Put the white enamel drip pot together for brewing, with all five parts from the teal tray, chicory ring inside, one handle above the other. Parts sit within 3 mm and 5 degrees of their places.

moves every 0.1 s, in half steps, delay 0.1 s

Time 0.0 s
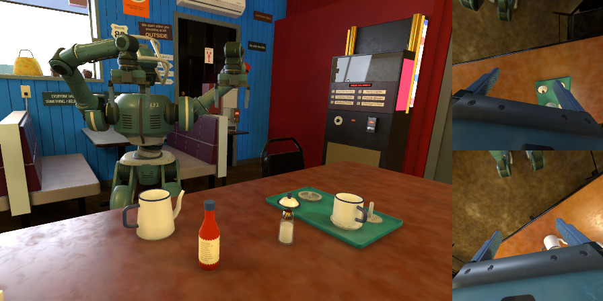C512 R413515493500600500598500517110e344475517 L507515519500600500598500518110e514480591

hold
B501501498
B504505495
B508510489
B513516483
B517521478
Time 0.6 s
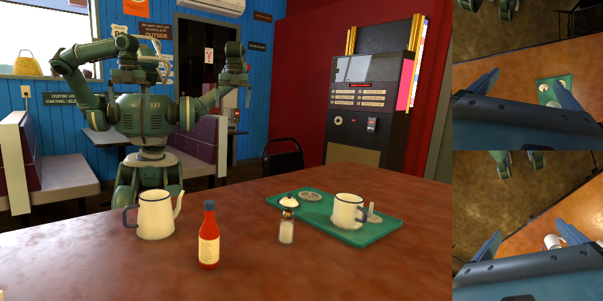C512 R414515491500600499599500515110e345475516 L509515514500600499599500516110e516480587

B521524473
B524528469
B526531466
B528533463
B530535461
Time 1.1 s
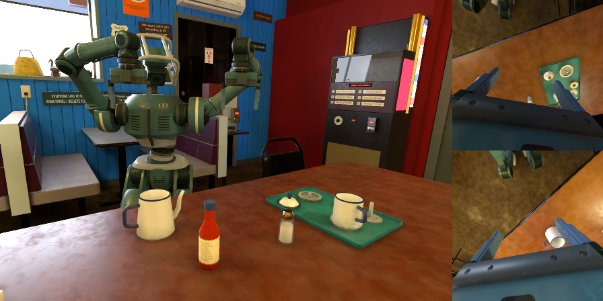C512 R418515480500600499600500504110e352475513 L515515492500600499600500505110e529480566

B531536460
B531536459
B531536459
B530535461
B529533463
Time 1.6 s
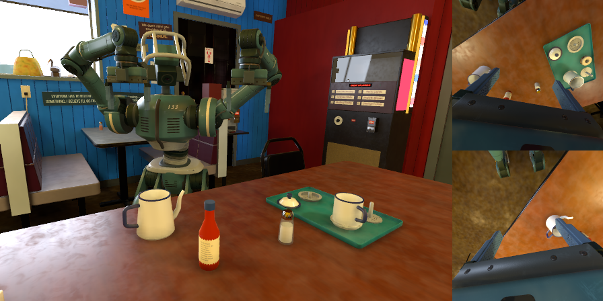C512 R422515464500600499599500489110e361475506 L520515462500600499599500490110e545480533

B526530466
B523527470
B520524474
B516520478
B512515483
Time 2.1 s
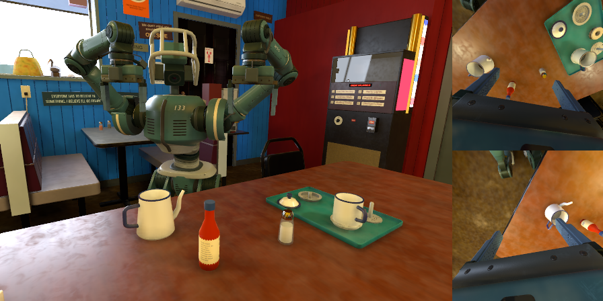C512 R423515451500600500598500478110e368475500 L520515438500600500598500479110e553480504

B508510489
B504505495
hold
hold
hold
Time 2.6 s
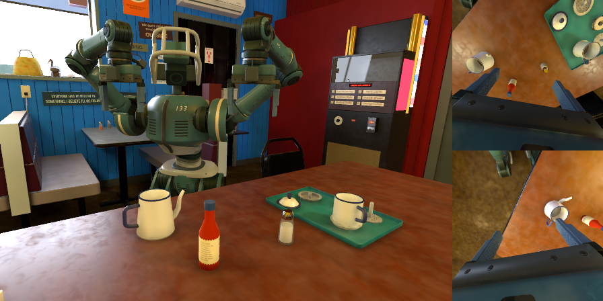C512 R423515448500600499597500475110e370475498 L520515432500600499597500476110e555480495

hold
R481500501500504500500 L516510500500510500500
R458500503500508500500 L535520501500522500500
R428500506500514500500 L557534502500534500500
R409500509500520500500 L574544503500544500500e544550515
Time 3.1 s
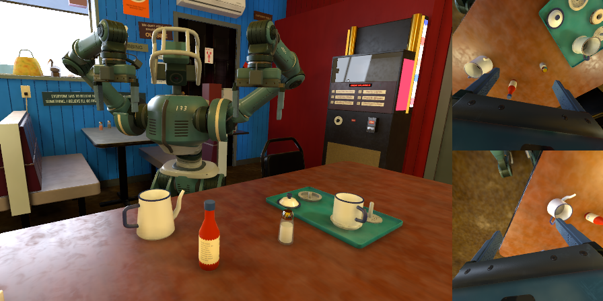C512 R418515449500600499596500471110e367475499 L525518432500600499594500466110e558483496

R407498509500520500500 L584550503500552500500e540544527
R417498507500516500500 L586552504500554500500e533534533
R438500507502512501500 L590554503500556500500e530538528
R462500504501508502500 L588554502500556500500e526534527
R483500502499504502500 L588556502500554500500e522528528
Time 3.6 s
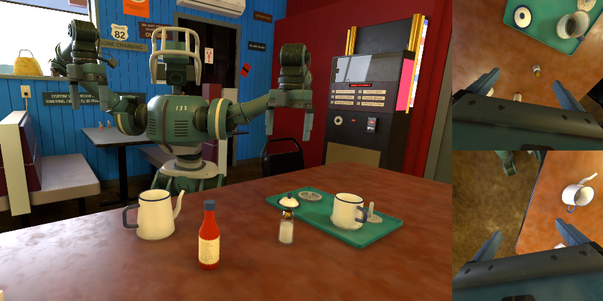C512 R397515451501600500590499457110e352477507 L547531433499600500567500426110e568495502

L590556503499554498500e522538520
L590556503499556498500e523552516
L588558502500556500500e520552511
L588558502500556500500e514536510
L586560504499554498500
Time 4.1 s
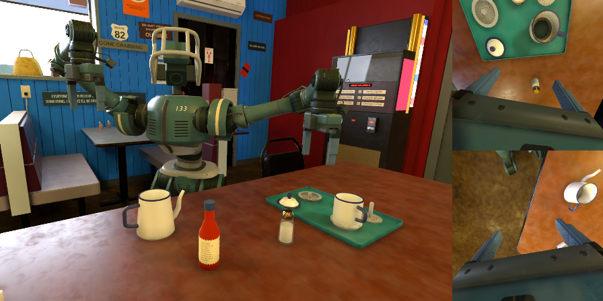C512 R396515451500600499590500456110e351477508 L571547434499600500522500402110e574506508

L584562503499554498500
L580562502501554498500
L570558502501548498500
L555552502499540498500
L537540501499530498500
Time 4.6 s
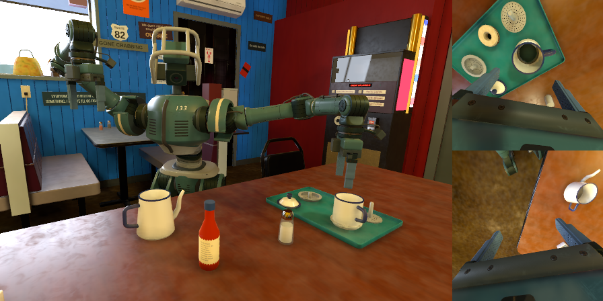C512 R396515451500600499590500456110e351477508 L591563435499600500475500403110e576512509

L518528501500520500500
L506514500
hold
hold
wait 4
L502514501
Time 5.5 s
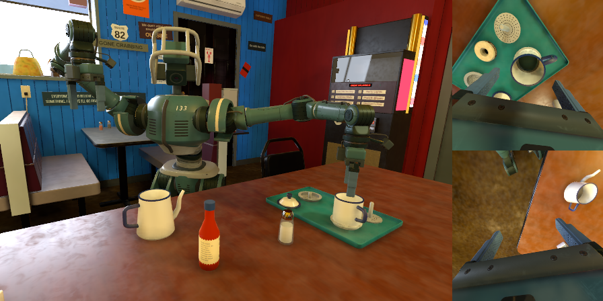C512 R396515451500600499590500456110e351477508 L595569435500600500464500407110e576514508

L502528499501500498500
L501536498
L501538498
L502538501
L502538501
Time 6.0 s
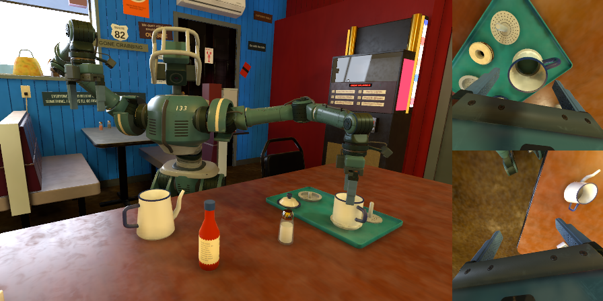C512 R396515451500600499590500456110e351477508 L595575435501600500464501407110e576515508

L500530500
L500522500
L500512500
hold
hold
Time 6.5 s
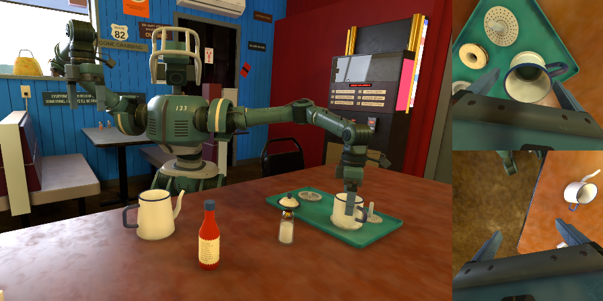C512 R396515451500600499590500456110e351477508 L595582435501600500464501407110e576516507

L500500500500500500460
L500500500500500500460
L500500500500500500460
L500500500500500500463
hold
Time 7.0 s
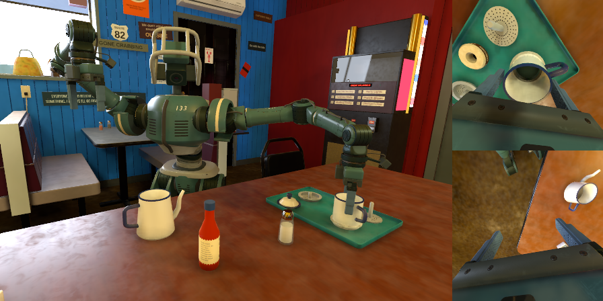C512 R396515451500600499590500456110e351477508 L595583435501600500464501407088e576516507

hold
hold
hold
L500480500500502500500
L496458501500504500500
L476436498500510500500
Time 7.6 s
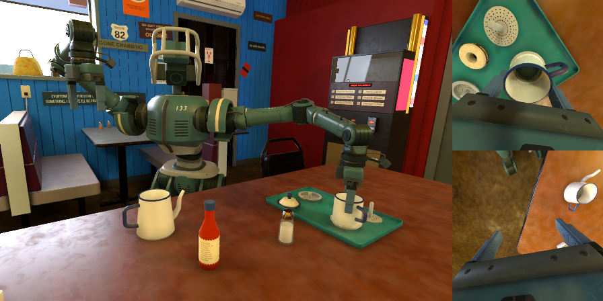C512 R396515451500600499590500456110e351477508 L595582435500600501463501407078e576516507

L450426495500518500500
L428428492500524500500
L413440492500524500500
L403454491502524501500
L401462491502524501500
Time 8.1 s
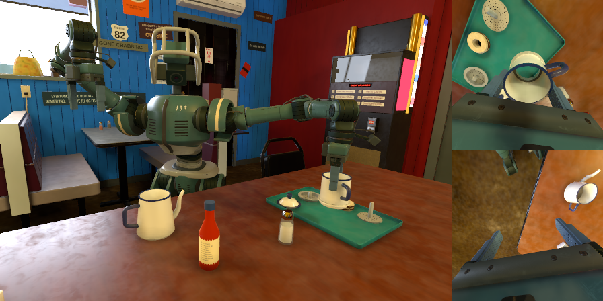C512 R396515451500600499590500456110e351477508 L581564433501600500449501414078e576514508

L397466490499524502500
L403470491499524502500
L423478494499518502500
L444486494499512502500e487558453
Re500498500 L454488494500510500500e489518470
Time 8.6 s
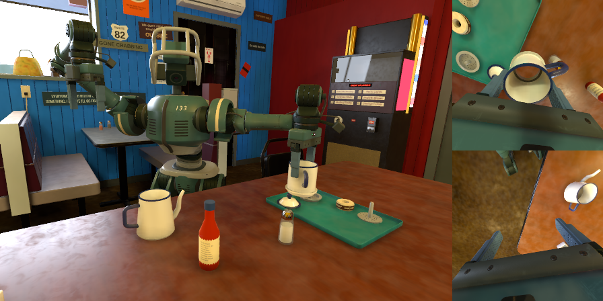C512 R396515451500600499590500456110e351477508 L556556431501600501432501427078e575528498

Re500502500 L453490496500512500500e491496477
Re501504498 L450490495500512500500e491490479
Re501502498 L441486495499514502500e489488472
L434484493499514502500e486488465
Re500496500 L423484492500518500500e480486460
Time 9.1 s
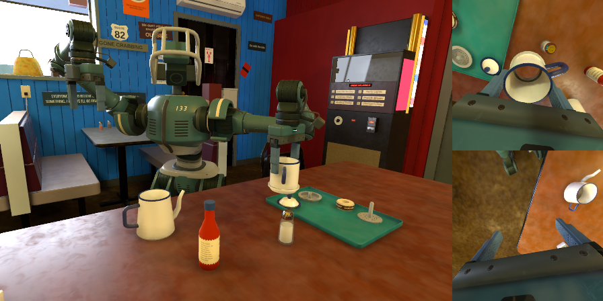C512 R396515451500600499590500456110e351477508 L542553429501600501424501435078e572529491

Re502498501 L409484491500520500500e472484449
L399482490499522502500e463486443
L393484489499524502500e458486439
L393486489499526502500e452484438
L393486489500524500500e447470441
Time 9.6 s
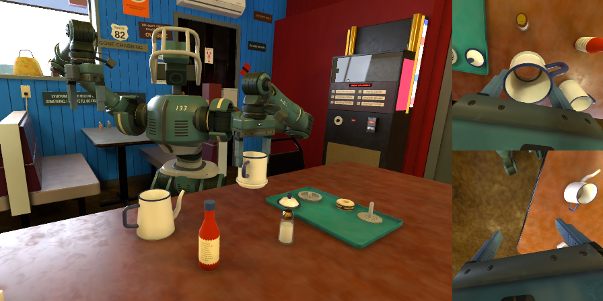C512 R396515451500600499590500456110e351477508 L518549427501600500413501450078e564525477

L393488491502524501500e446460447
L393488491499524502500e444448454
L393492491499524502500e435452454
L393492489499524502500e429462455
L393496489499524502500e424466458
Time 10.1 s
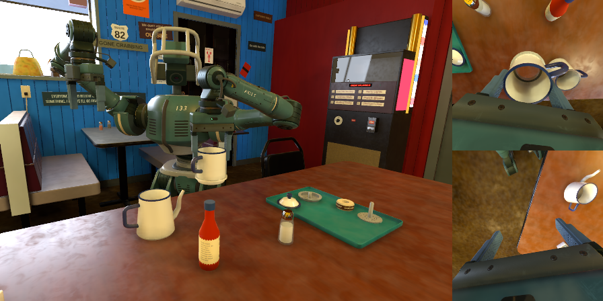C512 R396515451500600499590500456110e351477508 L489546424501600501404501471078e549515463

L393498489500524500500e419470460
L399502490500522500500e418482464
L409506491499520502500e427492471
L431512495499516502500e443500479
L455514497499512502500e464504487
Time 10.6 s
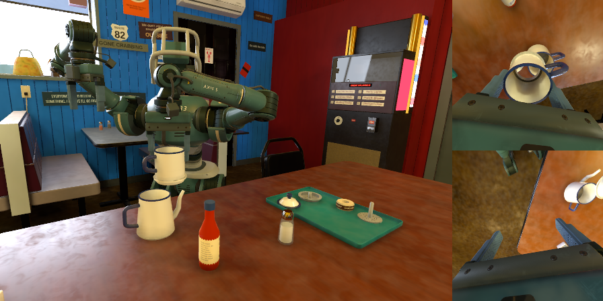C512 R395515451500600499590500456110e351477508 L462546421501600501400501492078e528509452

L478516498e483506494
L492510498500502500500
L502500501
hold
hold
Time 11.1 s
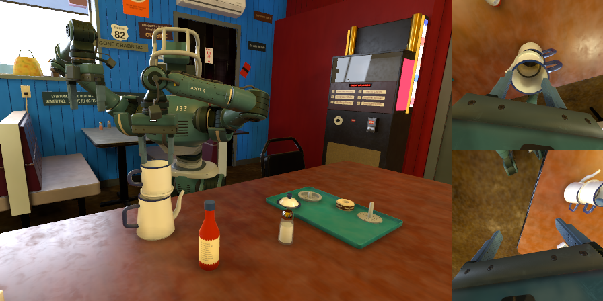C512 R396515451500600499590500456110e351477508 L456547420501600501400501498060e522509451

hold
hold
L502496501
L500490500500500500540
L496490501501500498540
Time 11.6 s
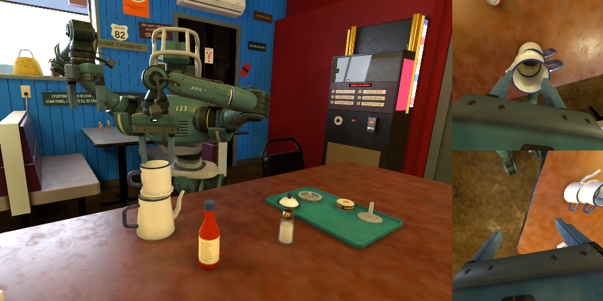C512 R396515451500600499590500456110e351477508 L456547421501600501400501497060e523509451

L489494503503500497540
L491498502503500497539
hold
hold
hold
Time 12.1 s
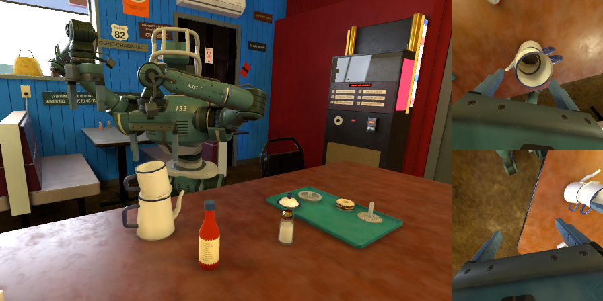C512 R396515451500600499590500456110e351477508 L455546421503600502400503498098e520508450

hold
hold
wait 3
L495504497503500495500
L490508491509500490500e466488495
L487514488514500487500e453480496
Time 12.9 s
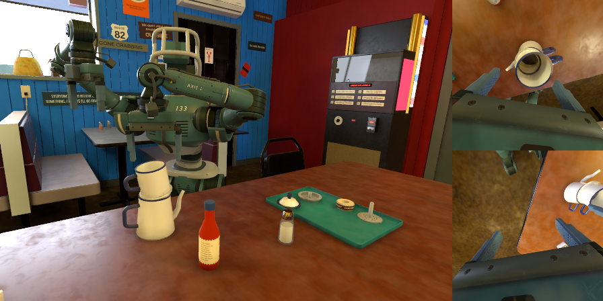C512 R396515451500600499590500456110e351477508 L455546421504600503400504497110e519508450

L488516489516500486500e449482497
L494528492511500490500e468492498
L499540498e492502498
L503540503e509510498
L503530503e509516496
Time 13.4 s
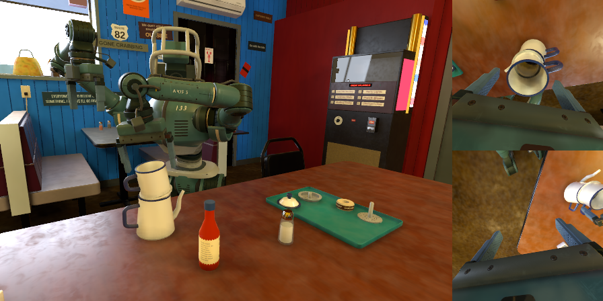C512 R395515451500600499590500456110e351477508 L452552418513598513401513498110e510505449

L501516502e505510497
hold
hold
L500500500500500500460
L500500500500500500460
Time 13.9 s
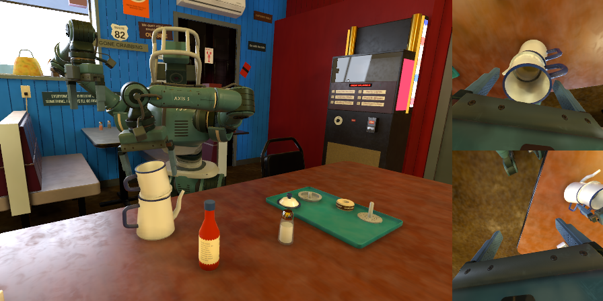C512 R396515451500600499590500456110e351477508 L453557419513598513401513498110e511507449

L500500500500500500460
L500500500500500500461
hold
hold
L500500500
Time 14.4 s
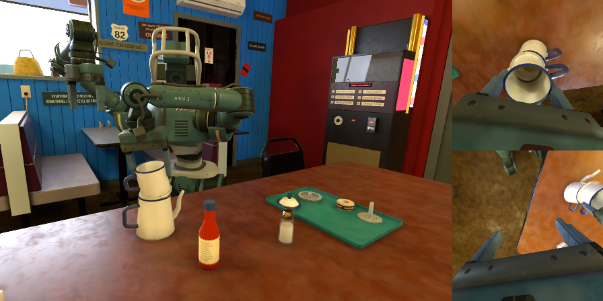C512 R396515451500600499590500456110e351477508 L453557419513598513401513498079e511507449

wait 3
L500486500
L501474502
L503470505495498505500
L507476506489494510500
L508480508486494515500
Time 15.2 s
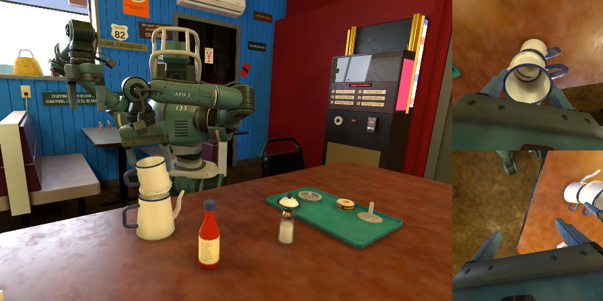C512 R395515451500600499590500456110e351477508 L453553419512599511401512497079e512506449

L508482510486494515500
L506486508489496512500
L503490505494498507500
L502496501497498503500
L500498500
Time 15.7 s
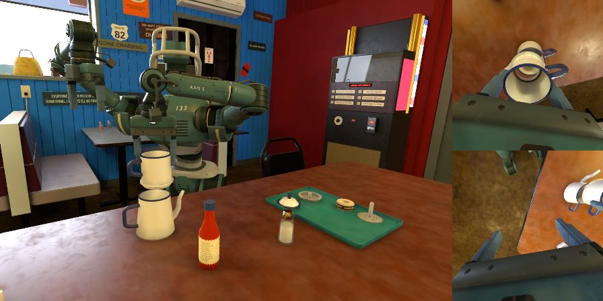C512 R396515451500600499590500456110e351477508 L455549421501600501400501493079e522504452

hold
hold
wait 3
L497512495
L494524490
L494528490e493506496
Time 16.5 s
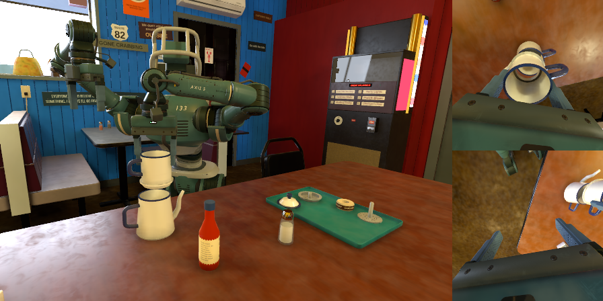C512 R396515451500600499590500456110e351477508 L455549421500600500400500492079e523505452

L496524493
L497520497
L500520500
L500518500500498500500
L500516500
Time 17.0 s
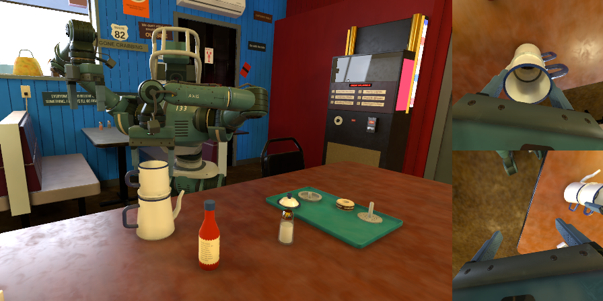C512 R396515451500600499590500456110e351477508 L454556419500600500400500492079e522507451

hold
hold
hold
L500504500500500500521
hold
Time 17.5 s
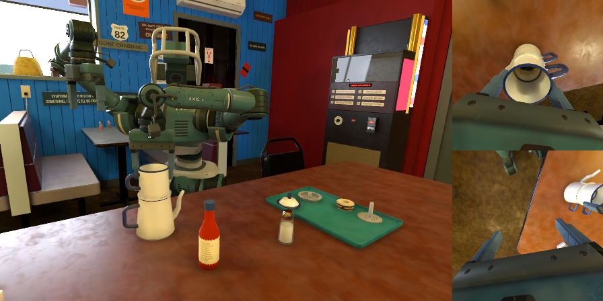C512 R396515451500600499590500456110e351477508 L454558419500600500400500491079e522508451

hold
hold
hold
hold
L500488500
L500470500
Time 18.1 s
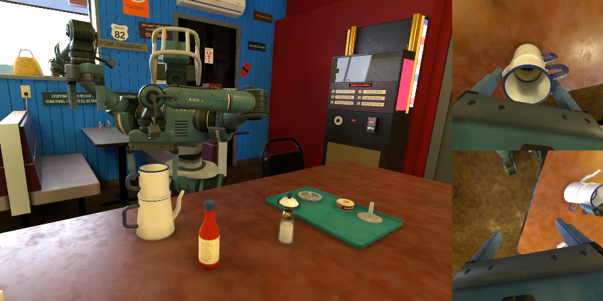C512 R396515451500600499590500456110e351477508 L454558419500600500400500491100e522508451

L506452502500498500500
L515442504500494500500
L538448512500486500470e530474518
L571464521501478498500e561482528
L594484527502472499500e584496536
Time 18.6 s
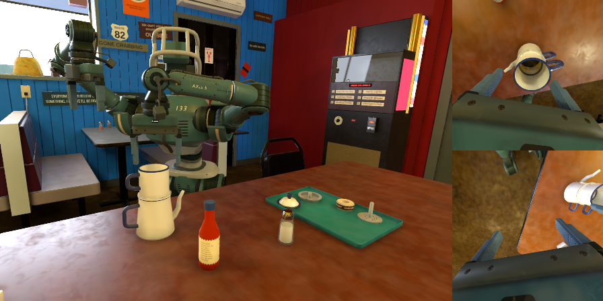C512 R395515451500600499590500456110e351477508 L457547421500600500401500486095e525503453

L604496529502470501500
L605506532500472500500
L605512532501472498500
L605516532501470498500
L604518529501470498500
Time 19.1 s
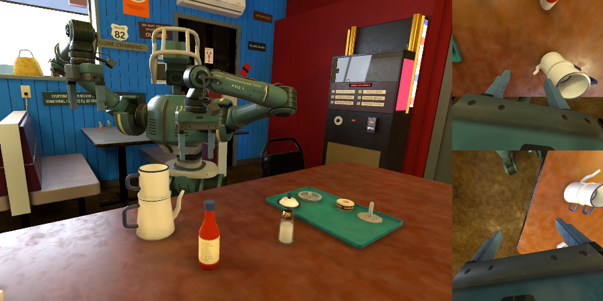C512 R396515451500600499590500456110e351477508 L484546429500600500408500461070e548507465

L604520531500470500500
L602522531500472500500
L602522529501472498500
L602524529502472499500
L602526531501470498500
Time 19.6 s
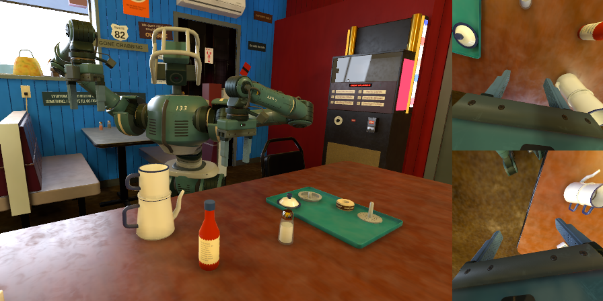C512 R396515451500600499590500456110e351477508 L512551437500600500422500437070e567518483

L604526531501470498500
L602526529501472498500
L602528529500472500500
L600530530500470500500e516546574
L602530531501470498500e510546571
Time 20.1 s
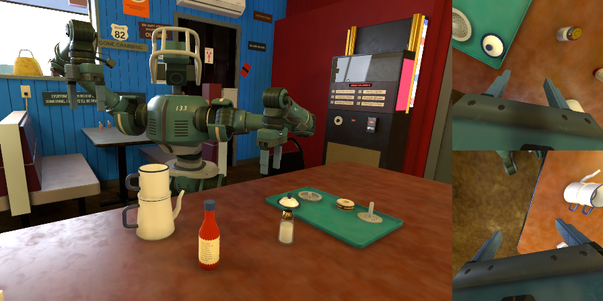C512 R396515451500600499590500456110e351477508 L539559445500600500442500419070e577529505

L600530528501472498500e507528568
L600532528500472500500e505508569
L602534529501470498500e503492567
L600532528501470498500e501482560
L600534528501470498500e499474551
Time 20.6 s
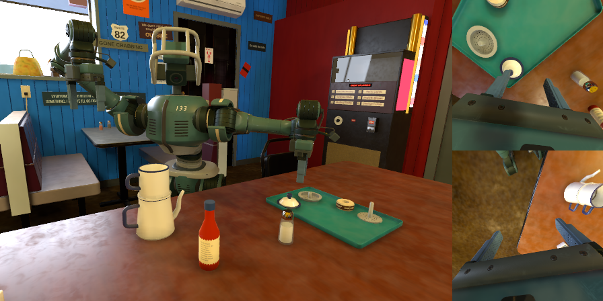C512 R396515451500600499590500456110e351477508 L567567453500600501466501406070e579535524

L600536528498470499500e497482543
L600538528498470499500
L598540528501472498500
L590542526501474498500
L581542523501474498500
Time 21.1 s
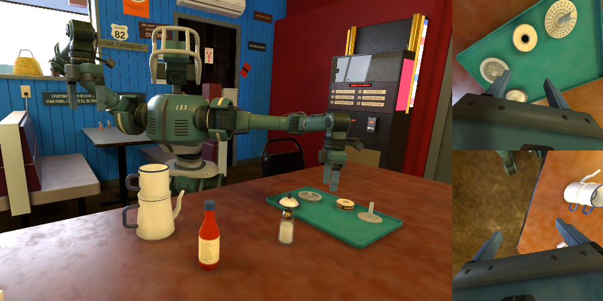C512 R396515451500600499590500456110e350476508 L593577461500600501492501400070e578531534

L560536518498480499500
L535528509498488499500
L517518505501492498500
L506508502
L502502501500500500500
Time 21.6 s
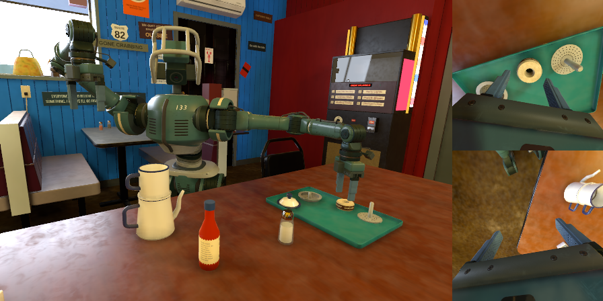C512 R396515451500600499590500456110e350476508 L607586465500600501508501400070e578531535

hold
hold
hold
hold
hold
L499510496
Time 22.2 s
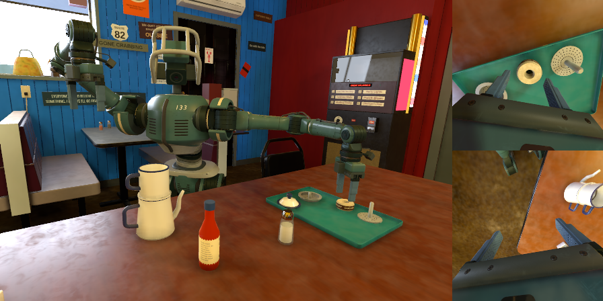C512 R396515451500600499590500456110e350476508 L607586465500600501508501400070e578531535

L500522494
L502532494
L502534499
L501528498e501508496
L500520500e501508498
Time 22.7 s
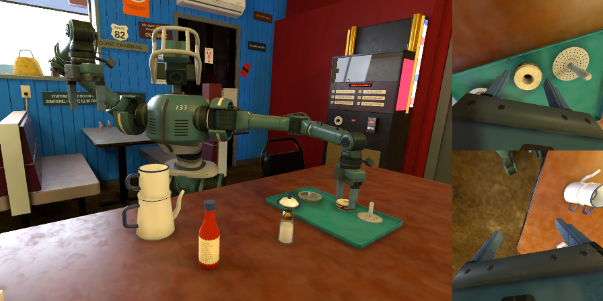C512 R396515451500600499590500456110e350476508 L607593464500600501508501400070e578532533

L500510500e501504498
Le500498500
hold
L500500500500500500497
hold
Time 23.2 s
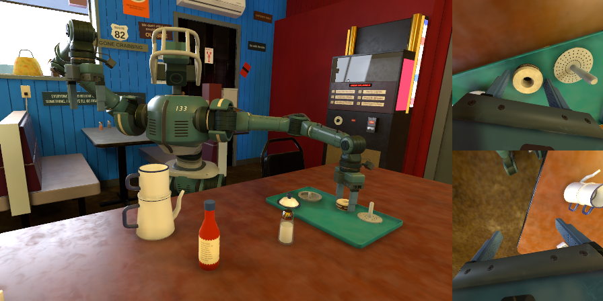C512 R396515451500600499590500456110e351477508 L607595464500600501508501400069e578532533

L500500500500500500497
hold
L500500500500500500497
hold
L500500500500500500497
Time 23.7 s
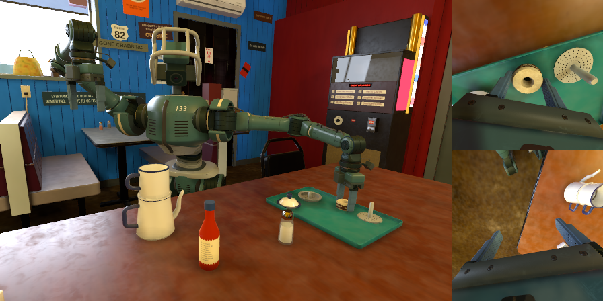C512 R396515451500600499590500456110e351477508 L607595464500600501508501400061e578532533

hold
L500500500500500500497
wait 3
L500484500
L501464496
L510442486
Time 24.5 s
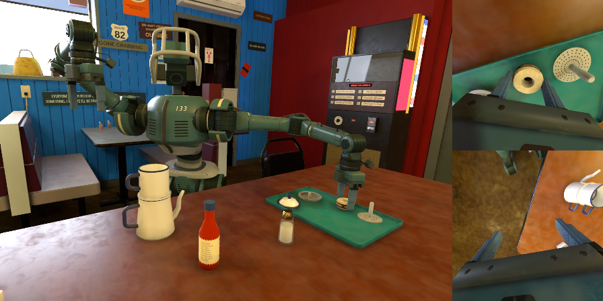C512 R396515451500600499590500456110e351477508 L608593464500600500508500400057e578532533

L520428472
L529432452
L539446438
L541470436
L535490443
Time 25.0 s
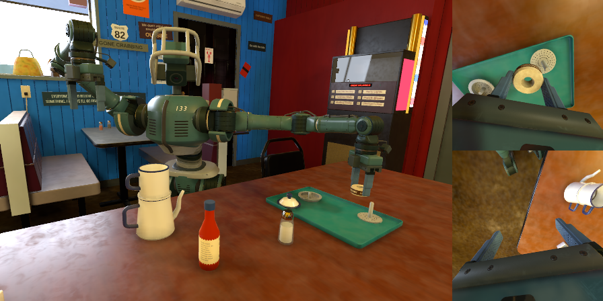C512 R396515451500600499590500456110e351477508 L615577453500600501509501400057e579529521

L525506461
L516514479
L508510494
hold
hold
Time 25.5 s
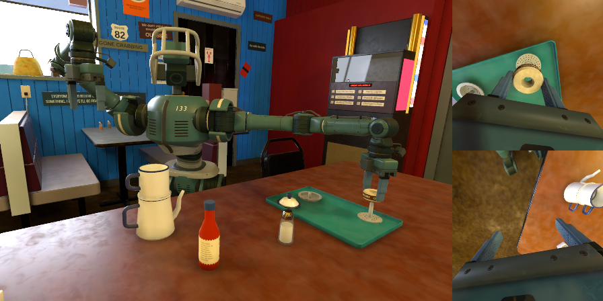C512 R396515451500600499590500456110e351477508 L619578446500600501508501400057e578528508

hold
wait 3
L501510498
L501518498
L499522498
L500522500
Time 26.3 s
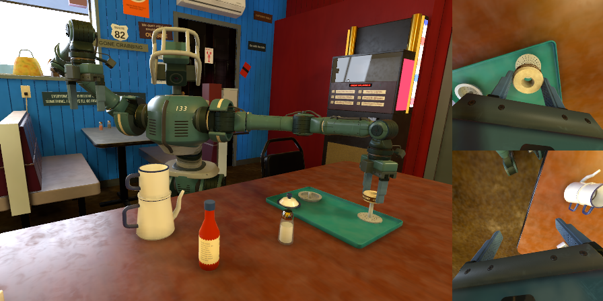C512 R396515451500600499590500456110e351477508 L619580446500600501508501400057e578528508

L499528502
L500536500
L500540500
L500540500
L500534500
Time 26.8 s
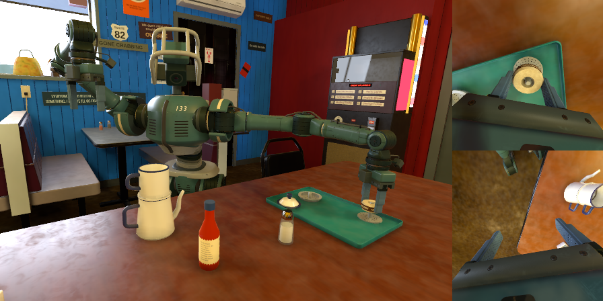C512 R396515451500600499590500456110e351477508 L619588446500600501508501400057e578529508

L500526500
L500514500
hold
hold
hold
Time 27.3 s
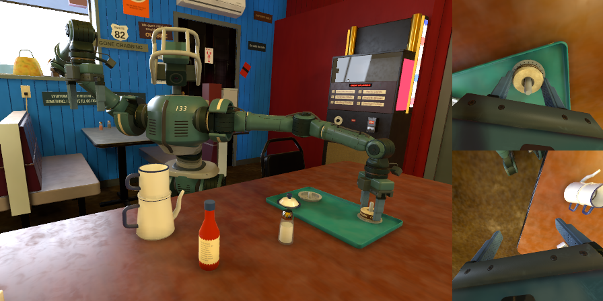C512 R396515451500600499590500456110e351477508 L619594446500600501508501400057e577529507

hold
L500502500500500500513
hold
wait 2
L500492500
L500480500
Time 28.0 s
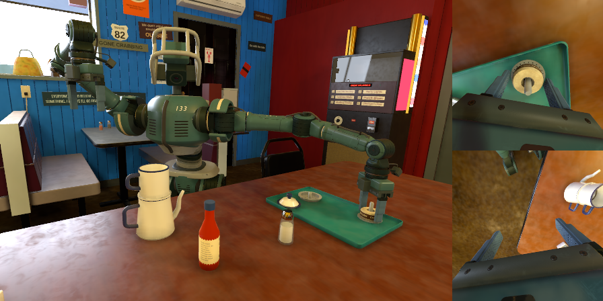C512 R396515451500600499590500456110e351477508 L619594446500600501508501400070e577529507

L501474498
L501474498
L501482498
hold
hold
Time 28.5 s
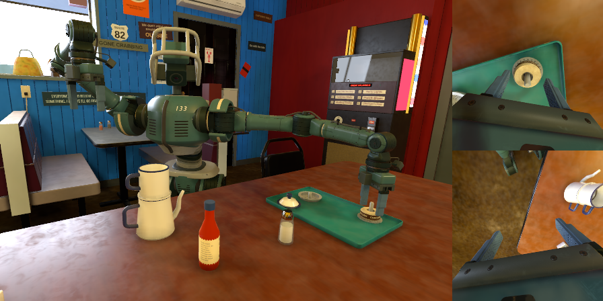C512 R396515451500600499590500456110e351477508 L619588445500600501508501400070e577529508

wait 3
L500500500500500500460
L500500500500500500460
L500500500500500500460
L500500500500500500460
L500500500500500500460
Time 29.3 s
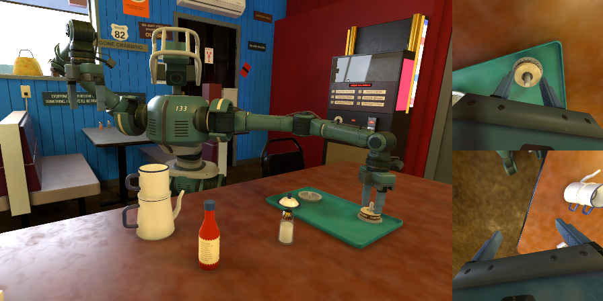C512 R396515451500600499590500456110e351477508 L619588445500600501508501400048e577529508

L500500500500500500460
L500500500500500500465
hold
hold
hold
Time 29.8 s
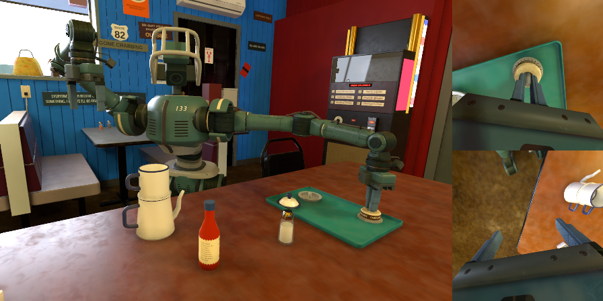C512 R396515451500600499590500456110e351477508 L619588445500600501508501400011e577529508

hold
hold
L494484498
L488470499
L480462499
L472464497
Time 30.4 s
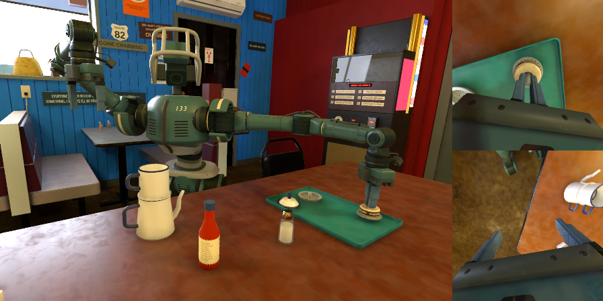C512 R396515451500600499590500456110e351477508 L618584445500600501508500400011e578528509

L464466495
L458466493
Re498500499 L449466491e501508511
L442468491
L438468492
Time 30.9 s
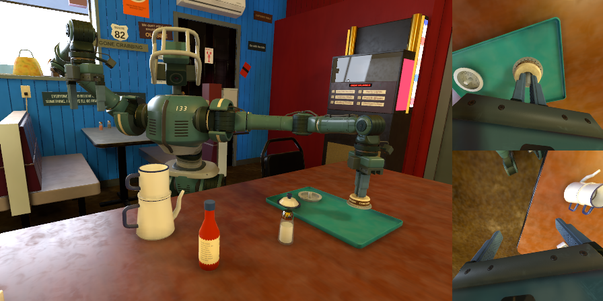C512 R396515451500600499590500456110e351477508 L606575443500600500508500400011e578529512

L434470491
L431470488
L430472490
L430474490
L430474490
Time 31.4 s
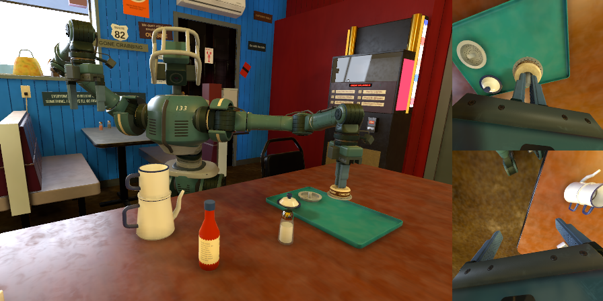C512 R396515451500600499590500456110e351477508 L589567441501600500509500400011e578529514

L429474488
L428476490
L428478490
L430478490
L428478490502500501500
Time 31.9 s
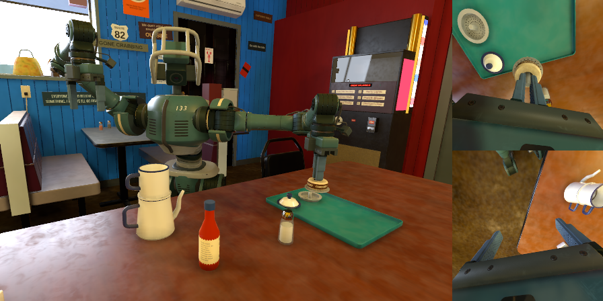C512 R396515451500600499590500456110e351477508 L570561438501600500509500400011e578528510

L428478490
L428480490
L428480490
L428480490
L428480490
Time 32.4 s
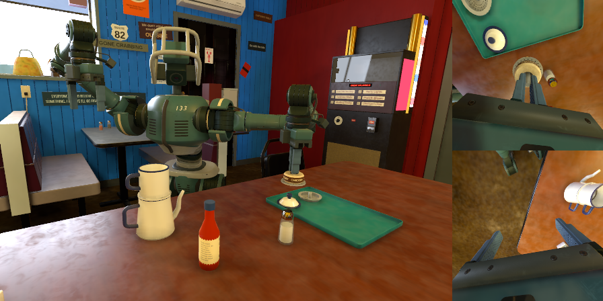C512 R396515451500600499590500456110e351477508 L550555435501600501509501400011e576527501

L428480490
L429480488
L427482487e477484455
L426482489
L428482490
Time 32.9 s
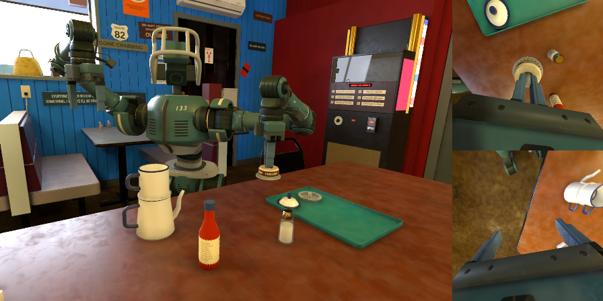C512 R396515451500600499590500456110e351477508 L531550431501600501509501400011e571524490

L428484490
L428484490
L426482489
L426482489
L428484490e460476456
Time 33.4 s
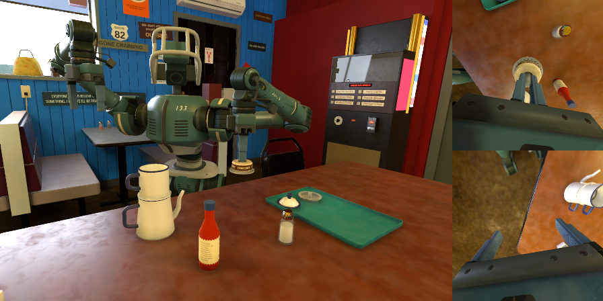C512 R396515451500600499590500456110e351477508 L511545429501600500509500400011e563520477

L426484489e457466460
L426484489e457458466
L427484487e455460468
L429484488e451468467
L428486490e449478466
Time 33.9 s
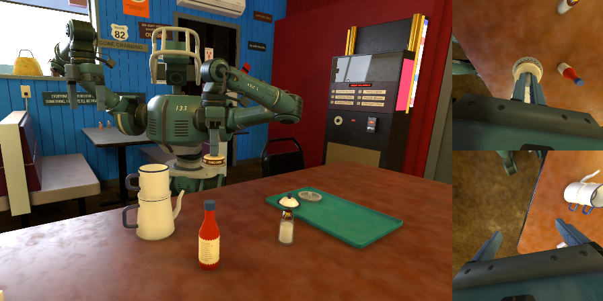C512 R396515451500600499590500456110e351477508 L492541425501600500509500400011e552512466

L426486489e444472469
L424486489e443464475
L426486489500500500500e440468476
L426488489e438478476
L426490489
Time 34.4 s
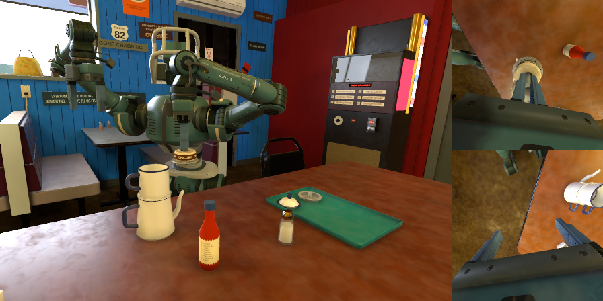C512 R396515451500600499590500456110e351477508 L472538422501600501509500400011e537504458

L428490490
L430492490
L446498492
L464502495
L483502495
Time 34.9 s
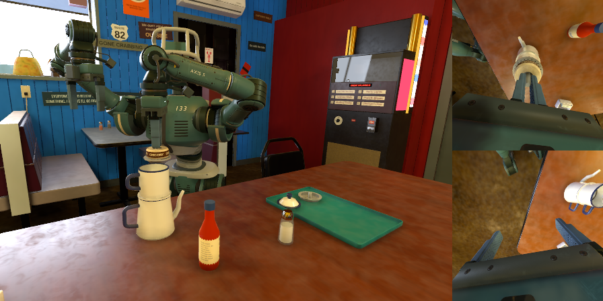C512 R395515451500600499590500456110e351477508 L455536420501600500509500400011e520501453

hold
hold
hold
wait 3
L500512500
L498526499
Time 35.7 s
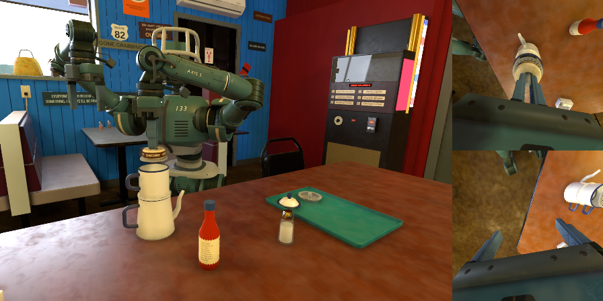C512 R396515451500600499590500456110e351477508 L454536419500600500509500400011e518501452

L499528498
L498524499
L500522500e504504499
L500526500e506504500
L500530500
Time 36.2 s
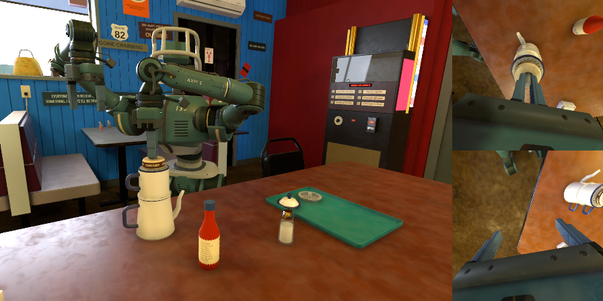C512 R396515451500600499590500456110e351477508 L453543419501600500509500400011e519504451

L500538500
L500540500
L500540500
L500542500
L500540500
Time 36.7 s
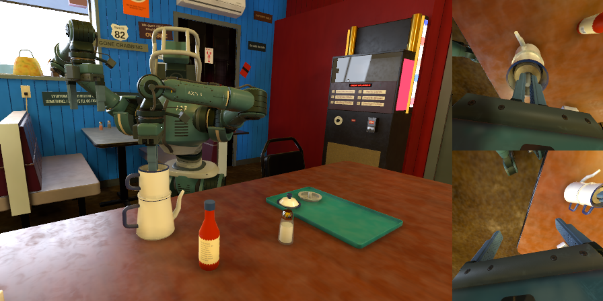C512 R396515451500600499590500456110e350477508 L453554419500600500509500400011e521508450

L499534502
L500526500
L500514500
hold
hold
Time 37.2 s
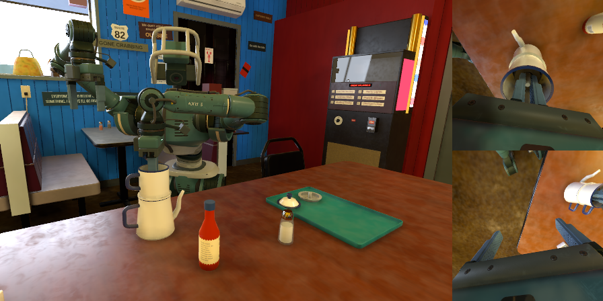C512 R396515451500600499590500456110e350477508 L453561419501600500509500400011e522512450

hold
hold
L500502500502500501513
hold
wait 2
L500488500
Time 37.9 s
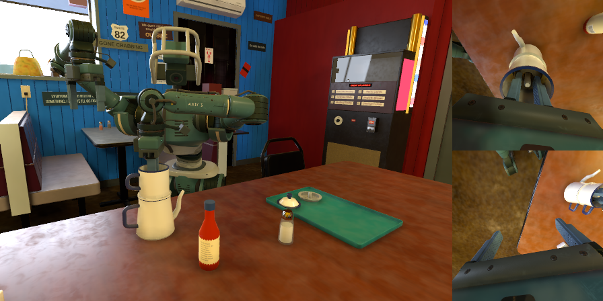C512 R396515451500600499590500456110e350477508 L453561419500600501509501400024e522512450

L500468500
L502448501e496468507
L504434501
L522434512
L551450526
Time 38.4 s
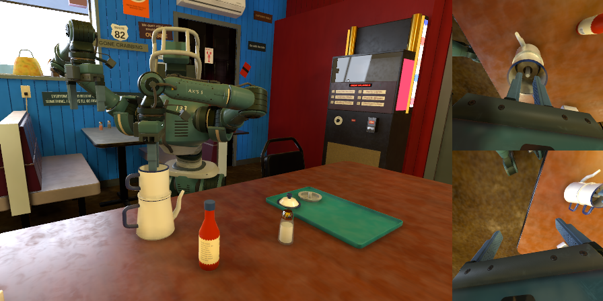C512 R396515451500600499590500456110e351477508 L454549419500600501509501400024e521507451

L579472537500500500510
L592492545
L597504548
L599512548
L599516548e590522559
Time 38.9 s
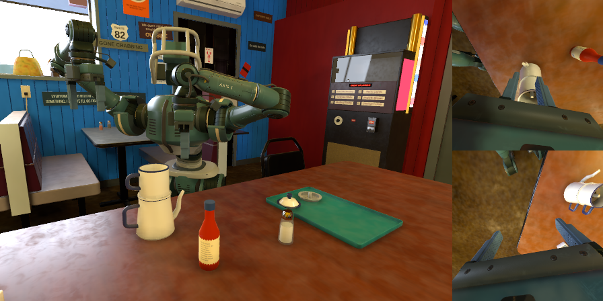C512 R396515451500600499590500456110e351477508 L476545430500600500509500400034e540507459

L599522548e586524566
L597524548
L595526547501500498500
L595526547
L595526547
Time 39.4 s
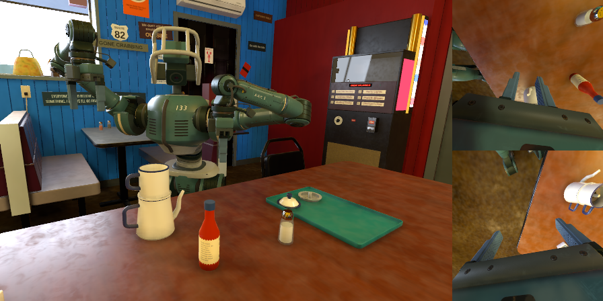C512 R396515451500600499590500456110e350477508 L502551443500600500509500400034e563515477

L595528547
L595530547500500500500
L595532547
L594532545
L594532545e516548605
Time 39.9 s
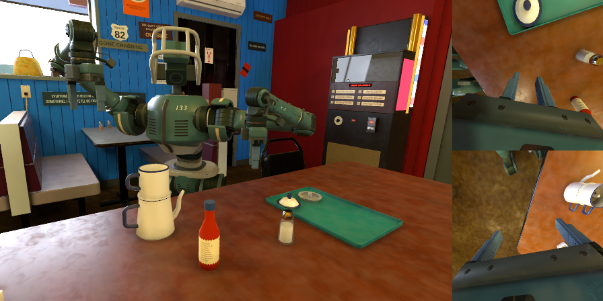C512 R396515451500600499590500456110e350477508 L527559456500600500509500400034e577528504

L594534545e509538610
L592536545e500518610
L591536546e494488612
L592536545e488472610
L592538545e482460603
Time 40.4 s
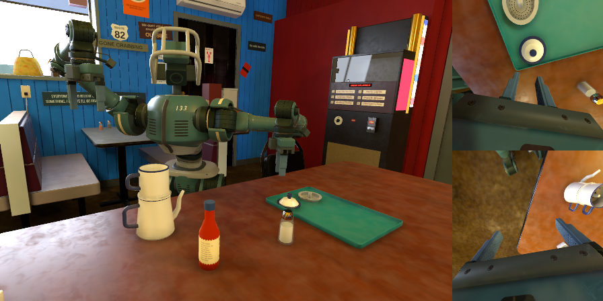C512 R396515451500600499590500456110e350477508 L552568469500600501509501400034e578534533

L592540545e477472587
L590542544e476490568
L585544541e480502555
Re500504500 L574544534498500499500e484508539
L555538527
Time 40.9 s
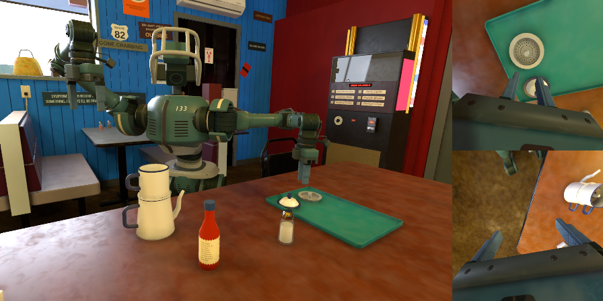C512 R396515451500600499590500456110e351477508 L576580480500600501508501400034e572529554

L533530515
L517518506501500498500
L505508503
hold
hold
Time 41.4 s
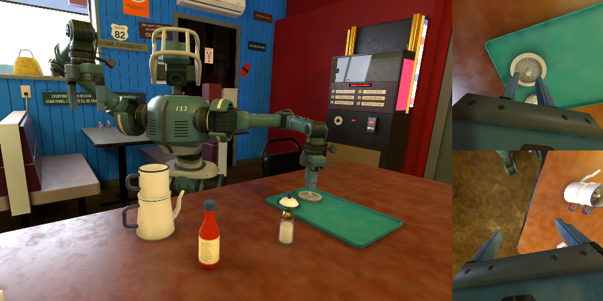C512 R396515451500600499590500456110e351478508 L582585484500600501508501400034e571530558

hold
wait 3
L501512498
L503526497
L503536497
L501536498
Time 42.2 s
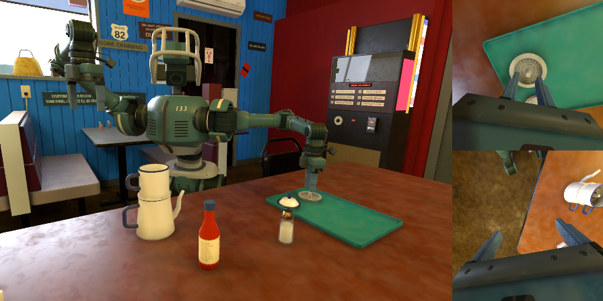C512 R396515451500600499590500456110e351478508 L582588483501600501508501400034e571530558

L500530500
L500522500e499508502
L500512500e500508500
Le499504502
Re499492502
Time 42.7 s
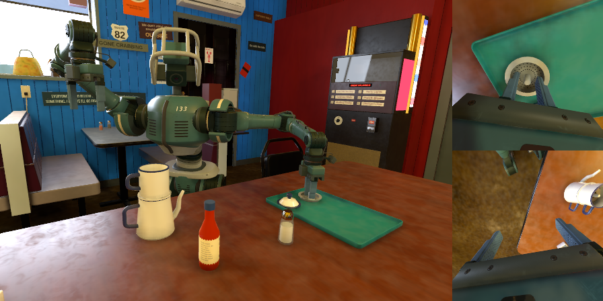C512 R396515451500600499590500456110e351478508 L582595483500600500508500400034e571532557

L500500500500500500466e500500500
hold
hold
hold
hold
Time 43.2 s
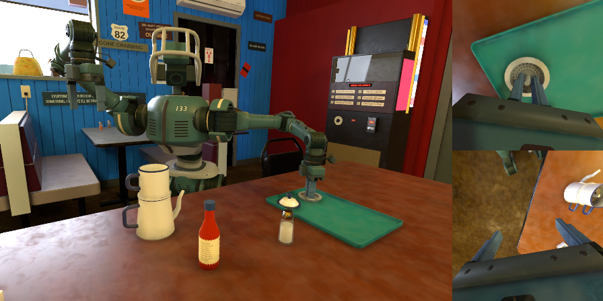C512 R396515451500600499590500456110e351477508 L583595483501600501508500400013e571532557

hold
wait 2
L496480499
L487460495
L465444483
L441436472e510496476
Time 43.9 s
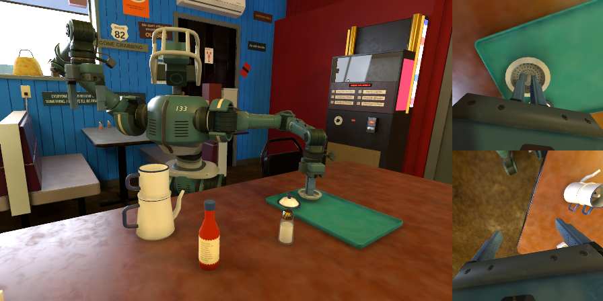C512 R396515451500600499590500456110e351477508 L581591483501600500508500400012e571531557

L425438464e516500463
L415444459e520496447
L412452458e522494440
L410454456e522496429
L410458456e521498419
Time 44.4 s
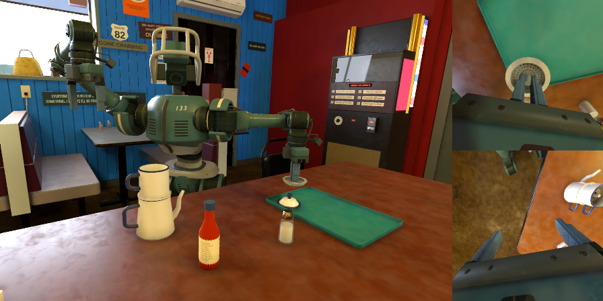C512 R396515451500600499590500456110e351477508 L562575473501600500508500400012e575529546

L408460455e516496405
L408462455e513494394
L408462455
L406464455
L407466453
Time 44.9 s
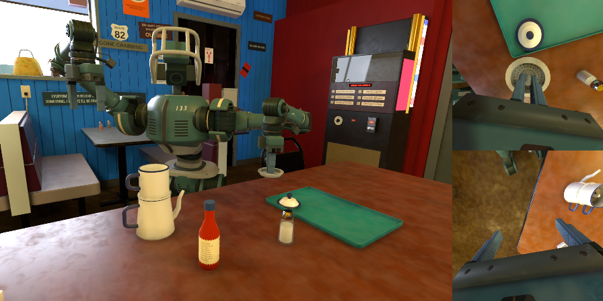C512 R396515451500600499590500456110e351477508 L537564461501600500509500400012e579528521

L407468453
L406468455
L404468454
L405470453
L405472453e434480398
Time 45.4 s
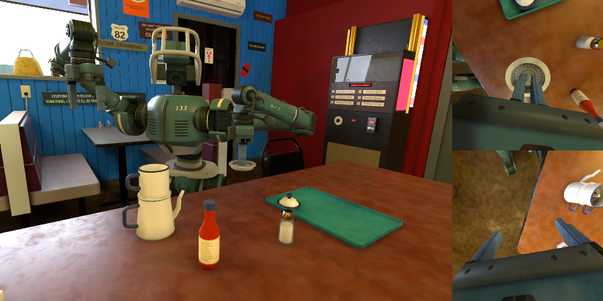C512 R396515451500600499590500456110e351477508 L512555448501600500509500400012e571525488

L405472453e429474409
L404472454e424464420
L404474454e424452435
L405474453e421448444
L405474453e416448451
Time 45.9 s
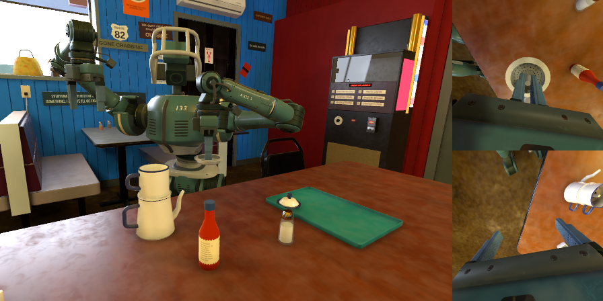C512 R396515451500600499590500456110e351477508 L486548436501600500509500400012e551517464

L403476452e410454456
L405478453e407464461
L414484457
L425490464
L445496473
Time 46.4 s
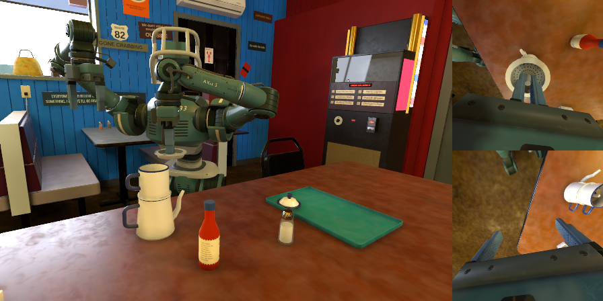C512 R396515451500600499590500456110e351477508 L462542423501600500509500400012e528507453

L467500483
L486502492
hold
hold
hold
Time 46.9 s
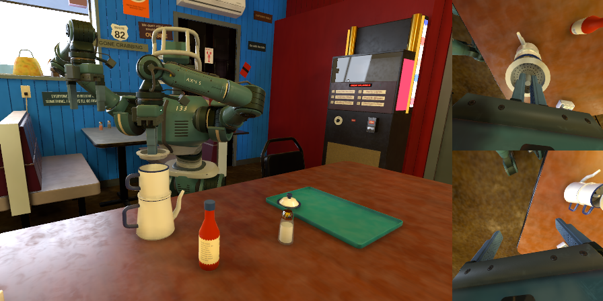C512 R396515451500600499590500456110e351477508 L453541419501600499509499400012e519506450

hold
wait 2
L500514500
L500526500
L500530500
L500524500
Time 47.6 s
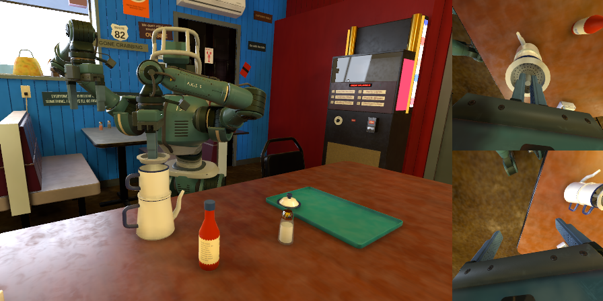C512 R396515451500600499590500456110e351477508 L453545419501600500509499400012e519507450

L500522500
L500520500
L500518500
L500516500
L500510500
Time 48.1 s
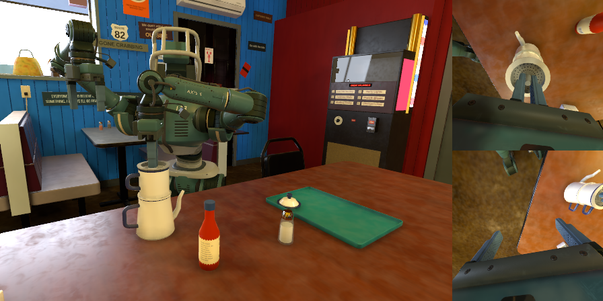C512 R396515451500600499590500456110e351477508 L453551419501600499509499400012e520510450

hold
hold
L500502500500500500517
hold
hold
hold
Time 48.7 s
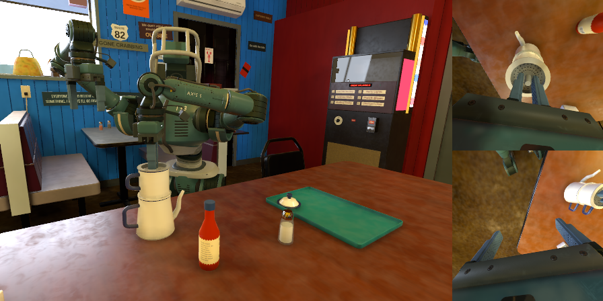C512 R396515451500600499590500456110e351477508 L453552419501600499509499400022e521511449

hold
hold
L500488500
L500470500
L511454505e504474507
L531450514
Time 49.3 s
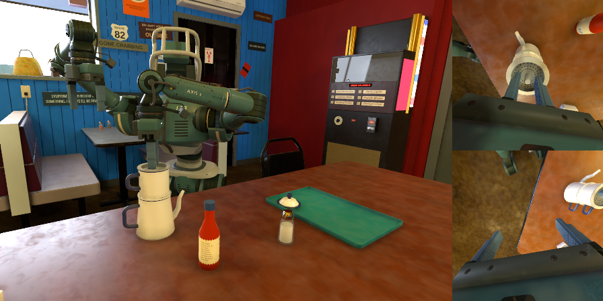C512 R396515451500600499590500456110e351477508 L453549419501600499509499400029e520510450

L557460525500500500517
L582482536
L599500542
L602512545
L599520547e594522553
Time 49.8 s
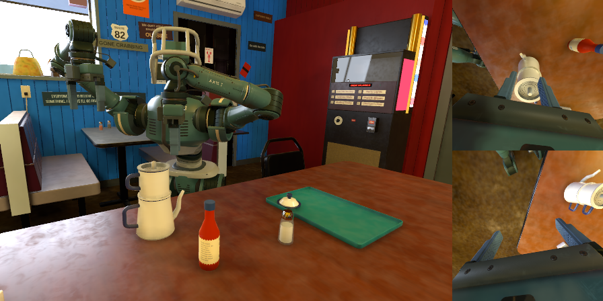C512 R396515451500600499590500456110e351477508 L470541427500600499509499400046e536508456

L598526544e590524560
L598530544
L596532544
L596534544
L596534544
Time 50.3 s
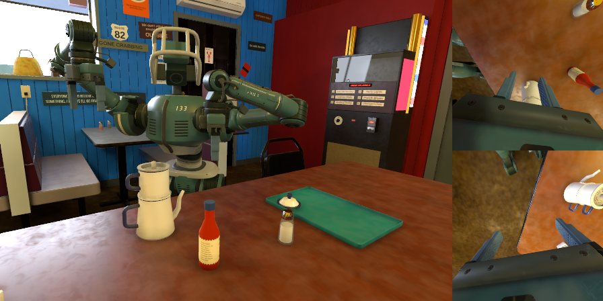C512 R396515451500600499590500456110e351477508 L496548439500600499509499400046e560516473

L594536543
L595538541
L595540541
L595542541
L591544540
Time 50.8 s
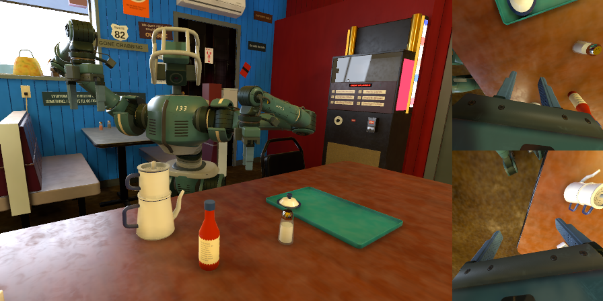C512 R396515451500600499590500456110e351477508 L522558450500600500509500400046e575526499

L591546540e515532607
L591546540e507532601
L589550540e501524601
L581550538e494504587
L572548531e492492577
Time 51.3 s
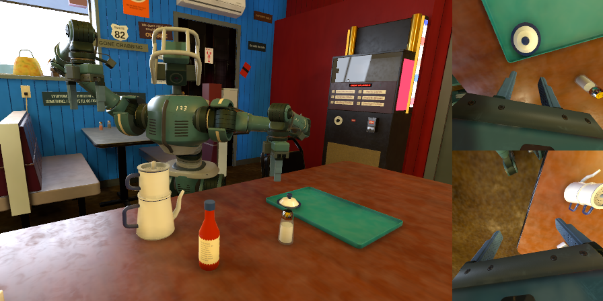C512 R396515451500600499590500456110e351477508 L546571461500600500509500400046e579534527

L554542522e493494552
L533532515e494502531
L515520506
hold
L500502500
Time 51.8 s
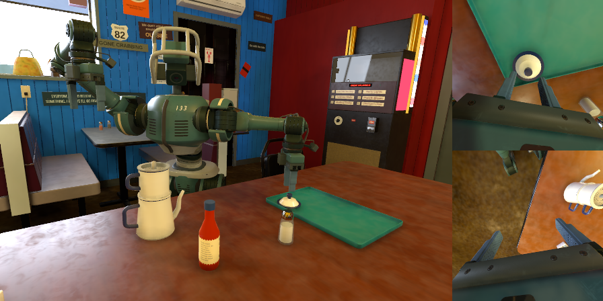C512 R396514451500600499590500457110e351477508 L559581467500600500508500400046e577533540

hold
hold
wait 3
L501510498
L501522498
L501530498
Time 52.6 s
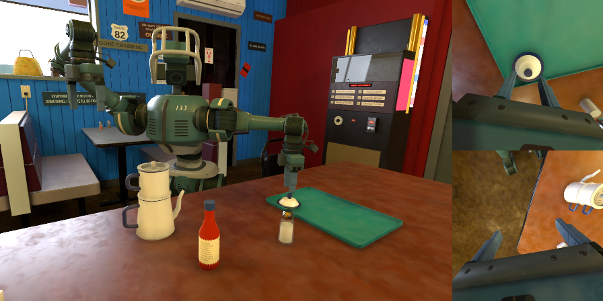C512 R396515451500600499590500456110e351477508 L559582467501600500509500400046e577533540

L502532499
L502526501
L500518500
hold
hold
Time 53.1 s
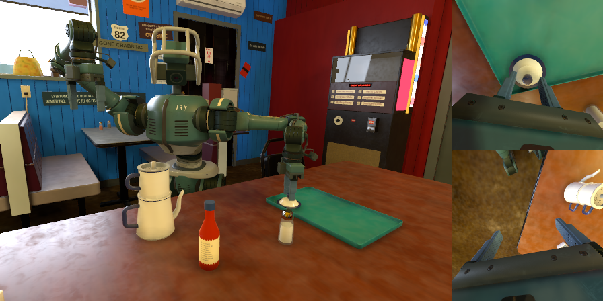C512 R396515451500600499590500456110e351477508 L559589467501600500508500400046e577533540

L500500500
L500500500500500500460
L500500500500500500460
L500500500500500500460
L500500500500500500467
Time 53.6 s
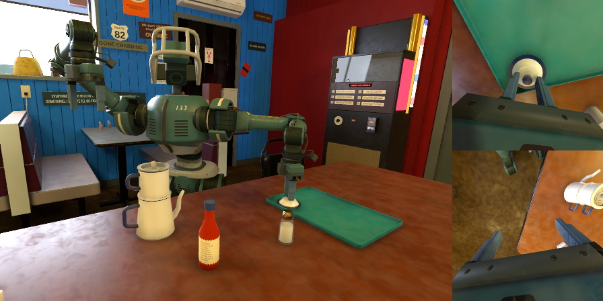C512 R396515451500600499590500456110e351477508 L559589467501600500508500400029e577533540

hold
hold
hold
hold
L496482499
L491460496e502508494
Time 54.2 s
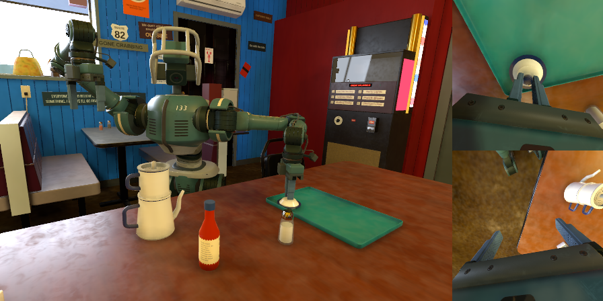C512 R396515451500600499590500456110e351477508 L559589467501600500508500400018e577533540

L472436487
L452424479
L435426473
L426434468
L418440464
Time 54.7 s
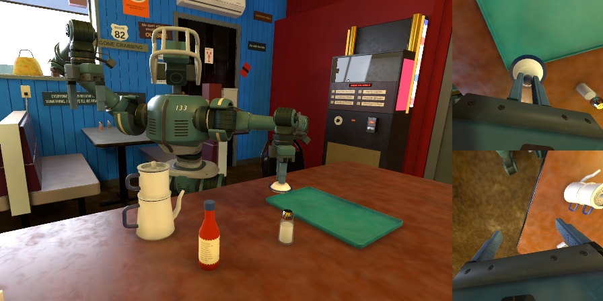C512 R396515451500600499590500456110e351477508 L547571462501600500509500400018e578532531

L415444461
L413450461
L411452460
L409456460
L407458459
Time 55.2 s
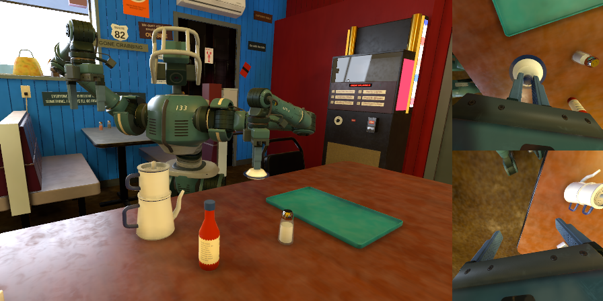C512 R396515451500600499590500456110e351477508 L524557451501600500509500400018e576527503

L407460459
L410462458e442466404
L408464457e438462414
L405464459
L403466458
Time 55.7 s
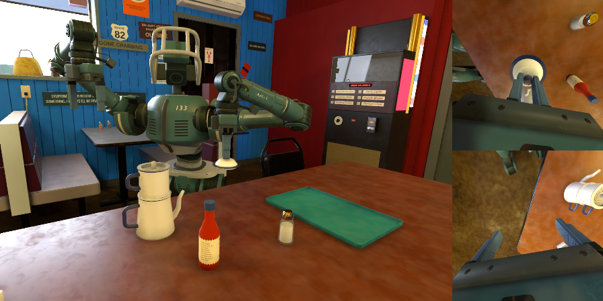C512 R396515451500600499590500456110e351477508 L499547440501600500509500400018e563519476

L404466456e420456436
L404468456e420442450
L405470459e417442460
L404472456e411458460
L406476457e408470464
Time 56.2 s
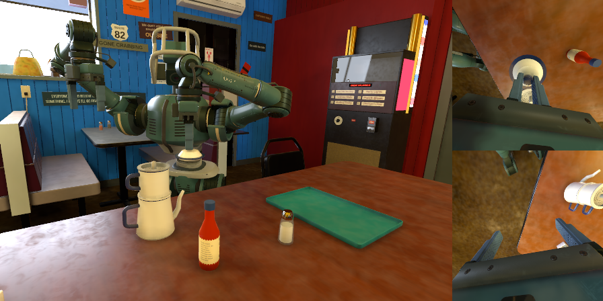C512 R396515451500600499590500456110e351477508 L474538429501600500509500400018e541506460

L413482461e412478471
L424486466e421486477
L447494474e444492485
L469502484e467498491
L487504493e486500496
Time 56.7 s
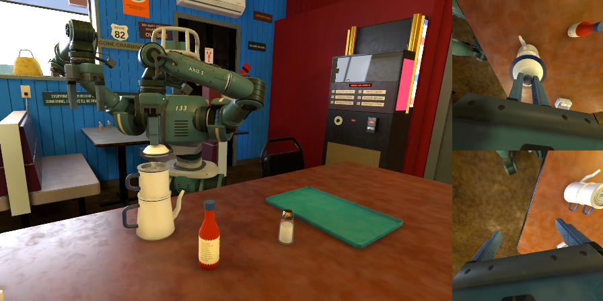C512 R395515451500600499590500456110e351477508 L454534420501600500509500400018e519501452

L496502499
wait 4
L500498500
hold
hold
L500500500
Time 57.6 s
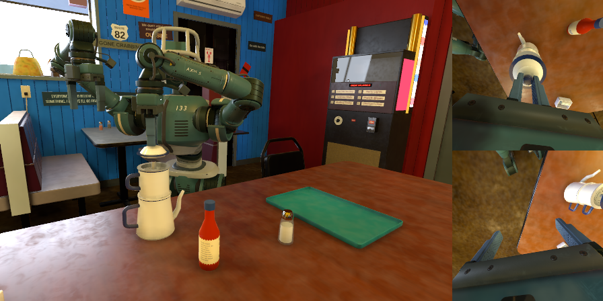C512 R396515451500600499590500456110e351477508 L453535419501600499509499400018e518501452

L500502500
L500516500
L500532500
L500536500
L500530500
L500522500
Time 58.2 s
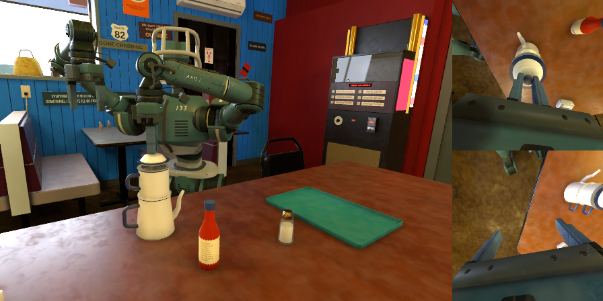C512 R396515451500600499590500456110e351477508 L453541419501600499509499400018e519503451

L500518500
L500512500
hold
L500500500
hold
L500500500500500500518
hold
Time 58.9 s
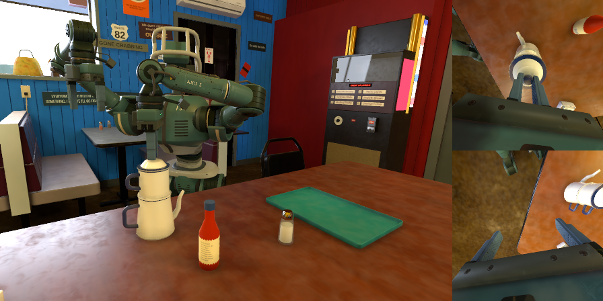C512 R396515451500600499590500456110e351477508 L453544419501600499509499400018e520505451

hold
hold
L500498500
L500484500
L499464502
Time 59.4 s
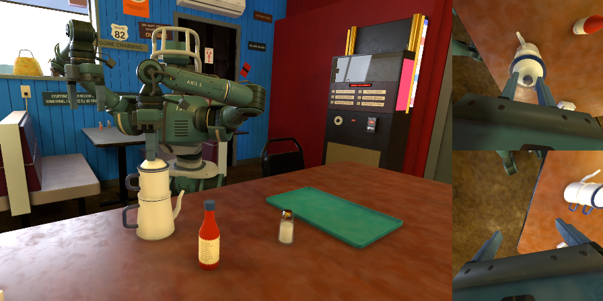C512 R396515451500600499590500456110e351477508 L453544419501600499509499400036e520505451

L504444509e496470509
L510432519e503454519
L520436540e522450526
L530450561e540462529
L530464566e543466532
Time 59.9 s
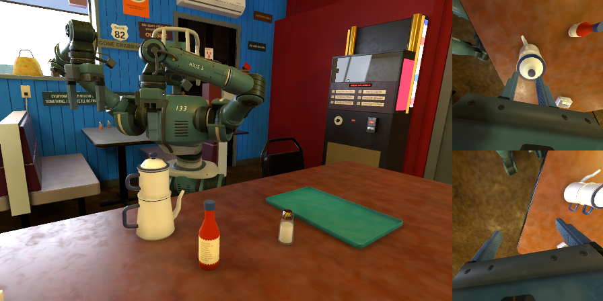C512 R396515451500600499590500456110e351477508 L455530424501600499509499400036e521496455

L529472557e538472530
L520480540e526482521
L512488526
L505494512
hold
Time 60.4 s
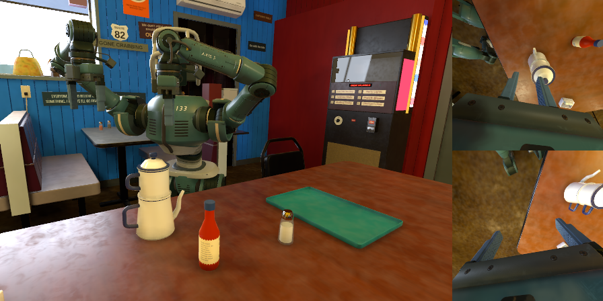C512 R396515451500600499590500456110e351477508 L461523437500600499509499400036e529490461

hold
hold
L500502500
hold
hold
hold
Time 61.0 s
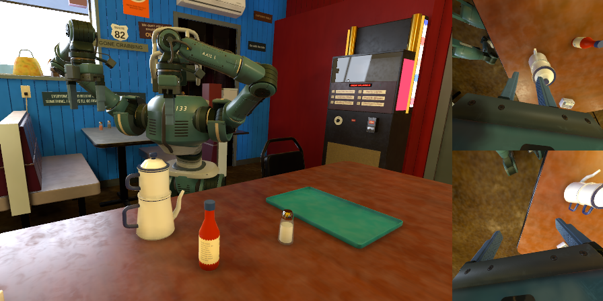C512 R396515451500600499590500456110e351477508 L462523437500600499509499400036e529490461

hold
hold
hold
hold
hold
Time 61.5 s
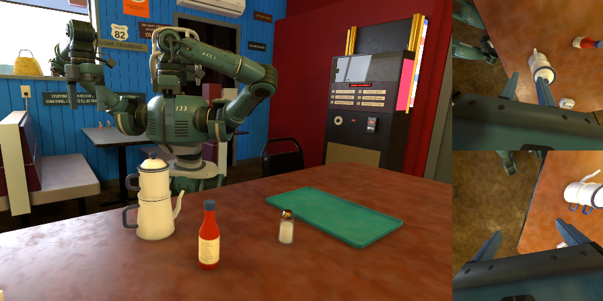C512 R396515451500600499590500456110e351477508 L462523437500600499509499400036e529490461

hold
hold
hold
hold
hold
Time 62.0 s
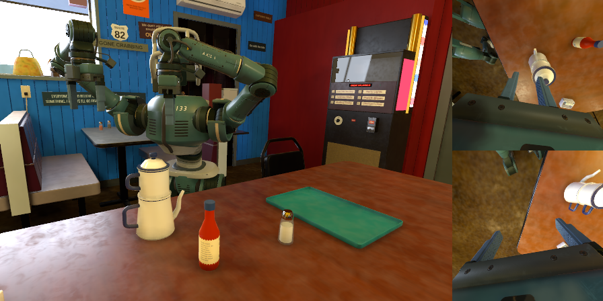C512 R396515451500600499590500456110e351477508 L462523437500600499509499400036e529490461

done
